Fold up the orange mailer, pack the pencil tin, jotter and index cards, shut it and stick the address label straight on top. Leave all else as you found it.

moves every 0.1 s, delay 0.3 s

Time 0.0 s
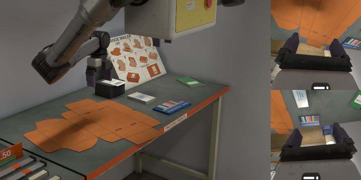C519 R536606722500600500559500581094e612542698 L466627636500600500559500581094e434587561

hold
B500495500
B500482500
B500467500
B500454500
B500449500
B500451500
B500460500
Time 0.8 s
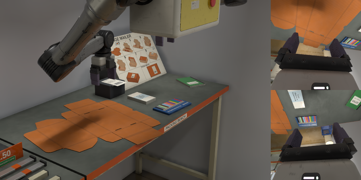C519 R544606733500600500559500581094e620542708 L473627646500600500559500581094e441587571

B500474500
hold
hold
B500500500
R500503500 L500503500
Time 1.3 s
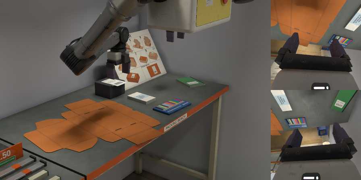C519 R555605748500600500559500581094e631542723 L485627662500600500559500581094e452587586

R502508503e500509500 L503509503e501509500
R500517500e500517500 L501517500e500517501
R499522498e500521500 L499521498e499521500
R500518500e500519501 L499518500e499520500
R500512501e500513501 L500512501e500515500
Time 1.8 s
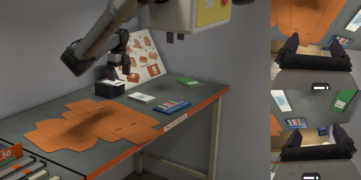C519 R555610748500600500559500581094e630546723 L484632661500600500559500581094e452591586

hold
R500500500
hold
hold
hold
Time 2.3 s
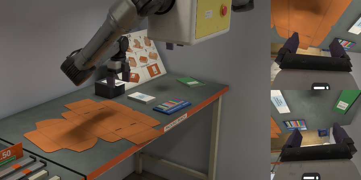C519 R555615748500600500559500581094e631552723 L484637661500600500559500581094e452597586

R485507491500494500500e492526497 L502503494500494500500
R469513482500488500500e479546497 L503507487500487500500
R456519473500484500500 L503510479500483500500
R449521471500481500500 L504510478500480500500
R446521470500480500500 L506511478500479500500
R446521469500480500500 L505511478500479500500
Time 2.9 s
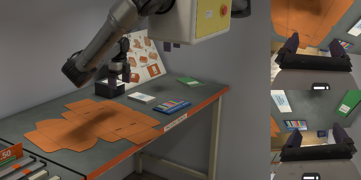C519 R546619743500600500549500587094e623567722 L485639657500600500548500588094e454600581

R446522469500480500500 L505511477500479500500
R446522469500479500500 L506511477500478500500
R447522469500479501500 L506511477500478500500e510511476
R447522469500480501500 L506511477500479500500
R447522469500480500500 L505511477500479500500
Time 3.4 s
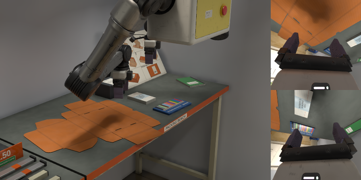C519 R516631726501600500512500599094e595589719 L488645645500600500509500600094e460608568

R447521469500480500500 L505511477500479500500
R447521469500480501500 L506512478500479500500
R447522469500480501500 L506512478500479500500
R447522469500480500500 L505512478499479500500e514505476
R447522470500480500500e447503473 L505513480500479500500e513504478
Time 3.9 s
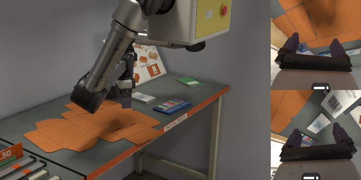C519 R487643708500600500473500596094e566598711 L491651632500600500469500595094e467614554

R449526471500481501500e449503468 L504520483500483500500
R455533473500482501500 L504527485500488500500
R471537483500488501500 L503529490500493500500
R488538494 L501527497
R499527500500500500500 L501518501
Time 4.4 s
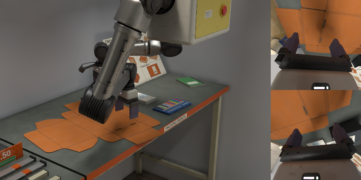C519 R458657691500600500439500579094e536599695 L494660622500600500437500577094e475616542

hold
R501502501
L499500500
hold
hold
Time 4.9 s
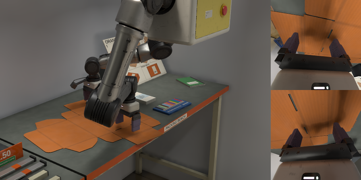C519 R453670688500600500433500575094e531600689 L495670620500600500434500575094e477617540

R500508501 L500508500
R500515501500501500500 L499515501500501500500
R501515500 L500515500
R501511501 L500510500
R500507501 L500507500
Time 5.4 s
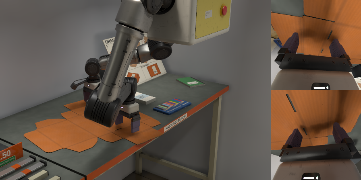C519 R453673688500600500434500575094e530600688 L494673620500600500434500575094e478617541

R500504500 L499505499
R505504498500504500500 L496504493500504500500e492496495
R511504496500508500500 L490504485500508500500e485493489
R518504492500513500500 L482505475500513500500
R524504489500516500500 L479505470500517500500
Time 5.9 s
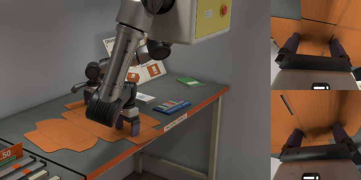C519 R454676689500600500436500577094e530600686 L494676620500600500436500577094e477617540

R525504487500518500500 L476504469500518500500
R525504486500518500500 L474505471500518501500
R525504484500518500500 L473505473500518501500e476481481
R525504483500518500500 L473505475500518500500
R525504483500518500500 L472505477500518500500
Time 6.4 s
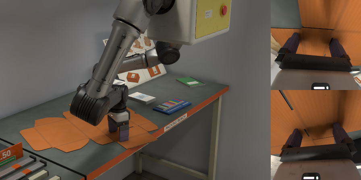C519 R464676684500600500461500592094e543607688 L483676607500600500461500592094e466609529

R525504482500518500500 L471505479500518500500
R525504481500518499500 L471505483500518500500
R524504481500517499500 L470505485500518501500
R524504480500517500500 L471505488500517500500
R524504480500518500500 L472505492500518500500
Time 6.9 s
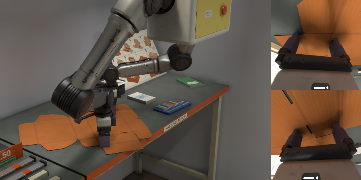C519 R476676676500600500493500600094e556613684 L469676597500600500493500600094e455599522

R522505480500518500500 L472505496500518501500
R521504480500518499500 L472505498500518501500e485489505
R501500499500500500500 L501500499500500500500
hold
hold
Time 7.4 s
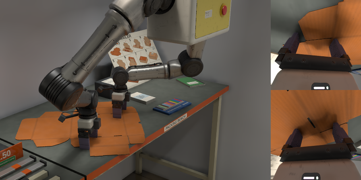C519 R487676666500600500526500597094e568618677 L457676594500600501519499598094e449594520

hold
hold
hold
R499501501 L499501501
R500503500 L499503501
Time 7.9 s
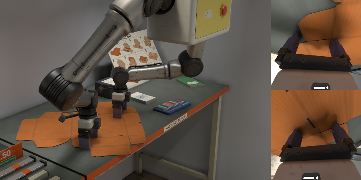C519 R485676668499600500519500598094e566618679 L458676594501600500519500598094e449594521

R502503497500503500500 L494503501500503500500
R505503494500507500500 L487502501500507500500
R508503490500510500500 L481502502499509500500
R509503487500512500500 L479502502499511500500
R510503486500513500500 L478502503499512500500
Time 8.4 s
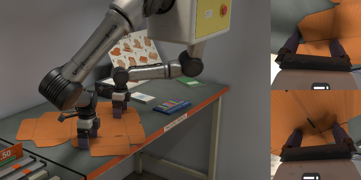C519 R486676667499600500524500597094e567618678 L455676595501600501525499597094e448593521

R509503486500512500500 L479502503498511501500
R506503491500508500500 L487502502499507501500
R502503496 L496502500499502500500
hold
hold
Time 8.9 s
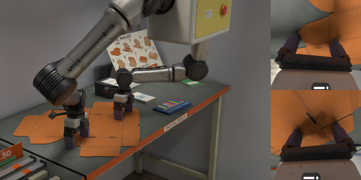C519 R490676661499600501543500590094e571620672 L445676596501600501543499590094e444590524

R499490501500509499500 L502490498499509501500
R495479505500518499500 L506480495499518501500
R484480517501523499500 L516481490499523502500
R475489529501526499500 L527488485499526502500e497490490
R471494535501528499500 L536494482499528501500e499493490
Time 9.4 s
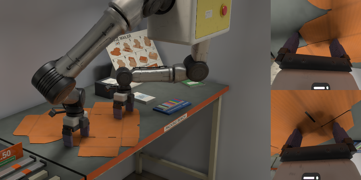C519 R489671662500600500555500583094e570621670 L446671595500600500555500583094e442588523

R470497536501528499500 L538497480499528501500
R469497537501528499500 L539498478499528501500
R469497537501528499500 L538498479499527501500
R469499536501528499500 L537500480499528501500
R472502533501527499500 L533503482499527501500
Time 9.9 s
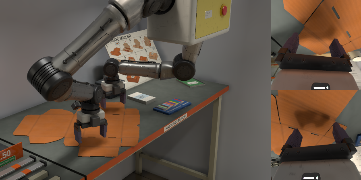C519 R474668680503600501589497545094e553618669 L465668585497600499589503545094e443585516

R481510522501523499500 L522511488499523501500
R491517510501517499500 L510517495500517501500
R499518503500509500500 L502517499500509500500e500504508
R503514501 L498514499500503500500
R506508501 L494508500
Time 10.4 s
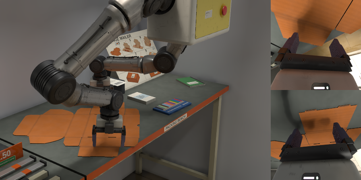C519 R461672694506600500600494500094e536610671 L479671578494600500600506501094e445587515

R509503500501501500500 L492503500
R512501497501504500500 L486500497500503500500
R516501494500507500500 L480500493500508500500
R522500490500511500500e525513492 L473500490500512500500
R527500487500514500500 L467500489500514500500
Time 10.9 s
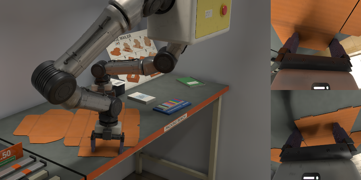C519 R465675694506600500600494495094e539612669 L475675577494600501600506496094e444586516

R528501486500515500500 L466500491500515500500
R528501485500515500500 L466500494500515500500
R529501484500516500500 L467500497500515500500
R529500484499516499500 L468500500500515500500
R529500484499515499500 L469500504499516500500
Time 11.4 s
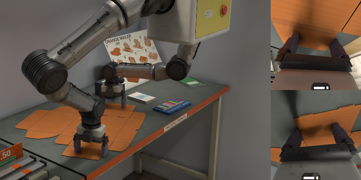C519 R479675687505600499595495470094e554619662 L458675572494600502595506470094e439576513

R527501484500514500500 L471500507500515500500
R523501486500513500500 L476500507500512500500e490492511
R516500489500509500500 L484500505500509500500
R507499495500505500500 L492499503500505501500
R500498500500500500500 L500497499500500500500
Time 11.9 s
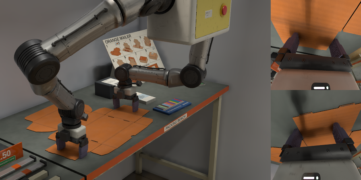C519 R494675678504600497583494445094e568623649 L442676574496600503583505445094e433571517

R498492502500491500500e501500511 L502490498500491499500
R497486502500482501500 L500482501500482499500
R495484501500477502500 L497481507500477498500
R493485500500473502500 L495483512500474498500
R489487500499472502500 L491489518501472498500
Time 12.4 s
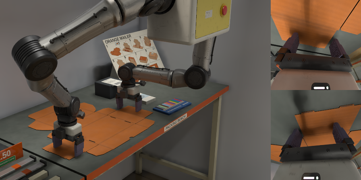C519 R495672678504600497588495453094e570623651 L440671575496600503588505453094e433568515

R485490500499473502500 L487494524501472498500
R482493500500472502500 L485496527500472498500
R479495499500472502500 L486496527500473497500
R478496498499472502500 L486497527500473497500e496507519
R478496498499473502500 L485497527500472498500e496506520
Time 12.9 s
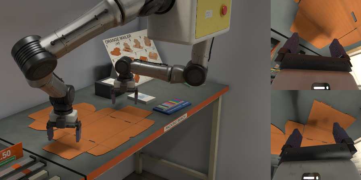C519 R489666677501600498600499503094e568622661 L435665585498600502600501503094e432570519

R478496499499473503500 L485496528501472498500
R479496499499473503500 L486496527501473498500
R479497498500472502500 L486497526500473498500
R479496498500473502500 L486497526500473498500
R482496499499477502500 L488497523500477499500
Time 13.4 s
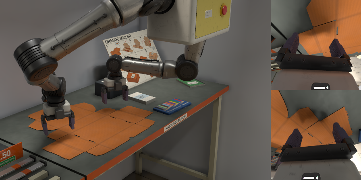C519 R477664676498600497585503553094e559618671 L427663600502600503584496553094e430574529

R486497499499483502500 L491498517500483499500
R493499499500491501500 L495499509501491499500
L499499502501497500500
L500500499
R500500499500500500500
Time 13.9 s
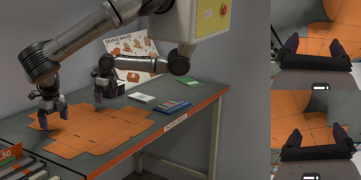C519 R468662676497600495559506580094e552615676 L421662611504600505559494580094e431578537

R500503500 L501503501
R501516501 L503516504
R503530502 L505530506
R503531501 L505531506e506514517
R500524499 L503524504
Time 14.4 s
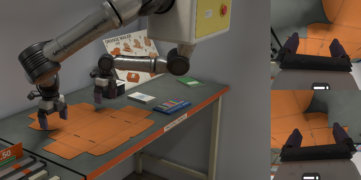C519 R468665676497600495559506581094e552615676 L421665611503600505559494581094e431579538

R496514497 L501514502
R496506496 L502507503
R496502493 L505503506
R493502490 L507502510
R494501491 L507501509501501499500
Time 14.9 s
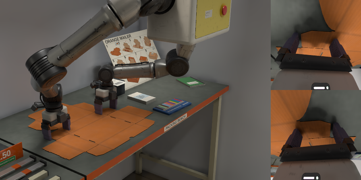C519 R468676675497600496559505581094e550615674 L423676613503600504559495581094e434585544

R497499494 L506500506
R497495494e501500502 L506496506
R497491494 L506491507
R495486494497500502500 L506486508
R493483492497500503500 L507483509503500498500
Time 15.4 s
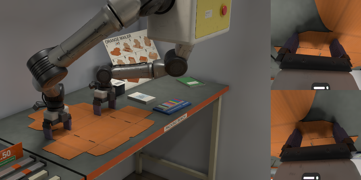C519 R467676674498600497559503581094e549615673 L424676614502600502559497581094e434585545

R492481490496500503500 L508481511505500497500
R491480487494500504488 L510480513506501495488
R489479484492500506500 L512480515508501494500
R488481482491500507472 L513481517510501493472
R487485481490500508500 L515485519511501492500
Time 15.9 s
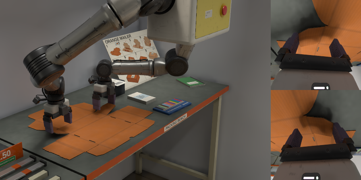C519 R466667672496600494559507580094e549615674 L425666616504600505558493581094e432582542

R487490481488499510460 L517491521512501491467
R486499480487499510469 L517499522513501490500
R487508482487499510465 L516507520513501491472e505509502
R488515483488500510500 L515515518513501491500
R490520486490500509484 L513519516512501492490
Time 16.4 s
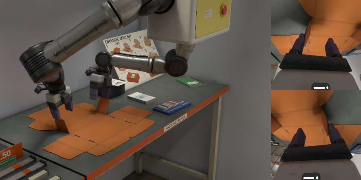C519 R460656664485597479558525578061e549615672 L430656624515597520557475579053e431579540

R491519485492499506500 L513519515509500494500
R491518487496499504500 L509518513
R492520491 L507521510502500499500
R496520494 L505520506
R498515496 L503515503
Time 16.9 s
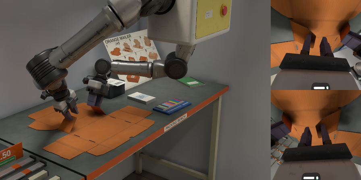C519 R454665656475590465553543573030e547616666 L437665632525590535553457573030e435587544

R499510497 L502510502
R499505499
hold
L500502500
hold
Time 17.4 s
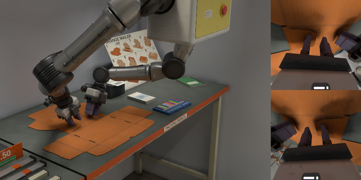C519 R453671654474590465553543573030e545616664 L438671634526590535553456573030e438590547

R500499500500500500540 L500499499500500500540
R505484503502500498540 L498485494498500502540
R512468506504500497540 L498469487495500504540
R526465502506500495540 L505464474493500505540e485476474
R541470496508500494540 L516469462492500505540
R553481497508500494540 L518481450491500505540
R557491504508500493534 L513492445491500506540
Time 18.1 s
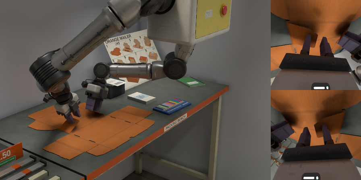C519 R457662656477592469554539575046e551618666 L438662630522593531555462575038e434584540

R554502519508500493500 L499502445492500506533
R550509530508500494500 L487509444492500505500
R547513535507500494500 L481512445492501505500
R545513536507500494500 L479513446493501505500e503483474
R539511531506500495500 L481511455494500504500
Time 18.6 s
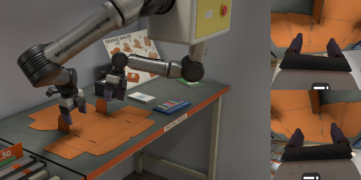C519 R484656660488598484558520579091e573620672 L442656603511598516558480579083e434575520

R529508523505500496500e524492515 L486508466495500503500
R515504513 L493505481497500502500
R505502505
hold
hold
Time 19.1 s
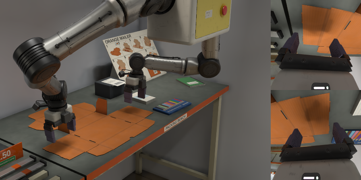C519 R505662676496600495559506581094e588617680 L433662578504600505559494580094e436568509

R500516498 L503516500
R499531496 L504531500500499500500
R500531495 L505532500
R499523496 L503523502
R497514497 L501514503
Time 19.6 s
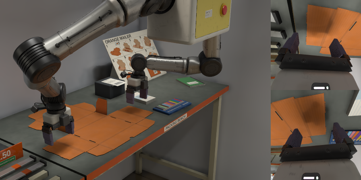C519 R505667676496600495559506581094e588618678 L433667578504600504559494581094e437572512

R496507497501500500500 L502507504
R495503493 L505502507
R492501489 L508502511
R494501491 L507501509
R498499496 L504500504
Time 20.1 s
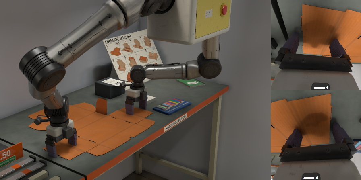C519 R504676675497600497559504581094e586619676 L435676579503600504558495581094e438577515

R498495496 L504496504
R497491496 L504491504
R496487495 L504486506
R495484493 L505484507
R493482491 L507482510
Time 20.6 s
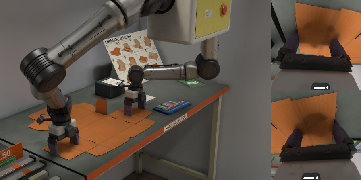C519 R503675673498600497559504581094e585619675 L436675581502600503558496581094e438577515

R492481489 L508482512
R490482486 L510482514
R489484484 L512484516
R488486482 L513487518e495499507
R487489482 L514489518
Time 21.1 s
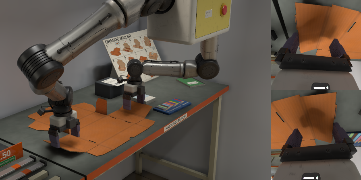C519 R501666670498600498559503581094e583619675 L438666583502600503558497581094e437574514

R489493484495499503500 L513492517505501497500
R491495487494499505500 L510495514506501495500
R495498492495500504500 L507498509
hold
hold
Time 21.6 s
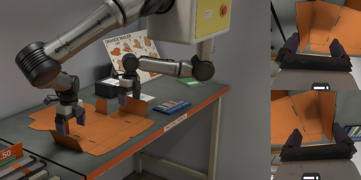C519 R495658663497600495559506581094e578620672 L443658590503600505558494581094e435574517

hold
R509493498499500501500 L504493493
R519486496500500500500 L510486484501500500500
R527494485 L523494479
R529508473501499499500 L534508480499500500500
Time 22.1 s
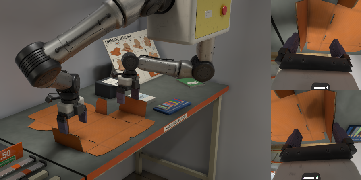C519 R495657662495600493559509580094e579621671 L444657592505600507558492581094e435573515

R531515466 L541515481499501501500
R529515467501500499500 L540515482499500501500
R524512472 L534512485499500501500
R518510479501500499500e516498492 L525509489
R510506489 L514506494499500500500
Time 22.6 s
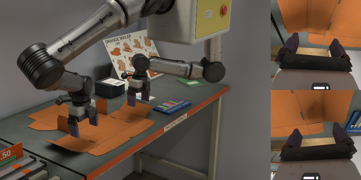C519 R510659650496600494558507581094e593621665 L460659581504600506559493581094e441575508

hold
hold
hold
R499516498 L500516501
R498531497 L500531502e502513511
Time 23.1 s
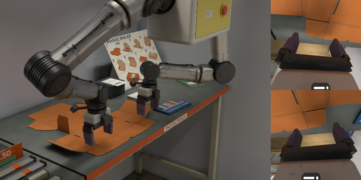C519 R517662642497600496559505581094e598620662 L469662577503600504559495581094e443578507

R498531497 L501531502
R498523498500501501500 L501523502
R498514497 L502514503
R498507495 L503507504
R495503493 L505503506
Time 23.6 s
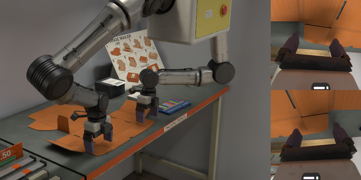C519 R516673641497600495559505581094e597621661 L469673578503600504559495581094e445583512

R492501490 L507501509
R494501492 L507501508
R496499494 L505499506502501498500
R496495494 L505495506
R496491494 L505491506
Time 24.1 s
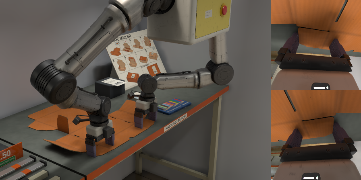C519 R514676639498600497559504580094e595621659 L471676580502600502558497581094e446586514

R495486493 L506486508503500498500
R494483492497500503500 L507483509
R492481490495500504500 L508481511505501496500
R491480488494500504488 L510481513506501495488
R489480485492500506500 L512480515508500494500
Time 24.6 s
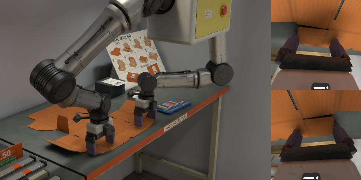C519 R514672639498600497559503580094e595621658 L471672580502600503559496581094e445584513

R488481483490500507472 L513481517510500493472
R487485482489499509500 L514485518511501491500
R487490482488500509460 L514490519512501491460
R486498481487500510463 L515496520513500490461
R489500484489500509460 L512498515512500491460e500499500
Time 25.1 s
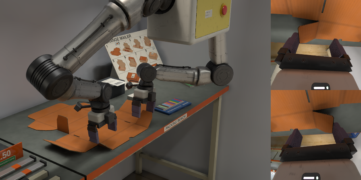C519 R511660634492599488559514580093e594622657 L474661585508599511558486580094e443580510

R489503483489499508500 L511502514511500492467e500501502
R488508484490500507472 L511507515509500493470
R490514487494500505500 L511514515506500495500
R492519489497500503500 L510520512504500498500
R493520491 L508522508
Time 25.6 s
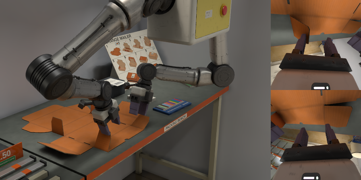C519 R504660625478592469555538574045e595622653 L481660594523592531554462575047e444582511

R495519494 L505520506
R497515496 L502515504
R499510498 L501510502
hold
R500501500 L500502500
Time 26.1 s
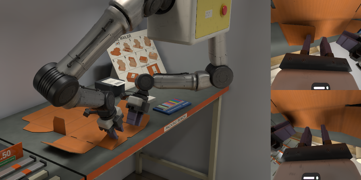C519 R500670620474590465553544573030e592622650 L485670599526590535553456573030e447590516

hold
hold
R502494502502493501470 L499490498499509502540
R503487503504485501500 L498477496499517505540
R502483505506481501500 L494469498499522508540
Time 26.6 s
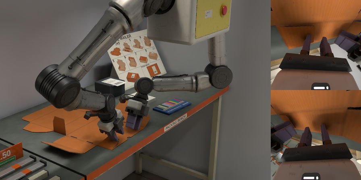C519 R500672619474590465553544573030e592622650 L485671600526590535553456573030e448590517

R503482505507479501500e488499525 L492469500499525509540e478480512
R505482505507478501500 L488476504498527508540
R504482506507478501500 L483484510498527508540
R505482505507478501500 L479492516498527509537
R506483505506478501500 L475500521498527509500
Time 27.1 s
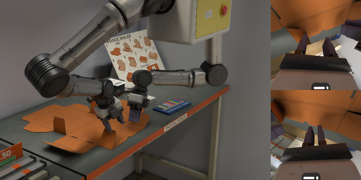C519 R502663622484593468523535591004e587622661 L482657599525594522583467544057e437581522

R508485506506478500500 L476507525498526508500
R510487506507478500500 L479512526499526509500
R513489506507478501500 L485517526499526509500
R515491506507478501500 L490521526498526509500
R516494506507478501500 L496524527498526509500e503507546
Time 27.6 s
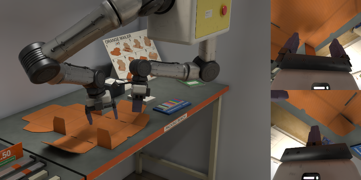C519 R506654625494597476482523596000e581620672 L469658611517598508599484498094e430578540

R517497505507477501500 L499526527499526509500e506508546
R515501504507478501500 L501523523499522507500
R513506502507478501500 L501518517499516506500
R510510500506478501500 L500513509500508504500
R508513499506479501500 L500512502500503501500
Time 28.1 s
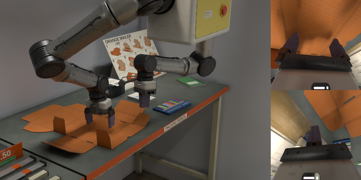C519 R514651628499599488443509582000e579617682 L467671625503600500588498452094e432582563

R506513498506482501500 L500511500
R504511498505486500500 L500509500
R503507499502492500500 L501510500
hold
hold
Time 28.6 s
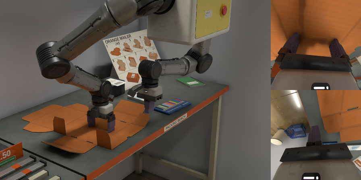C519 R518658627500600499417500556000e575615686 L467676627500600500584500445093e434584567

hold
hold
hold
R502499502
hold
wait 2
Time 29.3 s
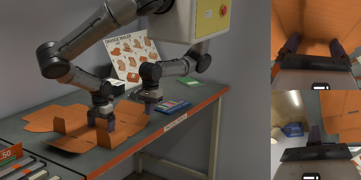C519 R518658627500600500416500554000e575615687 L467676627500600500584500445093e434584568

R501498506498509499540
R500496511495518499540
R499495515493523498540
R498495517492526498540
R498495517492527498540
R498495517492527498540
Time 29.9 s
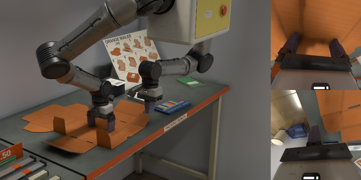C519 R518657630500600494427504568000e580615687 L467676627500600500584500445093e434584568

R497495517492527499540
R497495517491528499540
R498496517491527498540
R498497516492527498540
R497500513492527498537
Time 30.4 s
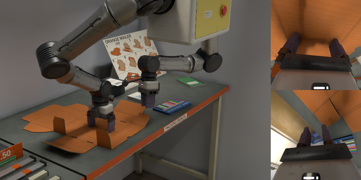C519 R516654639497598479471519594043e591614687 L467676627500600500584500445093e434584567

R497503510492527498500
R498508506492527498500
R498511503492526499500
R499512501494522499500
R499512499495517499500
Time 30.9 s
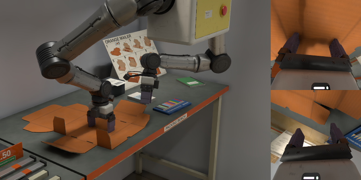C519 R514654646486594467522535591088e600615681 L467676627500600500584500445093e434584567

R496517494497510499500
R494522491
R494521490
R495515491
R495509492
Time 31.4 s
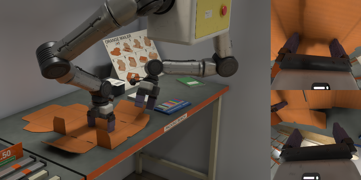C519 R512663644477591464550542576094e603617672 L467676627500600500584500445093e434584568

R495503492
R497495494
R497489494500500500492
R496486493
R495486492500500500482
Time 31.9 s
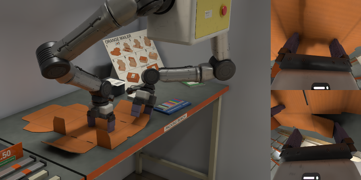C519 R508668639478591464549542576094e599619669 L467676627500600500584500445093e434584568

R495486491
R495487491500500500472
R494490490
R493492490500500500476
R493496489
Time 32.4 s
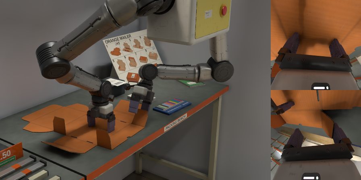C519 R506661634477591464549542576078e596620666 L467676627500600500584500445093e434584567

R493500487500500500480
R492505486
R492509487500500500489
R493515488500500501500
R493520488499500501500
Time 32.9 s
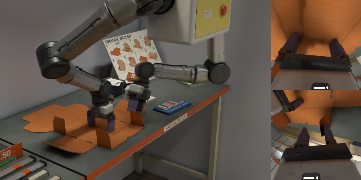C519 R501658628477591464549542576037e591622661 L467676627500600500584500445093e434584568

R495522491
R497520495
R499515498
R500509499500498500470
R502497502502491501500
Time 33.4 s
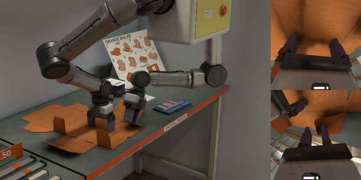C519 R497668621476590463549544576030e588623656 L467676627500600500584500445093e434584568

R504485505505483501500
R506478507508477501500
R507476507509474502500
R508476507509473502500
R509477508509473501500
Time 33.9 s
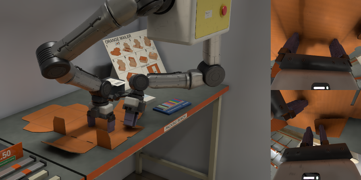C519 R497667622482592464534540585012e584622663 L467676627500600500584500445093e434584567

R512479508508472501500
R517483508508472501500
R521487508509473501500
R524491508509473502500
R524496507509473502500
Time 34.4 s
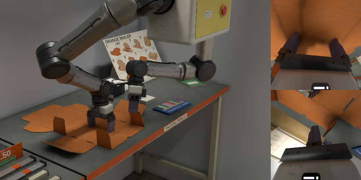C519 R502654625494596474484525596000e577619676 L467676627500600500584500445093e434585568

R523500505509472501500
R519507503508473501500
R515513501508474501500
R511516499507478501500
R507514499506483501500
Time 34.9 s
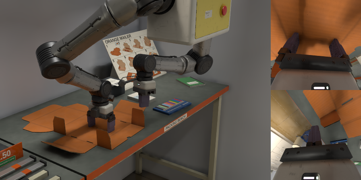C519 R514651629500599490437508577000e576615687 L467676627500600500584500445093e434584567

R504509500503490500500
R502503500501497500500
hold
hold
R500512502
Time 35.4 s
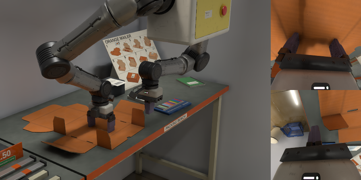C519 R518658628500600500416500554000e573614689 L467676627500600500584500445093e434584568

R499524502
R499525502
R498519503
R494510505
R491502508
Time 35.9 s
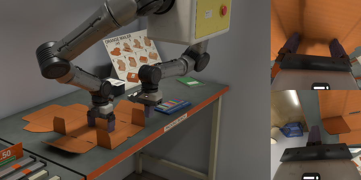C519 R518665628500600500416500554000e574615688 L467676627500600500584500445093e434584568

R491495508e492496506
R494490506
R491486508500500500500
R488484509
R484483512
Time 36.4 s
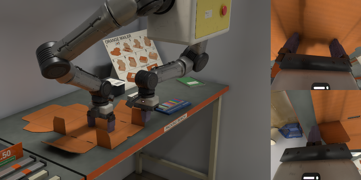C519 R514667631500600500416500554000e571614689 L467676627500600500584500445093e434584568

R480484514 L501510499
R477487517
R475491518
R474496519
R475501518
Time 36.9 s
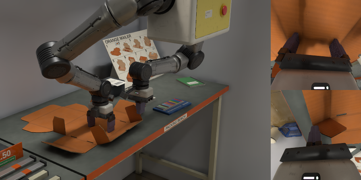C519 R507659635501600499416501554000e565611692 L467676627500600500584500445093e434584568

R478505516
R481508514
R486508511
R491507508
R495506505
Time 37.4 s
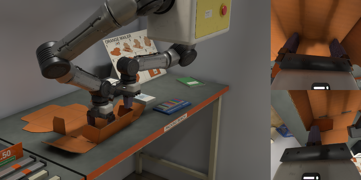C519 R493658644500600500416501554000e557609694 L467676627500600500584500445093e434584568

R495503505
R494488506
R491473508
R478472516
R463483525
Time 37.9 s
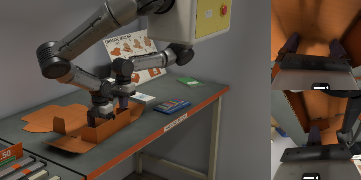C519 R489659647501600500416501554000e555608695 L467676627500600500584500445093e434584568

R455492530
R454497531
R454499531
R453500531
R454504531
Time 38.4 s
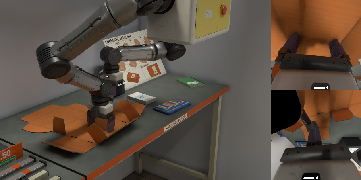C519 R471649658500600500416500554000e542601697 L467676627500600500584500445093e434584568

R458509528
R473520519
R490527508
R500520502
R501507500
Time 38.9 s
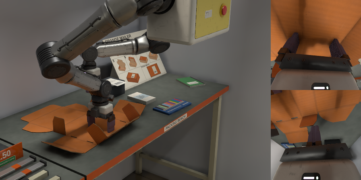C519 R447651674500600500416501554000e525593692 L467676627500600500584500445094e435584568

hold
hold
R502501500
hold
R502501500
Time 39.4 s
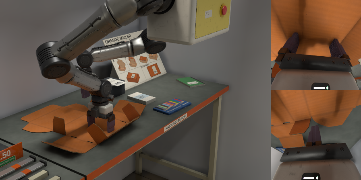C519 R445658675500600500416500554000e524593690 L467676627500600500584500445094e434584568

R502502499
hold
R501501500
hold
hold
R500512500
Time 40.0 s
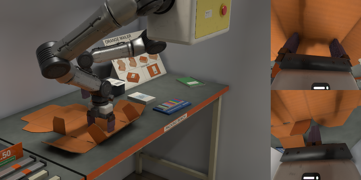C519 R446658675500600500416500554000e524594690 L467676627500600500584500445094e434584568

R500524500500499500500
R502526499
R503519499
R508510496
R512503494
R512496495
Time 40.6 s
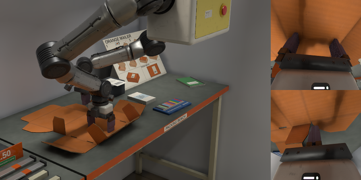C519 R445668674500600500415500553000e522595685 L467676627500600500584500445094e434584568

R509491495
R511488493
R514486492
R519485489
R522485487500500501500e517503514
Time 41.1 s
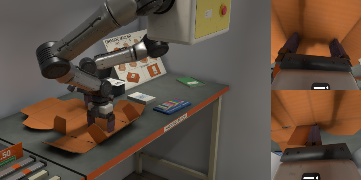C519 R450665672499600500415499553000e528597688 L467676627500600500584500445094e435584568

R525488485504500505500
R527491483507500510500
R528497482507500512500
R528502483507499512500
R526506485507499511500
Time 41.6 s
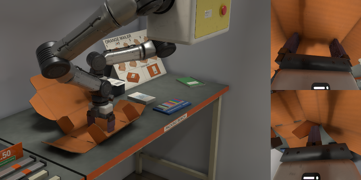C519 R460657665490599507416488553000e539600695 L467676627500600500584500445094e435584568

R523509486506500510500
R518509489505500507500
R513508492503500505500
R508506496
R507505497500500500500
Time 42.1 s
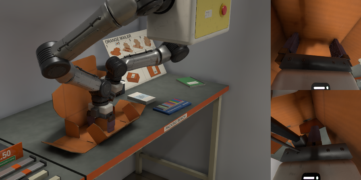C519 R471659658470594518421465550000e552606696 L467676627500600500584500445094e434584568

hold
hold
R504505499 L501490493500499500493
R503505500 L501469487
R501505500 L500450483e479472480
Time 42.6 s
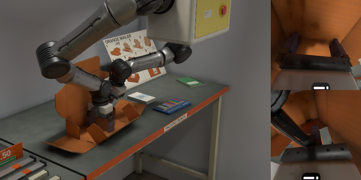C519 R472659657467592520422461549000e554606696 L467676627500600500584500445094e435584568

L499444478
L498454464500499500500
L497471449
L496486439499499499500
L495498440
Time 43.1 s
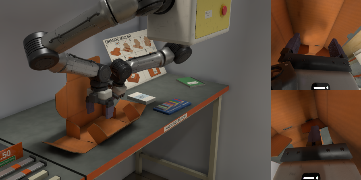C519 R473659657468593519422462549000e553606696 L466653616499600501584501446087e425572554

L496514458500499500500e505495465
L496526479
L495522495
L494512502
L490503507
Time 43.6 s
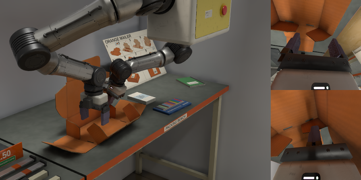C519 R473659657468593520422462549000e553606696 L464655592500600500585500448087e426567532

L485499509
L481499511
L481501511
L482504511
L484506510500500501493
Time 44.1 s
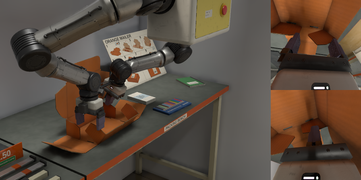C519 R473659657468593520422462549000e553606696 L458657595501600500585499448087e425567534

L486508508
R501503500500502499500 L490508506501500501479
R505495500498509499500 L495507503
R509487502495517499500
R513484507494523498500
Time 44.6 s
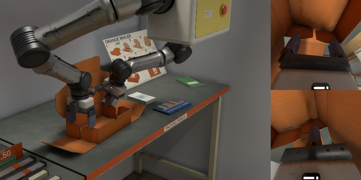C519 R473659657468593520422463550000e553606696 L450659600501600500585499448083e424566538

R517486511493526498500 L502504498
R521492515493527498500
R524498519493527498500
R525501520493528498500
R525502520493528498500
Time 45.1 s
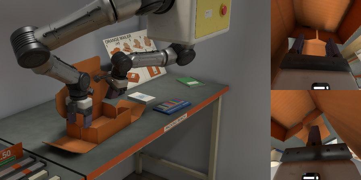C519 R480652662480596520449472582000e560609694 L449659601500600501585501448066e424566538

R523504520493527498500
R522507520493527498500
R520510521493527498500
R518512522493527498500e519501499
R517513522493526499500
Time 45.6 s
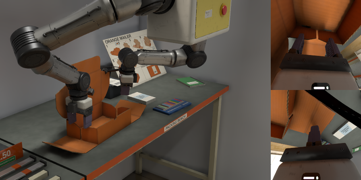C519 R493654673492599514498486599000e574612693 L449659601500600501585501448066e424566538

R516514522493526499500
R514512518494522498500
R510509514495517499500
R506505508498510500500
hold
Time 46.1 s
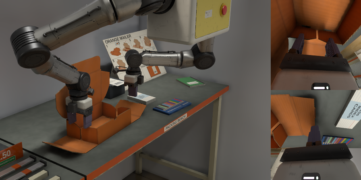C519 R501660685500600502545498589000e583612692 L449659601500600501585501448066e424566538

hold
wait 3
R500499499
hold
hold
hold
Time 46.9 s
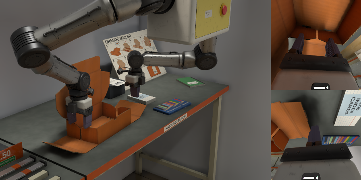C519 R502661687500600500552500585000e584613691 L449659601500600501585501448066e424566538

R503519499499500499500
R504536499
R503535497
R501523497
R498510495
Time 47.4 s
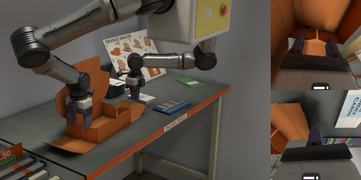C519 R503669687501600499552500585000e584614689 L449659601500600501585501448066e424566538

R496499492
R495491490
R493486487500500500514
R491486484
R490487482500500500527
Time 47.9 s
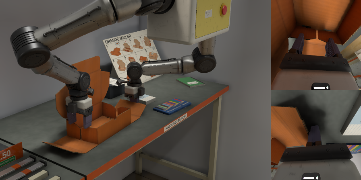C519 R501673684500600500552500585000e582615687 L449659601500600501585501448066e424566538

R490487481
R490488481500500500533
R490485481
R490483482498500501527
R491484484490500506500
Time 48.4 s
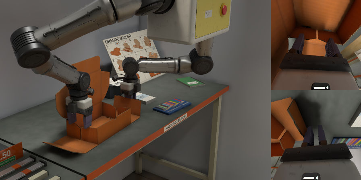C519 R496666675500600500553500585025e577616683 L449659601500600501585501448066e424566538

R493486486481500512500
R494493488477500514500
R493500487477500514500
R490504483478500514500
R489505481480500513500
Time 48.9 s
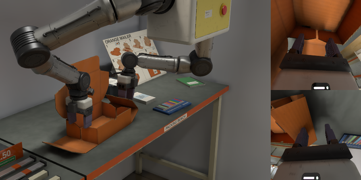C519 R491658667486596476551528582052e579617681 L449659601500600501585500448066e424566538

R488503480487500508500
R489499479
R488495478
R488494479502500499500
R489497480507500496500
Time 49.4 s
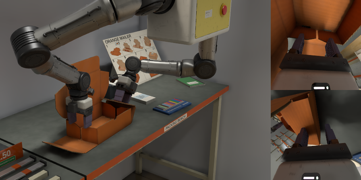C519 R485659657470581450543558569052e581619675 L449659601500600501585501448066e424566538

R491502483513500492500
R494509489519500488500
R497515495523500485484
R499521498525500484500
R501524500523500485468
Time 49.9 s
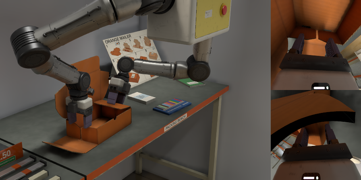C519 R479659648479592466548539578052e571620670 L449659601500600501585501448065e424566538

R503521503516500490500
R505515506508500495460
R507511507503500498461
R506508507
R506506506
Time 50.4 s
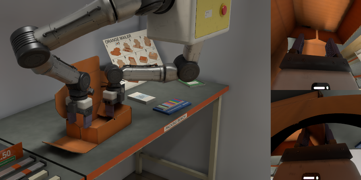C519 R480669649500600499553501585037e560619667 L449659600500600501585501448065e424566538

R504504504499500500490
R503503501499500500492
R502502500500500500494
R502502500500500500493
R502501500500500500493
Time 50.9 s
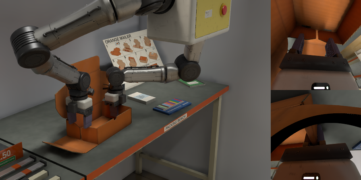C519 R481671651500600500552500585014e561620668 L449659600500600501585501448066e424566538

R501501499499500500495
R501501499499500500495
R501501499500500500495
hold
hold
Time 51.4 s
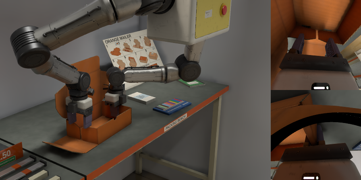C519 R481671652500600500552500585009e561620668 L449659600500600501585501448066e424566538

R501506499500500500507
R501511500
R501515500
R501518500
R502520499
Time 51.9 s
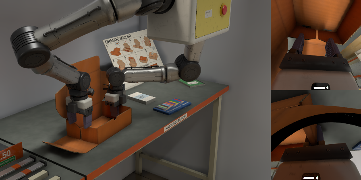C519 R481671652500600500552500585009e561619668 L449659601500600501585501448065e424566538

R502519499499500500500
hold
R502517499
hold
hold
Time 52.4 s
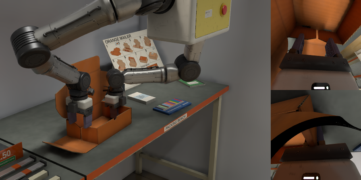C519 R481674652500600500552500585010e561619668 L449659601500600501585501448065e424566538

R502513499499500500517
R502511499500500500500
R503510499502500498500
R503510500504500497500
R503514500506500496500
R503516500507500495500
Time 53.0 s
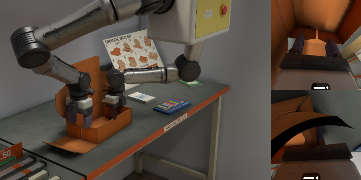C519 R481674652501600501552499585014e561620668 L449659601500600501585501448065e424566538

R502515499505500496500
R502513498
R501507497500500500500
R501502496498500500500e501500503
R501501496
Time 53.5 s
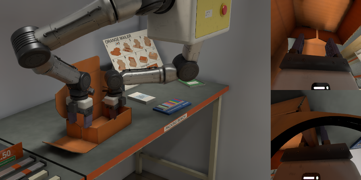C519 R482674653505599509552490585026e559619667 L449659601500600501585501448065e424566538

hold
R501502498
hold
hold
R501504498 L500495495499491500460
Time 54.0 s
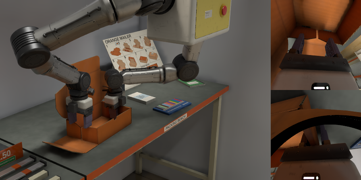C519 R482673652505600507552492585026e559619668 L449659601500600501585501448065e424566538

R501507498 L499486493499481500460e499493489
R501507498500500500500 L495483489500476500460
L491486485500474500500
L489492478500472499500
L486497475500472500460
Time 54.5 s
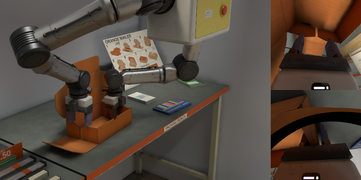C519 R482673653505600507552492585026e559619668 L448655599500600500593500464066e424564533

L485501473500473500460
L485502473500473500460
L485504473500472500500
L485507474500472500500e506493481
L485510475500473500500
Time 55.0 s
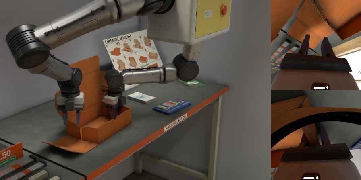C519 R482673652504600507552492585026e559619668 L441652587500600500599500516027e428561518

L485511476500473500500
L486512475500472500500
L487513476499473500500
L488511480500477500500
L491508485500483500500
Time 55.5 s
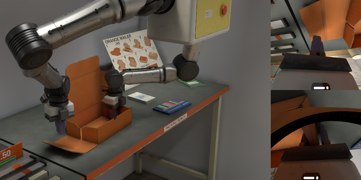C519 R482673652504600507552492585026e559619668 L433657573500600500577500564000e432559508

L495505490500490500500
hold
hold
hold
hold
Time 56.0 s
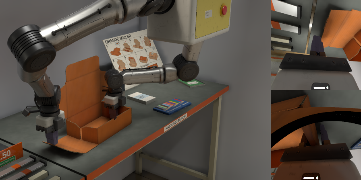C519 R482673652504600507552492585026e559619668 L428661565500600500552500585000e435560505

hold
hold
L500500498
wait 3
L499518500500501500500
L498535501500502500500
L500534502
L501523502
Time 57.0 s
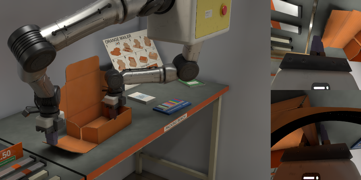C519 R482673652504600507552492585026e559619668 L428664565500600500553500585000e434561506

L502510503
L504499506e497500506
L506490509
L509485512500500500514
L511485515
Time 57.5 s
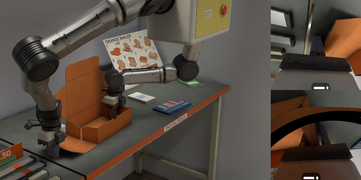C519 R482673652504600507552492585026e559619668 L429675568500600500554500584000e434568512

L511487516499501500527
L511488516
L512488516500500500540
L512485517
L512483516502500498536
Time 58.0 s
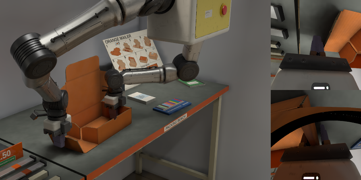C519 R482673652504600507552492585026e559619668 L434667575500600500554501584007e433567514

L510484514509500493500
L509487512518501488500
L509493511523501485500
L509499511523500484500
L511504514522500485500
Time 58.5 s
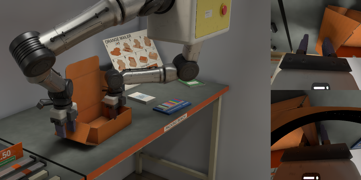C519 R482673652504600507552492585026e559619668 L439659584509599514553484583052e433564512

L512506517520500488500
L513503519512499493500
L514499519504500497500
L514495519
L514493519499501500500
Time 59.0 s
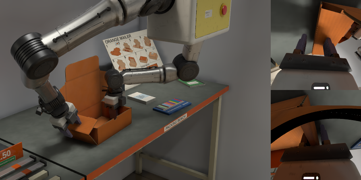C519 R482673652504600507552492585026e559619668 L445659593530582548544443570052e435567510

L514497518493500504500
L512502516486500508500
L507509510481500513500
L503515504477500515484
L501521501476500516500
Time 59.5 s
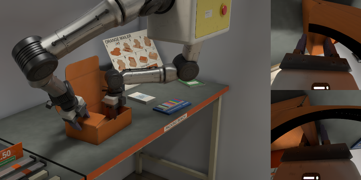C519 R482673652504600507552492585026e559619668 L452657603526588539547453574052e433570518

L500524499477500515468
L499522496484500510500
L499519496493501504468
L500515496498501501500
L500512496
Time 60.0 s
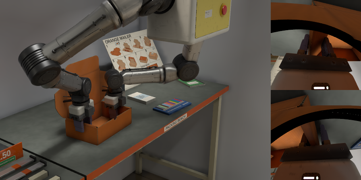C519 R481673652504600507552492585026e559619668 L451666603501600502553498585030e432579534

L501511496
L501510498500502499494
L502509498499502499495
L502509499499502499495
hold
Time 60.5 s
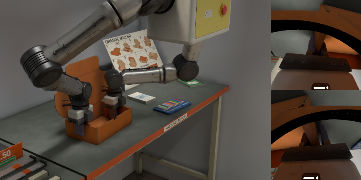C519 R481673652504600507552492585026e559619668 L450669601499600500553500585009e433580534

hold
L502514498500501499507
L502519498
L502522498
R503507500 L502522497
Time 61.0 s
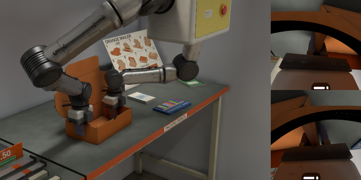C519 R481673652504600507552492585026e559619668 L449670601499600500553500585009e433580533

L503520497
L503519497
L503518497
L503517497500502500500
hold
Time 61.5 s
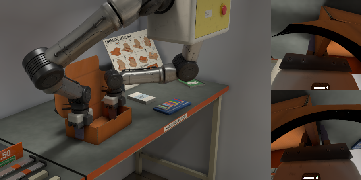C519 R481673652504600507552492585026e559619668 L449673601500600500553500585010e434582535

hold
L503514497500502500517
L503511497
L502510496497502501500
L502511496495502503500
L501514495493501504500
L502516495492501505500
hold
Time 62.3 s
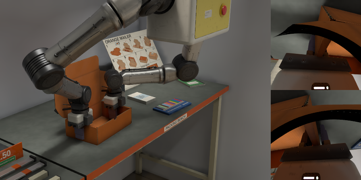C519 R481673652504600507552492585026e559619668 L449673601499600498553502585014e434583536

L503513498
L504507499500501500500e499501503
L504502499501501499500
L504501499
hold
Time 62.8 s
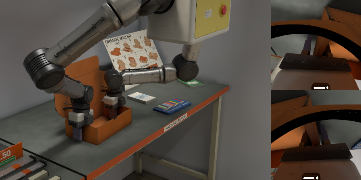C519 R481673652504600507552492585026e559619668 L448673600494599492553510584026e433583538

hold
hold
R505502499500501500510 L502500498500500500510
R506495498500502500500 L502496499
R504483498 L502484499
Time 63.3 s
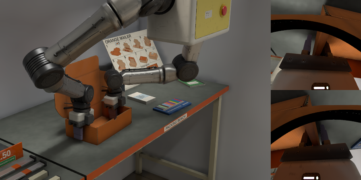C519 R481673652504600507552492585026e559619668 L449673600495600493554509584026e433582538

R499470500500500500524 L499471500500500500524
R497463501 L497464501
R501462501500501500540 L499463500500500500540
R510464500499502500540 L501471500500503499540e492484495
R520469500499502500540 L500480499500506499538e494487497
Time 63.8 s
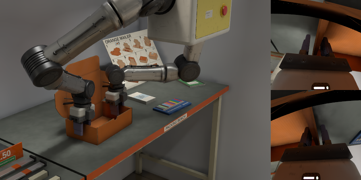C519 R483664652505600507553491584039e560619669 L450664600495600493554509584042e431578534

R537482502499502500533 L499484496500508499500e495487493
R554495502499503501500 L498485491501510498500
R562501502498504501500 L497488485501510498500
R562502503498503500500e562495510 L495492481501509499500
R560503509499503500500e563489514 L492494480501509499500
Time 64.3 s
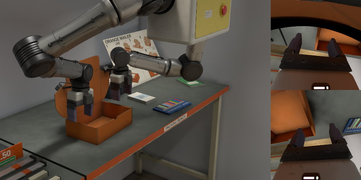C519 R494648653504600506557493582084e573620672 L449650599496600494562507578087e428570530

R557504517499504501500e562483516 L493495480501509499500
R550506528498504501500 L494495480501509499500
R542509539498503500500 L494495480501509499500
R536510547499503500500 L492495480501509499500
R533512549499503501500 L492495480501509499500
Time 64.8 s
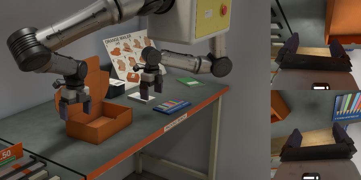C519 R527649658502600502562497578094e607613680 L446645588497600497575504566094e429562518

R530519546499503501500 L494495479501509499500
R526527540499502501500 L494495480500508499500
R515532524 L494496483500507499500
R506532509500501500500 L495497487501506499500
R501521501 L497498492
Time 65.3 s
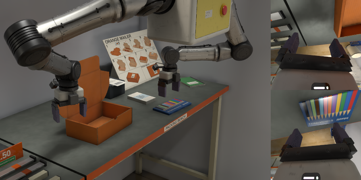C519 R545657683500600500566500575094e626597692 L443642577499600499585501552094e432555506

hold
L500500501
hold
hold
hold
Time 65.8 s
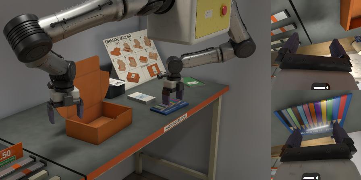C519 R548668688500600499567500574094e626598691 L441641572500600500589500546094e433552503

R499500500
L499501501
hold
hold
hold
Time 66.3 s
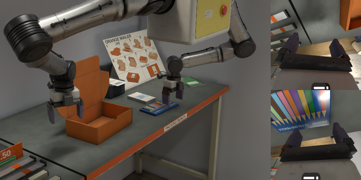C519 R548668688500600499567500574094e626598691 L441641572500600500589500546094e433552503

R483500497
R466500495501501500500
R461500494
R468500495500501500500
R483500498
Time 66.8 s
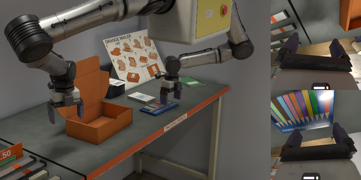C519 R541668687500600500568500574094e620603689 L441641573500600500589500546094e433552503

R495500500
hold
hold
hold
hold
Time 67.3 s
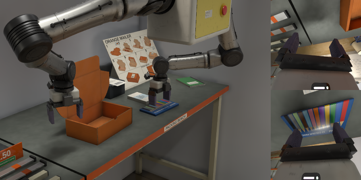C519 R532668685500600500568500573094e613607688 L441641573500600500589500546094e433552503

hold
R501500501
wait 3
R500508501500499500500
R500514502500497500500
R500513501500497500500
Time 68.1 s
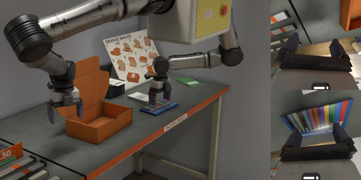C519 R533668686500600500568500573094e613607688 L441641572500600500589500546094e433552503

R500509500
R500507500
R501505498
R507504490500499500500
R515504480500498500500
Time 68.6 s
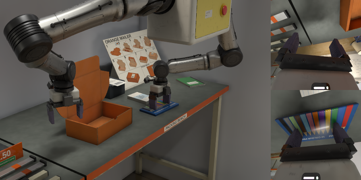C519 R533673686500600500566500575094e612608687 L441641573500600500589500546094e433552503

R522504472500497500500
R525504469500496500500
R526504468500496500500
R526504468500497500500e519493491
R522504473500497500500
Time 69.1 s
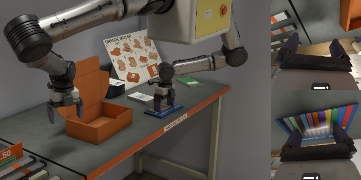C519 R540673676500600500563500578094e619606684 L441641573500600500589500546094e433552503

R517504480
R510504488
R506504494499499499500
R503504497
R502504498500500500500
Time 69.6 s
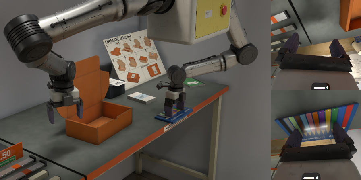C519 R549673665500600500559500580094e626604680 L441641573500600500589500546094e433552503

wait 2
R504504497
R505503496501499500466
R505499496505493500500
R503495500510486501500
R501491503514481502500
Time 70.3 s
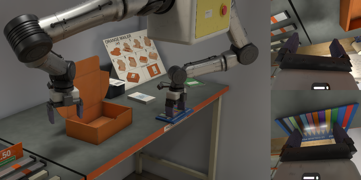C519 R550673664500600500559500581094e627603680 L440641573500600500589500546094e433552503

R501488502515478502500
R502489500515477502500
R504492499515478502500
R505495497515478503500
R507497496515477503500
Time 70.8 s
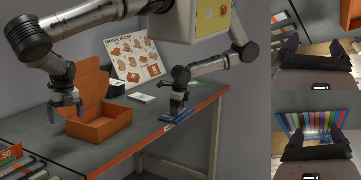C519 R551669664494598521531482593073e628601683 L441641573500600500589500546094e433552503

R508499495516477502500
R509500494516478502500
R509501493515478502500
R509501492515478503500
R509501493515478503500e504495505 L500500500
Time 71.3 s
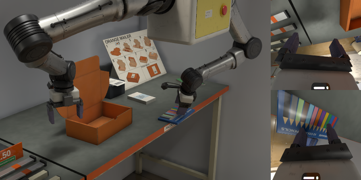C519 R555667662475587542491455589060e631598684 L441641573500600500589500546094e433552503

R509500492515477502500e503495506
R509500492516477502500e503495505
R509501491515478502500
R507501493512482502500
R504502496509486502500
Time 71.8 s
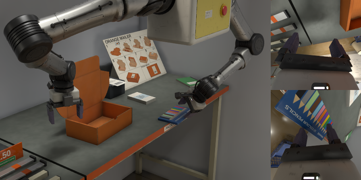C519 R560667658451572549461431561060e634595686 L441641572500600500589500546094e433552503

R494509504506492501500
R484516512
R478518515
R481515514499500500490
R489506509
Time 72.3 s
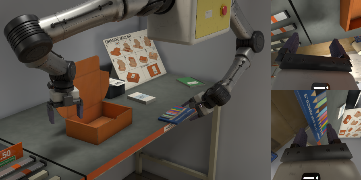C519 R560670657436561547450421536060e632596687 L441641572500600500589500546094e433552503

R496496504500500500476
R499489500
R501486500500500500462
R500485501
R498485502500500500460
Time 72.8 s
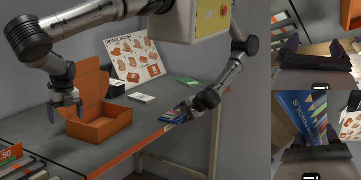C519 R553674662436561546450421536058e629597689 L441641572500600500589500546094e433552503

R497489502500500500465
R498493501
R497494501
R498496501
R499499501
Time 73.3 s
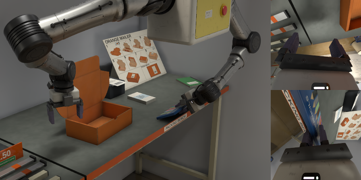C519 R553666663436561546450421536016e631595691 L441641572500600500589500546094e433552503

R500500500
hold
hold
R496483502497500497500e498493511
R489465505496500495500e498488518
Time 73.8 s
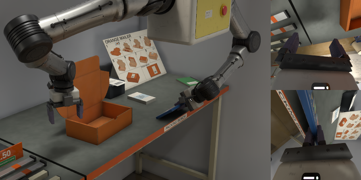C519 R552664663436561547450421535012e631594691 L441641572500600500589500546094e433552503

R474459511496500494500e492493518
R461462514496499494500e482502516
R452467514495499494500e472510515
R448472515495499494500e464515512
R448474515495499493500e458516510
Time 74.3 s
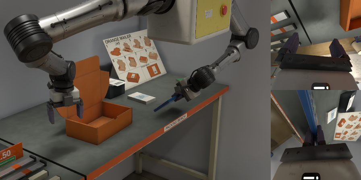C519 R544651666441569543444427540012e627592699 L441641573500600500589500546094e433552503

R447474512496499493500e452517509
R446476505495499493500
R445480497495499493500
R446484485495499493500
R448489474494500493500
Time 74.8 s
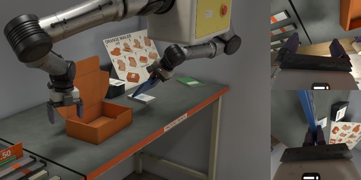C519 R515635673450579535434439545012e602601704 L441641573500600500589500546094e433552503

R453494464494500493500
R457499458495499493500
R460502454495499493500
R461502453495499493500
R462502452496499494500
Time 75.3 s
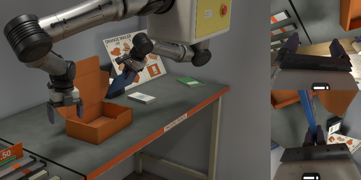C519 R488629660462589525426454549012e567612690 L441641572500600500589500546094e433552503

R464502454496499494500
R469501461496499495500
R476500470496499496500
R487500484
hold
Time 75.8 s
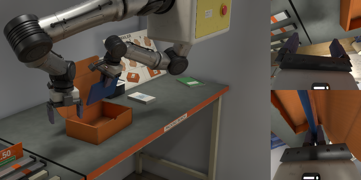C519 R467631635474595518420469551012e541613669 L441641572500600500589500546094e433552503

hold
hold
R493522504
R487543509
R489542509
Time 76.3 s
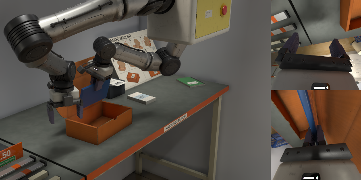C519 R462631629476596515419472551012e537612665 L441641573500600500589500546094e433552503

R493531505500500500500
R495527503
R496526503
R496521503
R497515503500500500512
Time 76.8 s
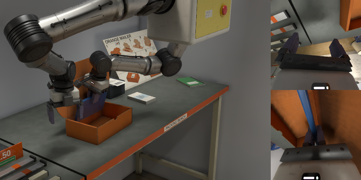C519 R457649632477596515419473552012e539613665 L441641572500600500589500546094e433552503

R499506501499500499500
R501500499499500498524
R504501497499500498500
R507505495499500499533
R509509494499500498500
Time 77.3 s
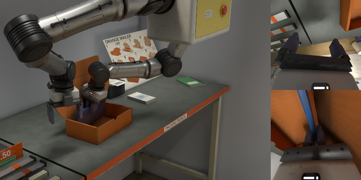C519 R456657633478597514419474552012e538613664 L441641572500600500589500546094e433552503

R509512495499500498529
R508514495498500498500
R507516496499500498525
R504518498
R502518498499500500513
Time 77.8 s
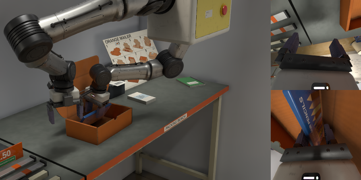C519 R460662630481597512418478552057e541614662 L441641572500600500589500546094e433552503

R501517499
R501514500
R501510500
R502510499
hold
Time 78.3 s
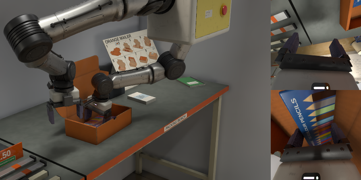C519 R462671629483598511417480553084e542615660 L441641572500600500589500546094e433552503

R501501499
R504501498
R506501496
R505501497
hold
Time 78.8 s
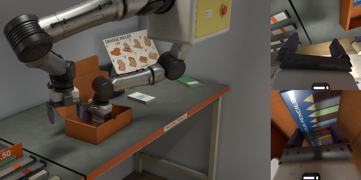C519 R462673629483598511417480552083e543615660 L441641573500600500589500546094e433552503

hold
hold
R501480500501502499511
R503459501502504497500
R506447508503505495500
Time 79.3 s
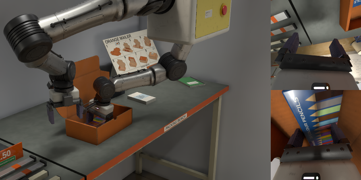C519 R463673628483598511417480552084e543616660 L441641572500600500589500546094e433552503

R513447518503506493500
R526464532503506493500
R538483544503506494500
R544495550503506494500
R543498551503506494500
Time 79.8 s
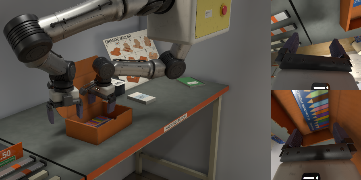C519 R470650635493598516421485559094e545615666 L440641572500600500589500546094e433552503

R542499551503505494500
R542500551502505494500
R543501552502505494500
R542501552503505494500
R540502552503505494500
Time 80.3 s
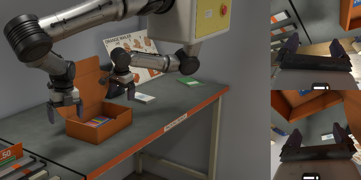C519 R493648663505598521426490566094e566615684 L441641572500600500589500546094e433552503

R539503552503505494500
R539503553503506494500
R538503552502506495500
R538503552502505495500
R539503552503505494500
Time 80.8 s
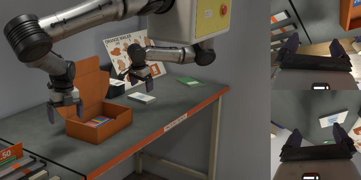C519 R515650692518595525432494573094e587607700 L441641572500600500589500546094e433552503

R539503552503505494500
R539503552502505495500
R539503553502505495500
R538502553503505494500
R538503552503505494500
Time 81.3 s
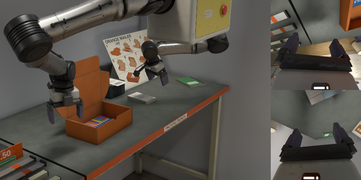C519 R537652721530592526439497579094e603594711 L441641572500600500589500546094e433552503

R538503551503505495500
R539503551502505495500
R539502553503505495500
R537502552503505495500
R537504551503505495500
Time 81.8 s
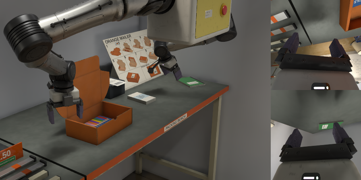C519 R558653750542587527447500585094e612583718 L441641572500600500589500546094e433552503

R536510550502505495500
R533518546502504496500
R524526535
R515528522501500499500
R506518509
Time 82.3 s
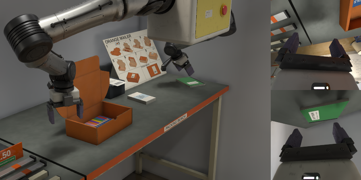C519 R578658778552582526455500590094e609581721 L441641573500600500589500546094e433552503

R500506502
hold
hold
R499501499
hold
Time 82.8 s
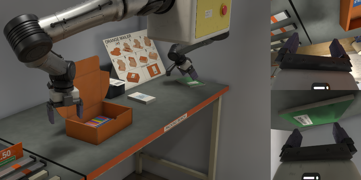C519 R582665784553581526456500590094e603584720 L441641572500600500589500546094e433552503

R499501500
R499501500
hold
hold
hold
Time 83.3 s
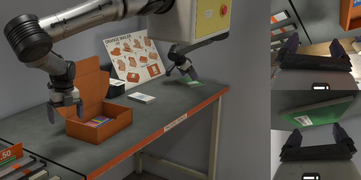C519 R582666784553581526455500590094e603585720 L441641572500600500589500546094e433552503

R500507501
R500513502500499500500
R499513501
R499509500
R500506500
R500505498500501500500
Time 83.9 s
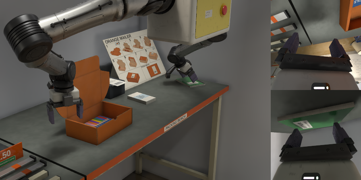C519 R582670785552581526455500589094e599587719 L441641572500600500589500546094e433552503

R498504488500504500500
R496504475500507500500
R494505465500510500500
R494505461500512501500
R493505460499512503500
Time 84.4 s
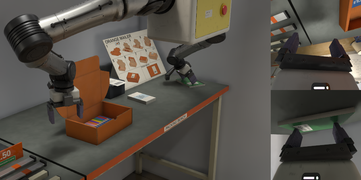C519 R581671780554581524460500591094e600588718 L441641573500600500589500546094e433552503

R494505460498512506500
R495506460498512508500
R495506460498512509500
R494506458499512509500
R494506458499512509500
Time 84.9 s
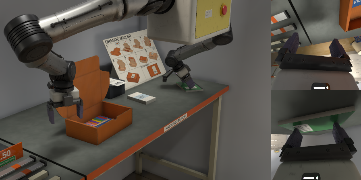C519 R578671761552585511480500598094e609589714 L441641573500600500589500546094e433552503

R494506459499512509500
R494506459500513508500
R495506459500513508500
R494506458500512509500
R494506458501512509500
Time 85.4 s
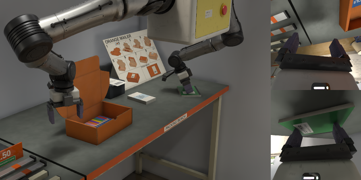C519 R574672740538592499503500600093e619589708 L441641573500600500589500546094e433552503

R494506458501512508500
R495506459501512508500
R495506459502512508500
R495506458502512508500
R494506458502511507500
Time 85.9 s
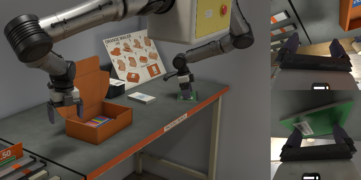C519 R571673720522597495525500597094e629590699 L441641573500600500589500546094e433552503

R494506458503511507500
R494506459503512507500
R495506460503512506500
R495505460503512505500
R496505466502510503500
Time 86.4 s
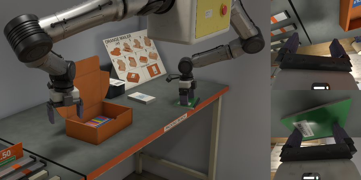C519 R567674699505600497545500589094e637593684 L441641573500600500589500546094e433552503

R496505473500507501500
R498504485499504500500
R499504493
hold
R500504497500500500500
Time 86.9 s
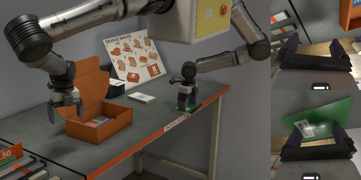C519 R565674685500600500559500581094e640597671 L441641573500600500589500546094e433552503

hold
hold
R500500498505493501466
R500495499510484502500
R501491500514479502500
R502489502515477503500
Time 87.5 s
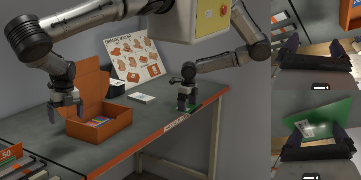C519 R565674684499600503555498583094e640596672 L441641573500600500589500546094e433552503

R502489501515476503500
R504491500516476503500
R506494499516476504500
R508497497515476504500
R509499496515476503500
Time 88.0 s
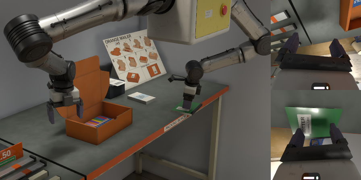C519 R566669685487595528516474595068e646589675 L441641572500600500589500546094e433552503

R510500496515477503500
R510500495516476503500
R511500495516476503500
R511500494516476503500
R510500494515476504500
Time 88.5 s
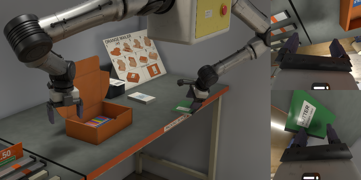C519 R571668683465583543477448582060e652581674 L441641572500600500589500546094e433552503

R510500494515476504500e508490495
R510500494515477503500e506492498
R509500495513480502500e503494501
R505501497510485502500
R493509504506492502500
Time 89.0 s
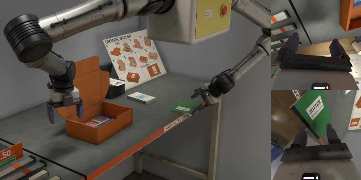C519 R577668679440567543451426546060e657575671 L441641572500600500589500546094e433552503

R482517510
R477518513
R479515512500500500490
R488505508
R496495503500500499476
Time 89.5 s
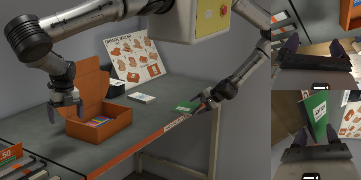C519 R572674682432561540447421531060e654581671 L441641572500600500589500546094e433552503

R500489500
R500485500500500500476
R499483501
R497484502500500500472
R497488502
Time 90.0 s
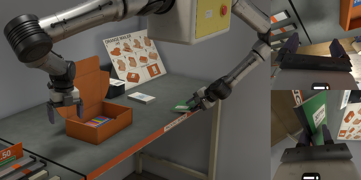C519 R569671684432562540447421531029e653581672 L441641572500600500589500546094e433552503

R498492502
R498495501
R499497501
R500499500
hold
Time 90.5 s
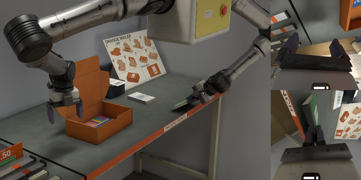C519 R567664685432560541448420530010e655577675 L441641573500600500589500546094e433552503

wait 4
R501500500
R502500500
hold
hold
hold
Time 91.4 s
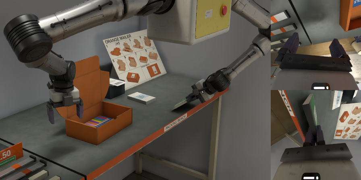C519 R567664685432561540447421531010e655577676 L441641572500600500589500546094e433552503

R494481502498501498500
R485463504497501496500e498480534
R469460504496500494500e487490541
R453467502496500494500e476510535
R443474498496500494500
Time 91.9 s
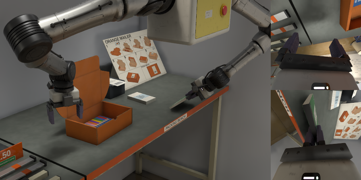C519 R564656686435565539445424533010e654572683 L441641572500600500589500546094e433552503

R440478497496500494500
R440479498495500494500
R440479498495500494500
R440479498496500494500
R440480496496500494500
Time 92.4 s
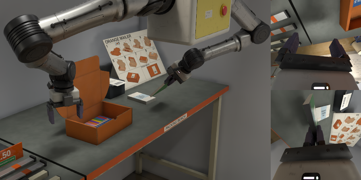C519 R535641686444575534436434539010e636587695 L441641572500600500589500546094e433552503

R441481491496500494500
R442483485496501494500
R445487475495501493500
R448490465495500493500
R455494457496500493500
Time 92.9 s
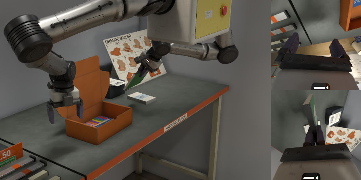C519 R502631681454584528429446544010e599610693 L441641573500600500589500546094e433552503

R461499451496501493500
R465501446496501494500
R467502444496500494500
R468503444495500494500
R469502447496500494500
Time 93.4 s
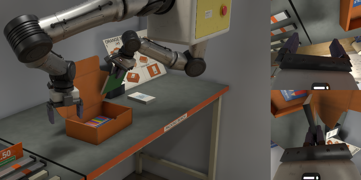C519 R478629657466592522422460549010e563618676 L441641572500600500589500546094e433552503

R474501454497500495500
R480501465497500497500
R490501481498500498500
hold
hold
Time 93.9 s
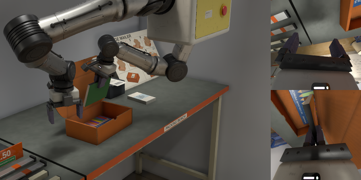C519 R463630630476596516419471551010e542616656 L440641572500600500589500546094e433552503

R500500501
R499503500
R493519504500501500500
R487536509
R486545509500501501500
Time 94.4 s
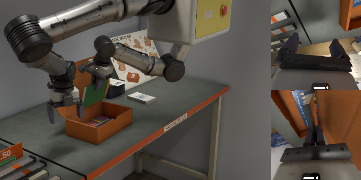C519 R462630629477596515419472551010e542616655 L441641572500600500589500546094e433552503

R489544507
R494533505
R497518503499500500514
R498507501499500499500
R500502499499500498526
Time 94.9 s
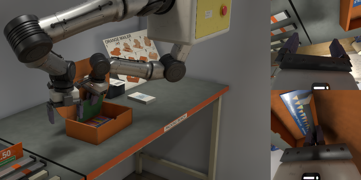C519 R456651633477596515420472553010e542616656 L441641572500600500589500546094e433552503

R504502497499500498500
R508506495499500498532
R510509494499500498500
R510512494499500498528
R508514494499500498500
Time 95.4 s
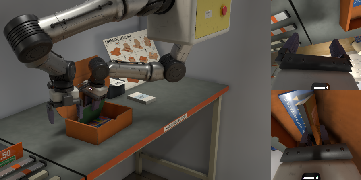C519 R458654632480597513419476553036e543616655 L441641572500600500589500546094e433552503

R507517495499500499524
R505519497499500499500
R504520498499500499512
R502517499
R501515499
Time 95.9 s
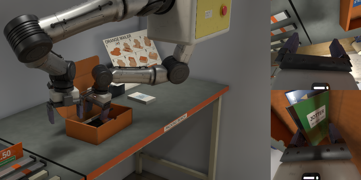C519 R462663629483598512418479554079e546618653 L441641572500600500589500546094e433552503

R501511499
R501506499
R501503499
R502501499
R504500498
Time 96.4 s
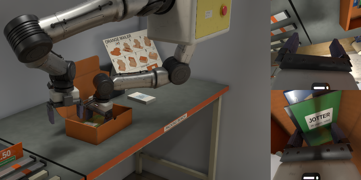C519 R463670628483598511418480554084e547618652 L441641572500600500589500546094e433552503

R505499497
R504500497
hold
hold
hold
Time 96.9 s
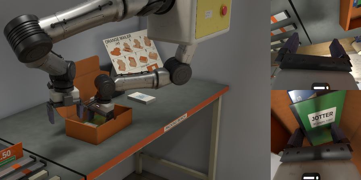C519 R465670627483598511418480554084e548619652 L441641572500600500589500546094e433552503

hold
hold
R499499501
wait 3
R501480499499508500510
R502460501498517500500
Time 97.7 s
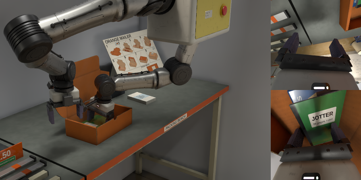C519 R464670627483598511418480554084e548619652 L441641572500600500589500546094e433552503

R507453508497523500500
R515456518496527500500
R527472532496528499500e524506496
R536488543497528499500
R541497548497527499500
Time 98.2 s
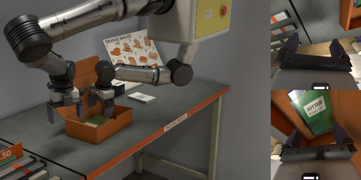C519 R468652631486598511439483578094e551620649 L440641572500600500589500546094e433552503

R542499549497526499500
R541500549497526499500
R540501549497526499500
R537503551497525499500
R533504554497525499500
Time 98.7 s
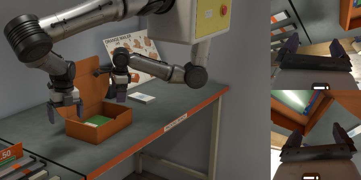C519 R489648656493599510485489598094e571623652 L441641572500600500589500546094e433552503

R528505556497526499500
R523506558497526499500
R520507558497525499500
R519508559497525499500
R517515555497524499500
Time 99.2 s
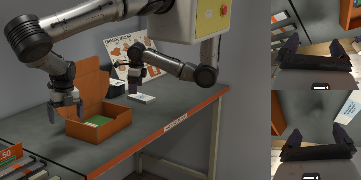C519 R505650686498600505533496594094e581623656 L441641572500600500589500546094e433552503

R515523547497521500500
R509530528499512500500
R504533510
R500522501
hold
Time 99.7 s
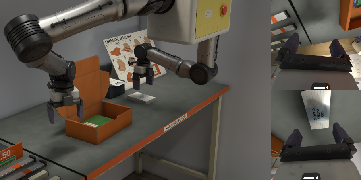C519 R513660712500600499566501575094e578622663 L441641573500600500589500546094e433552503

R499500500
R500500500500500500500
R500501500
R500500507
R500500515
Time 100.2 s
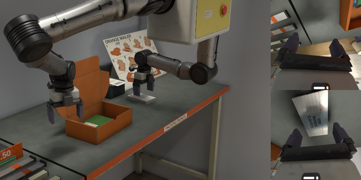C519 R514666713500600500566500575094e579622663 L441641572500600500589500546094e433552503

R500500518500501500500
R500500515
R500500508
hold
hold
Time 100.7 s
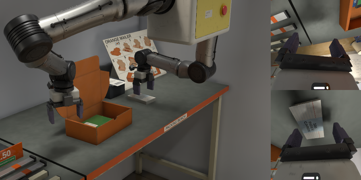C519 R513666719500600500567500574094e577621668 L441641573500600500589500546094e433552503

R506500487
R512500474
R514501470
R511500476
R506499487
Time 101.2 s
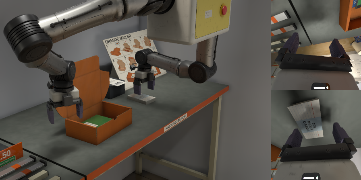C519 R516666714500600500567500574094e580622664 L441641573500600500589500546094e433552503

R502500496
hold
hold
R489500510
R479500519
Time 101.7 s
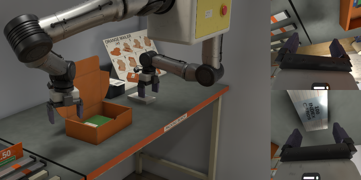C519 R519666708500600500567500574094e584623658 L441641572500600500589500546094e433552503

R475499522500499500500
R480499518
R490500509
R497500503
hold
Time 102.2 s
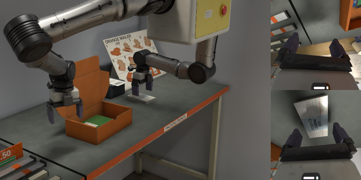C519 R510666716500600500566500575094e575622666 L441641573500600500589500546094e433552503

hold
R503508497
R506516494
R506519494
R502518498500500500466
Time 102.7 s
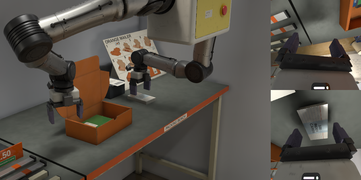C519 R509667716500600500566500575094e574622666 L441641573500600500589500546094e433552503

R499513501
R499507501
R500503500
hold
hold
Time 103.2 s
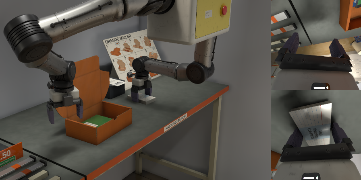C519 R511675715500600500566500575081e575622665 L441641572500600500589500546094e433552503

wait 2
Re503499503
Re511497515
Re518494525
Re519492529
Re517491530
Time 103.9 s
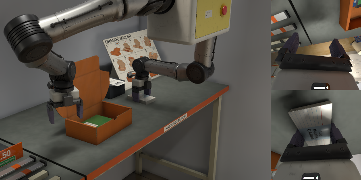C519 R511676715500600500566500575076e577621668 L441641572500600500589500546094e433552503

R500500500e515489531
Re513487531
Re511486531
Re509485530
Re507483530
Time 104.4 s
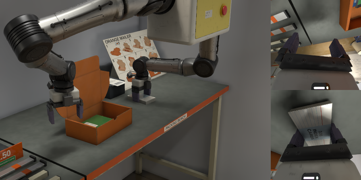C519 R511676715500600500566500575075e585616685 L441641572500600500589500546094e433552503

Re504482529
Re502482528
Re500482527
Re499481526
Re497481524
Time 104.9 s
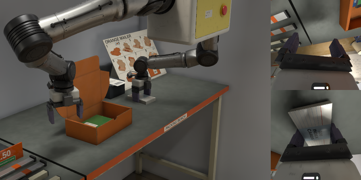C519 R511676715500600500566500575075e588607700 L441641572500600500589500546094e433552503

Re495481523
Re494481522
Re492481520
Re491481519
R500496499e492481517
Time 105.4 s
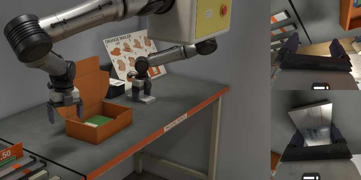C519 R511676715500600500566500575075e585597714 L441641572500600500589500546094e433552503

R497478498500499500500e498481515
R495461493500498500500e504483513
R497459474500498500500e506490508
R502466453500498500500
R504474441500497500500
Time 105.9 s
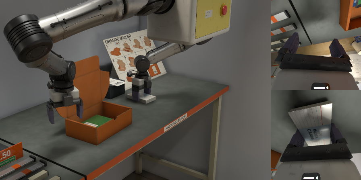C519 R510669714500600500566500576075e584586722 L441641572500600500589500546094e433552503

R502479438
R496481439500498500500
R489483438499497500500
R480488440499497500500e463522479
R471492443500498500500e454522474
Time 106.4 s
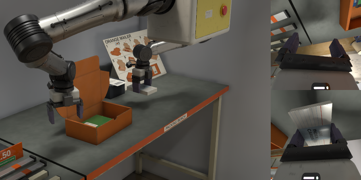C519 R511653687500600500563500578075e582590720 L441641572500600500589500546094e433552503

R461495448500498500500e448521469
R455498453500498500500e447517466
R453500456500498500500e447513464
R452501457500498500500e448508462
R451502456500497500500e449503459
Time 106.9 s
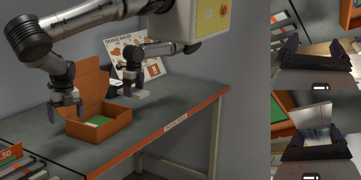C519 R496648656500600500559500581075e557602704 L441641572500600500589500546094e433552503

R453501458e454499460
R460500465499498501500e463497465
R471500475e473496474
R485500488
R496500497
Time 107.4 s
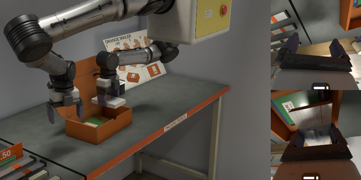C519 R470649632501600500556499583075e531603682 L440641572500600500589500546094e433552503

hold
hold
R499519501
R498538501
R500540500
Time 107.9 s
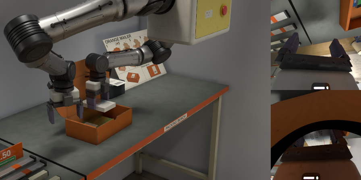C519 R465649627500600500555500584075e528602679 L441641573500600500589500546094e433552503

R501533500
R500523501
R500514501501500500515
R500507500
R500503500
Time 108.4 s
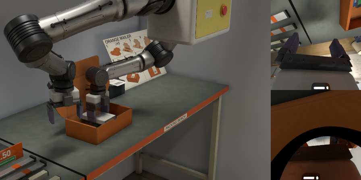C519 R464667627500600500555500584075e530606674 L441641572500600500589500546094e433552503

R500501500
hold
hold
hold
hold
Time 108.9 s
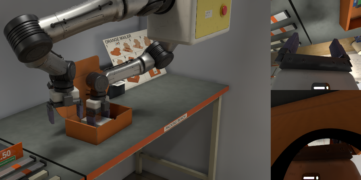C519 R464670627500600500555499584090e530606673 L441641572500600500589500546094e433552503

hold
R499481500500491505460 L505490512500497500460
R499461501499482509460e501490529 L511479525500494500460
R503452509500476512460 L515473535500493500460e487502523
R509454515500474513500 L516471537500492500500
R519461523500473513500 L516469536499492500500
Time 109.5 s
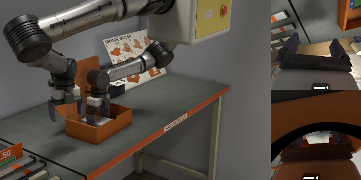C519 R464661627493600499543504590090e530604679 L443636577500600500587500550094e432553506

R527469532500472514460 L515468536499491499460
R532475540500472514464 L513466536500491499460
R535478543500472514500 L511463534500492500460
R536478542499472514500e553465554 L508461531500492500460e488491533
R536478541499472513500e554459549 L506460530500491500460e488488534
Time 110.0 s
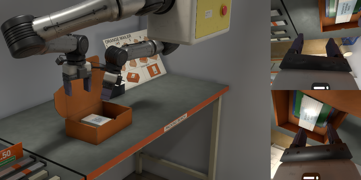C519 R475641641470595490491508599054e544595706 L451619597500600500577500564060e424554523

R529478540500473514500e550456541 L502462533500491500460e490488535
R519479537500473514500e541455532 L498466536500490500466e491488538
R498479531500472514500 L489476539500490500500
R477481525500473513500 L481487540500491500500
R466483518499477512500 L478496535500492500500
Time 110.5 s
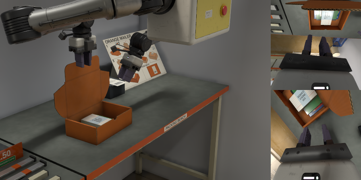C519 R491629663456585469441499581036e571573731 L453598616500600500565500576016e418549542

R468487512499482509500 L481501526500494500500
R481493505500490505500 L490502513
R494498501 L497501504
hold
L500501499
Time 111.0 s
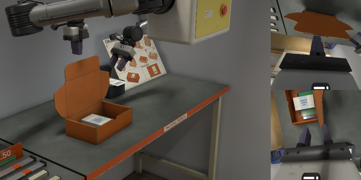C519 R478621672456576452417486554036e564560736 L444595632500600499555500584000e417548555

L499502500
L498511500
L498520501501499500500
L503520498
L508514495
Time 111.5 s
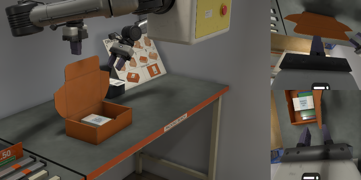C519 R478621672456576452417486554036e564560736 L443597632500600499555500583000e417549555

L511508493
L514507491
L516510489
L517514489
L517519489e502508497
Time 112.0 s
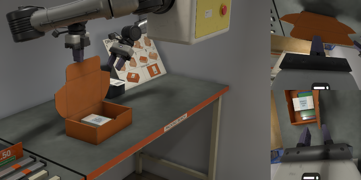C519 R478621672456576452417486554036e564560736 L447602629500600501554500584000e418552553

L517525489
L514533490
L512536492
L507528495
L503524498
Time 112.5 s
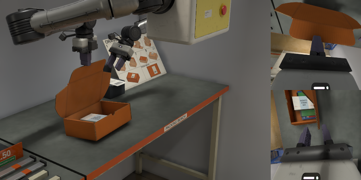C519 R478621672456576452417486554036e564560736 L455609624500600500554500584000e419556551

L500521500
L499518501
L497516502
L495514503
L494512504
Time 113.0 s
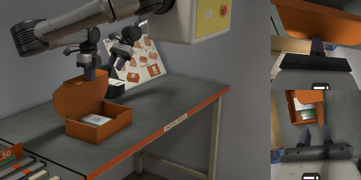C519 R478621672456576452417486554036e564560736 L457621623500600500554500584000e422563550

L495509503
L497505502
hold
hold
L509499491504509502536
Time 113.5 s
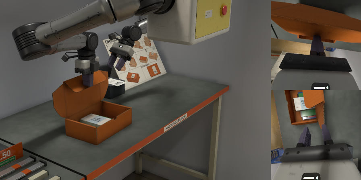C519 R478621672456576452417486554036e564560736 L455626624500600500554500584000e422565551

L517497481508518504500
L515493473511524504500e499490467
L506488470512527505500e499483456
L494482469513527505500e502476446
L485479469513527505500
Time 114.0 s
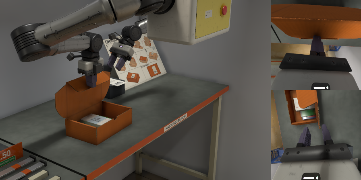C519 R478621672456576452417486554036e564560736 L460625618497599511572494569004e422563542

L479478470513528505500
L476481471513528505500
L473488475513527505500
L471496478512526505500
L471501482511524504500e517481471
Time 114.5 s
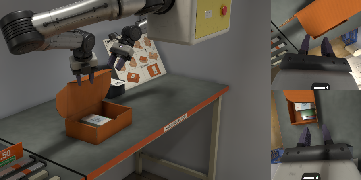C519 R478621672456576452417486554036e564560736 L452614601500593537597492521036e428547510

L472504485510521504500e512485480
L473506489510520504500
L477509496510521504500
L479511502510521505500
L483513510510521505500
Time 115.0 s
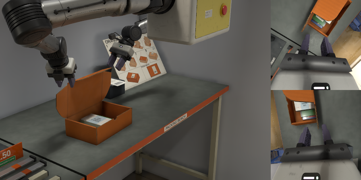C519 R478621672456576452417486554036e564560736 L437614591513584553597499477036e437538494

L488514516509519504500
L494511514506513503500
hold
L500501501
L500500499500500500500
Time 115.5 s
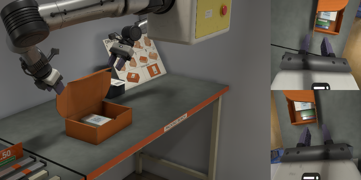C519 R478621672456576452417486554036e564560736 L429621597527576559584513446036e432543501

L500500500
hold
R495506497499500499500 L501506505499500499500
R488515493498500497480 L502515514498500497480
R486517490498500497500 L503518517
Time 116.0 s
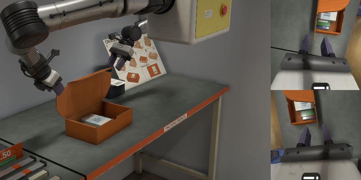C519 R478621672456576452417486554036e564560736 L429621597527576559583513446036e432543501

R489514491 L504514513499500499500
R495510494 L504509506
L501504502
hold
R500500500500500500484 L500500500500500500484
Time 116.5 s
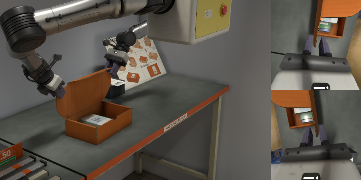C519 R473628668458576450417490555016e557565732 L431628603529576558583509445016e428548509

hold
hold
hold
hold
hold
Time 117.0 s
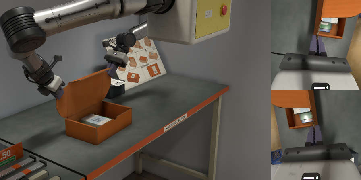C519 R473629668458576450417490555002e557565732 L430629603529576558583509445002e428548509

R502500498500506500500 L502500499501493500500e500495498
R504500497499513500500 L504501498501486499500
R504501495499516500500 L505501497501484499500
R504501495498516500500 L505501498501484499500
R503501495498516500500 L506501498501484498500e505503493
R503501495498517500500 L507501499501484498500e510512487
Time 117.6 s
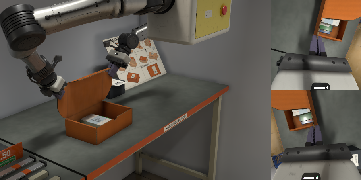C519 R474629667451575457426491567002e561569731 L432629602520575563591509460002e429546508

R503501494498518500500 L508501499501482498500e515520484
R503501494499518501500 L508501500501481498500
R502501493499518501500 L508501500501481499500
R502501493498519501500 L507501500501481499500
R501501490498525501500 L509502502502476498500
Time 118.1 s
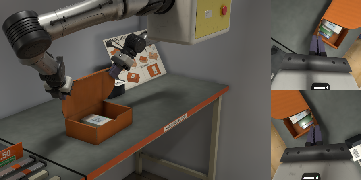C519 R476629664438574473452492587002e569582725 L435629602500574567599508491002e435552501

R501501488498531501500e503538466 L511502503502470498500
R501501486497535502500e497540458 L512502505503465498500
R498501485497537502500 L512501507503462498500
R496501486497537502500 L511501508503462498500
R495501487497535501500 L509501509502465498500
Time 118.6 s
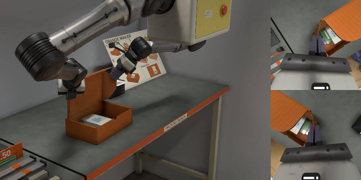C519 R477629659430571505502495600002e572600709 L440629603468571562591505542002e444568498

R496501489498529502500e484521456 L508502508503471499500
R499502491500521504500 L508503505504479502500
R504505491503513508500 L510506499506487506500
R511509490507506512500 L513510494509494511500
R516514489510502515500 L516515489510498515500
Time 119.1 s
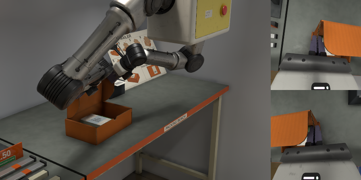C519 R476630653440569542558500582002e566615684 L446630606438568538552500586002e453591510

R518518489512500516500e521503496 L518518488511500517500
R517520490512499516500e517502498 L516521488510501517500
R516521491512498515500e514502497 L514522488509502516500
R514520493511497512500 L512521490506503514500
R510517495508496507500 L509517492504503511500
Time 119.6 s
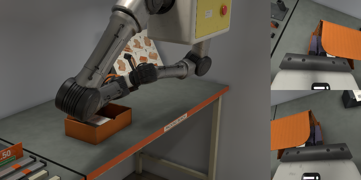C519 R483637647425537554559503581002e576618681 L453636602420537548550497586002e466597505

R506512497505497504500 L506512495501503506516
L504507497
R502503499
L502503499499500498500
hold
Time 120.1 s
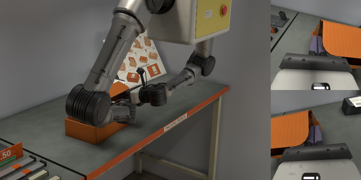C519 R487643645417516554555500584002e579618680 L457643599417515554555500584002e471600504

hold
hold
hold
L506499492495503499540
L517496478488509498540e490478480
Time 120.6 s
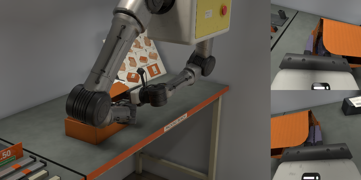C519 R488643645417516554555500584002e579618680 L457643598418517554555499584018e471600504

L515495462482515497540e480460468
L498495450479518497540e472441462
L480491454476519497540
L469481473475520497540
L467474495477519496500
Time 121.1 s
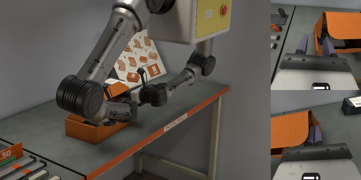C519 R488643645417516554555500584002e579618680 L461642584430535563570516569054e463583491

L470471511480517497500
L474471520483514497500
L477472522483513497500
L480474522483514498500
L484477522483514498500
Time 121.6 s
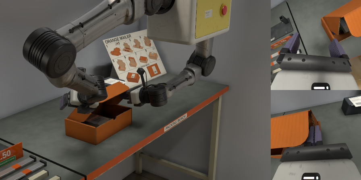C519 R488643645417516554555500584002e579618680 L445628581455564562589532532094e449555486

L506487528481516497500
L531499534478518496500e474531545
L547507536476519496500
L552510535476519496500
L555512534477519496500
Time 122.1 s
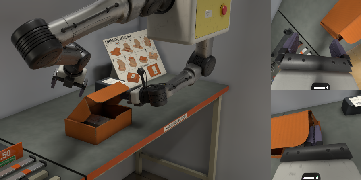C519 R488643645418516554555500584002e579618680 L444619596475586545595532493094e439558498

L553511532478518497500
L545508528481515497500
L535506522485511498500
L520504512491507499500
hold
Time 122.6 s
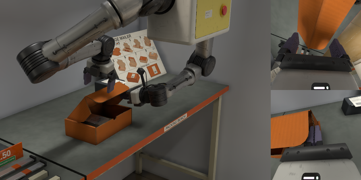C519 R488643645417516554555500584002e579618680 L472624614491599512586514452094e431580540

hold
L501501499
hold
L500507500e500499499
L498520501500499499500e502503497
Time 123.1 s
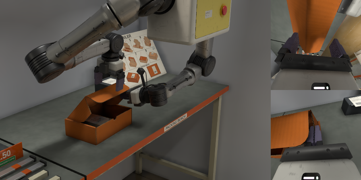C519 R488643645418516554555500584002e579618680 L477625617492600505583509445094e432583550

R500502500499500498516 L497527502
L499523501
L500514500
L500506500
R507499498500497496500
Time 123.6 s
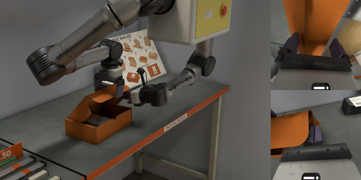C519 R488643645418517554555500584002e579618680 L476634618493600504584508446094e433585548

R522495494501490491500
R534493501502485486500e526483534
R536491523503483484500e530469553
R523490542504481483500e524457565
R502493550504478481500e508451566 L500501501
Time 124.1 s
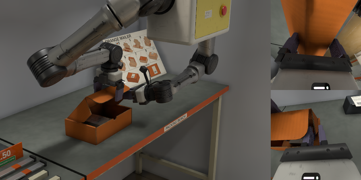C519 R496642644414526543543493590018e586614688 L476636618493600505584509446094e434585548

R481497548504478481500e490452558
R464501541504480483500e472458545
R455504534503481484500e459463535
R450506530503481483500e450464529
R449508521503481483540e439464521
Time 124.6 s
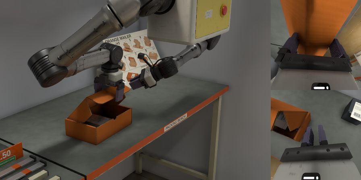C519 R494639668416553513501477597018e586591719 L476636618493600505584508446094e434585548

R447511506503481483540
R446514493503481482540 L500500499
R448515483503482482540
R452515480503484484540
R460515480503485486540
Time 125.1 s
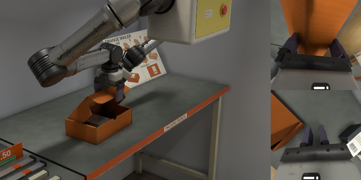C519 R465645675437577490459478588031e550572727 L476636618493600505584508446094e434585548

R465514481503486487500e439477463
R469516477503486487500e454498459
R474522467503485485500e465517452
R482526461502484485500e471527447
R489523463502486488500e479524451
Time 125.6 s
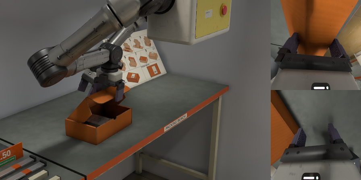C519 R442653664463591481431487571076e513560708 L476636618493600505584508446094e434585548

R498518472501491492500e488517465 L499502501499500498500
R507511483501496496500 L496505503497500494500
R510506493 L495508504497500494500
R506501498 L496511503500500501500
L498514502504500506500
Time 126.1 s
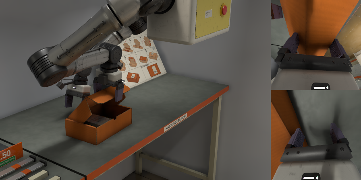C519 R438664647486597478416500555080e504571687 L475637619497600503584504446094e434585548

L498517502505500507500
L497518502504500505500
L496518503
L495518503
L494519504496500494500
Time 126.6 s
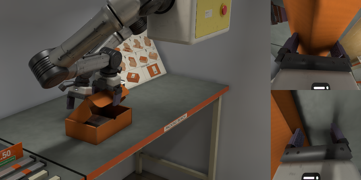C519 R439664647486597479416499554080e504570688 L473642620486599509583517446094e435587548

L494520504494500491500
L495522503492499488500
L497522502493500489500
R502500499 L498518501498500495500
L501516499502500502500
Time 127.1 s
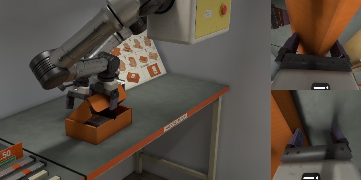C519 R439664647485597479416499555079e504571688 L469648623490599507583512446094e436587549

L503514498504500506500
R502493504501501501460 L505510497
R503478514506502505460 L506504495496500493500
R508469527511503510460 L507501495493500489500
R519470536513503512500 L507502496495500492500
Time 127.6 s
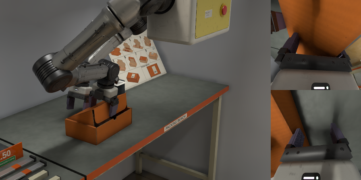C519 R440663647485597480417499555080e504569689 L469654623484598510582519447094e438590548

R532478540514503512460e526480545 L509502495497500495500
R538485542514504512466e537497545 L511498493
R539488542514504512500 L515493490
R538488543514504512500 L519490487
R538490543514504512500e547508533 L519495487e502501496
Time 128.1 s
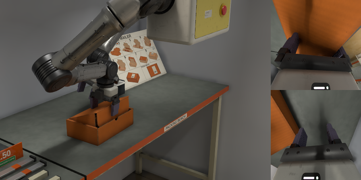C519 R452649667463593504424467556052e513555711 L472653620494600504584507446094e437590548

R540493544514504513500e554515530 L514506491500500500500
R540496545515504513500e552513525 L509516494501500501500
R541498545515504512500e556516520 L506522496501500502500
R541500544514504512500e559517516 L504522497501500503500
R542501545515504512500 L502518498
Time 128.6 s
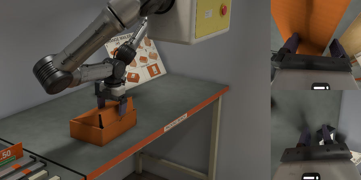C519 R472643691444577530439437548036e539559728 L480653616494600505584508446094e439591546

R538500542514504511500e553512507 L501512499
R531500534511503509500e545509504 L501507499
R522500523508502507500
R510500511
L501504499
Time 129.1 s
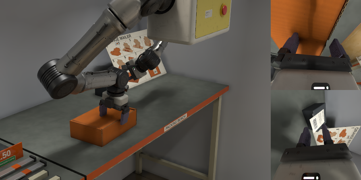C519 R493643713432554550457416533036e568565734 L481659615490599507583512446094e442594546

L501504499499500498500
hold
hold
R500510502505501505500
R499520503509501510500
R498525502511500514500
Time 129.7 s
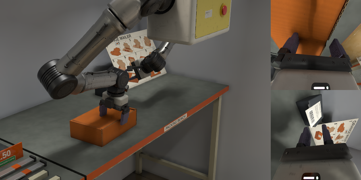C519 R495643716431550552460413531036e571566734 L481660615490599507583512446094e442594546

R495526504513500516500
R489523508512500515500e482531479
R484517512509500513500e480523481
R482509514506501509500e484514486
R485505512504501504484e488507492
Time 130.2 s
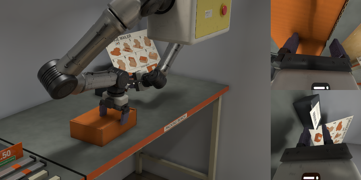C519 R492655718423520560484402512036e565582725 L481660615490599507583512446094e442594546

R489502510
R493500507500500500464
R496500504
R498500501500500500500
R500500500
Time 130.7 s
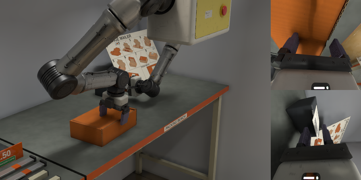C519 R484658724422509562493400505036e559586721 L481660615490599507583512446094e442594546

hold
hold
hold
hold
hold
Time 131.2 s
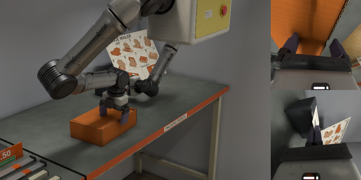C519 R484657725422508562494400505000e559586721 L481660615490599507583512446094e442594546

hold
R505483497 L501497499499500498460
R510465491499499499500 L501490499498500497460
R519464474e517480516 L500484500499500498460
R522473459500498500500e511492507 L497481499499500498500
R519485447e505506497 L492480497
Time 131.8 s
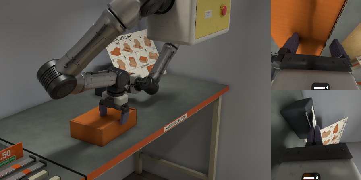C519 R486650723421509561493400505000e563582725 L481658615492600506584510446094e441594545

R518494441 L490482496499500499460
R517497439500499500500e506527481 L488485496499500499460
R517497438500498500500e512532476 L486487496499500499460
R518498438e515535472 L485487495499500499460
R517498439500499501500e516536467 L484488495499500499465
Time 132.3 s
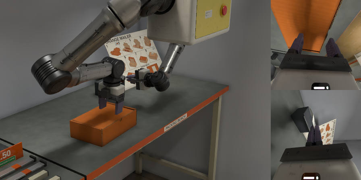C519 R496642695420509559492400505000e567586722 L477648614494600504584507446060e437588543

R515498438500499501500e517536462 L483488495499500498500
R511498438501498501500e516536457 L484488495
R498500439e506534454 L484488495499500499500
R485501441500498500500e495531450 L484488495499500499500
R473502444e482525451 L483487495
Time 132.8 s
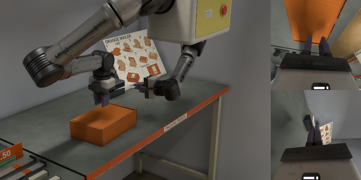C519 R505640662419509558493400505000e575606703 L468641611497600503584504446016e432581538

R467503447500499500500e471518453 L483488495499500499500
R465504448500498500500e467513452 L484488496
R465504450e468509453 L484489495499500499500
R471503457e473506459 L487490496
R478502467 L490492497500500499500
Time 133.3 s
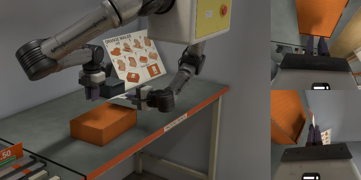C519 R491642631417508556493400504000e565618676 L459634608499600501584502446016e429574533

R488501483 L495496499
hold
R501500501500499500500
hold
R499502500 L501502502
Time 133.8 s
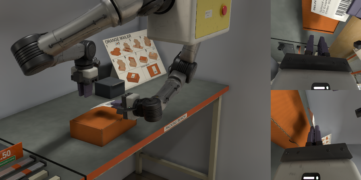C519 R481643616417509555493400505000e556620661 L455630606500600501584500445016e428570530

R497511502500499500500 L505509512
R496520504 L510517524
R497522505500499500500 L515523533500499500500
R498519503 L516527536
R499514501 L515531533
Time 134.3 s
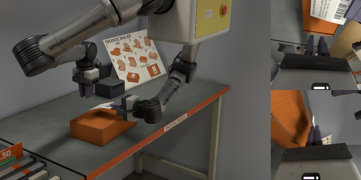C519 R480647617416508554493400504000e556620661 L457634612500600501584500446016e428574536

R500509500 L512535527500500500500
R500505499 L508534516
L503529506
L500520500
L499512499
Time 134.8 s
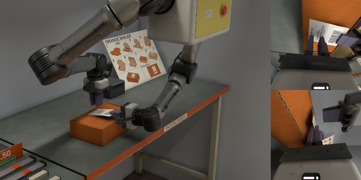C519 R480654618416508553493400504000e556620659 L464651628501600500584500446016e435586553

L499507499
L500506500
Le499499502
hold
hold
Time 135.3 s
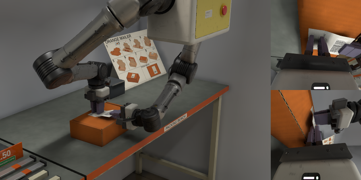C519 R479654617416509553493400504000e556620659 L464657628501600500584500446016e437589554

R500498500500500500518
R500497500
R501496500
R501495500
R504497498
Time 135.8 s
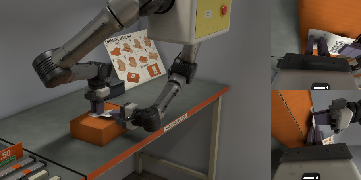C519 R479654618416509553493400504000e556620659 L464657628500600500584500446016e436588554

R507499496e500500500
R515500491
R524499486499500499522
R536498485497500496500
R543494490496500493500
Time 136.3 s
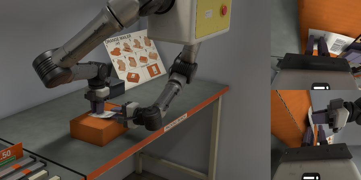C519 R482652616416508553493400504018e557620659 L463658628500600500584500446015e436588554

R552490506494500490500e543503518
R551483522494500490500e549499531 L502504498
R542483528495500492500e541495533 L506499496
R532486523496500494500e529493527 L512495492
R517492512498501497500e515495515 L517498488
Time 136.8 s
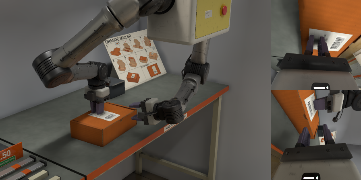C519 R506647616418524552479403513040e576622666 L463658628499600500584501446016e436588554

R505497504 L518503487
L512506491
L504506497
hold
L502504499
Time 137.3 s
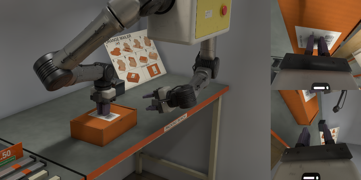C519 R515643622420531551474405517040e584620673 L471658623500600500584500446016e437590551

L506499497
L511495493
L517497489
L519503487
L513506492
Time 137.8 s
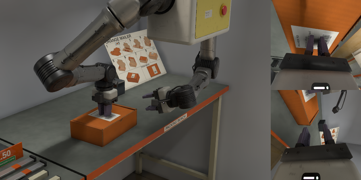C519 R515643622420531551474405517040e584620673 L474657621500600500584500446016e438590551

L505507497
hold
L500505500
hold
hold
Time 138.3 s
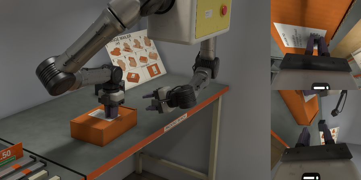C519 R514643622420531551474405517040e584620673 L479658618500600500584500446016e440592549

L499488499499500499540
R500500500 L496471496499500499540
L485463487500500500540
L474466477500500500540
L467473470500500500540
L465479466500500500534
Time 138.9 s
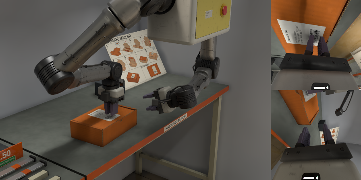C519 R515643622420531551474405517040e584620673 L478650617500600500584500446016e436588545

L464481465
L464482466e494464459
L469485472
L477488478
L488494488
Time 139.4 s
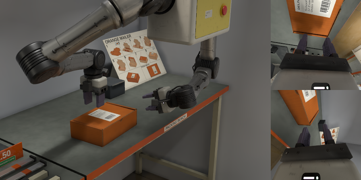C519 R514643622420531551474405517040e584620673 L459636599500600500585500447057e430570522

hold
hold
hold
hold
hold
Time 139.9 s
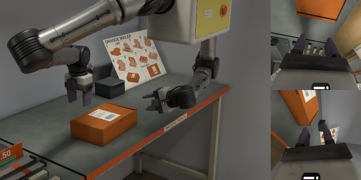C519 R514643622420531551474405517040e584620673 L451632591500600500584500447060e431564515

hold
hold
hold
hold
hold
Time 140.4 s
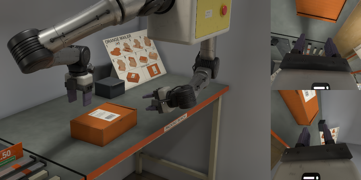C519 R514643622420531551474405517040e584620673 L451632591500600500585500447060e431564515

hold
hold
hold
hold
hold
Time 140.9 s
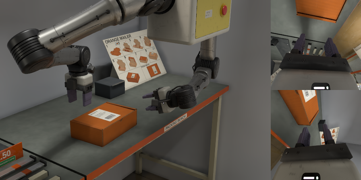C519 R514643622420531551474405517040e584620673 L451632591500600500585500447060e431564515

done
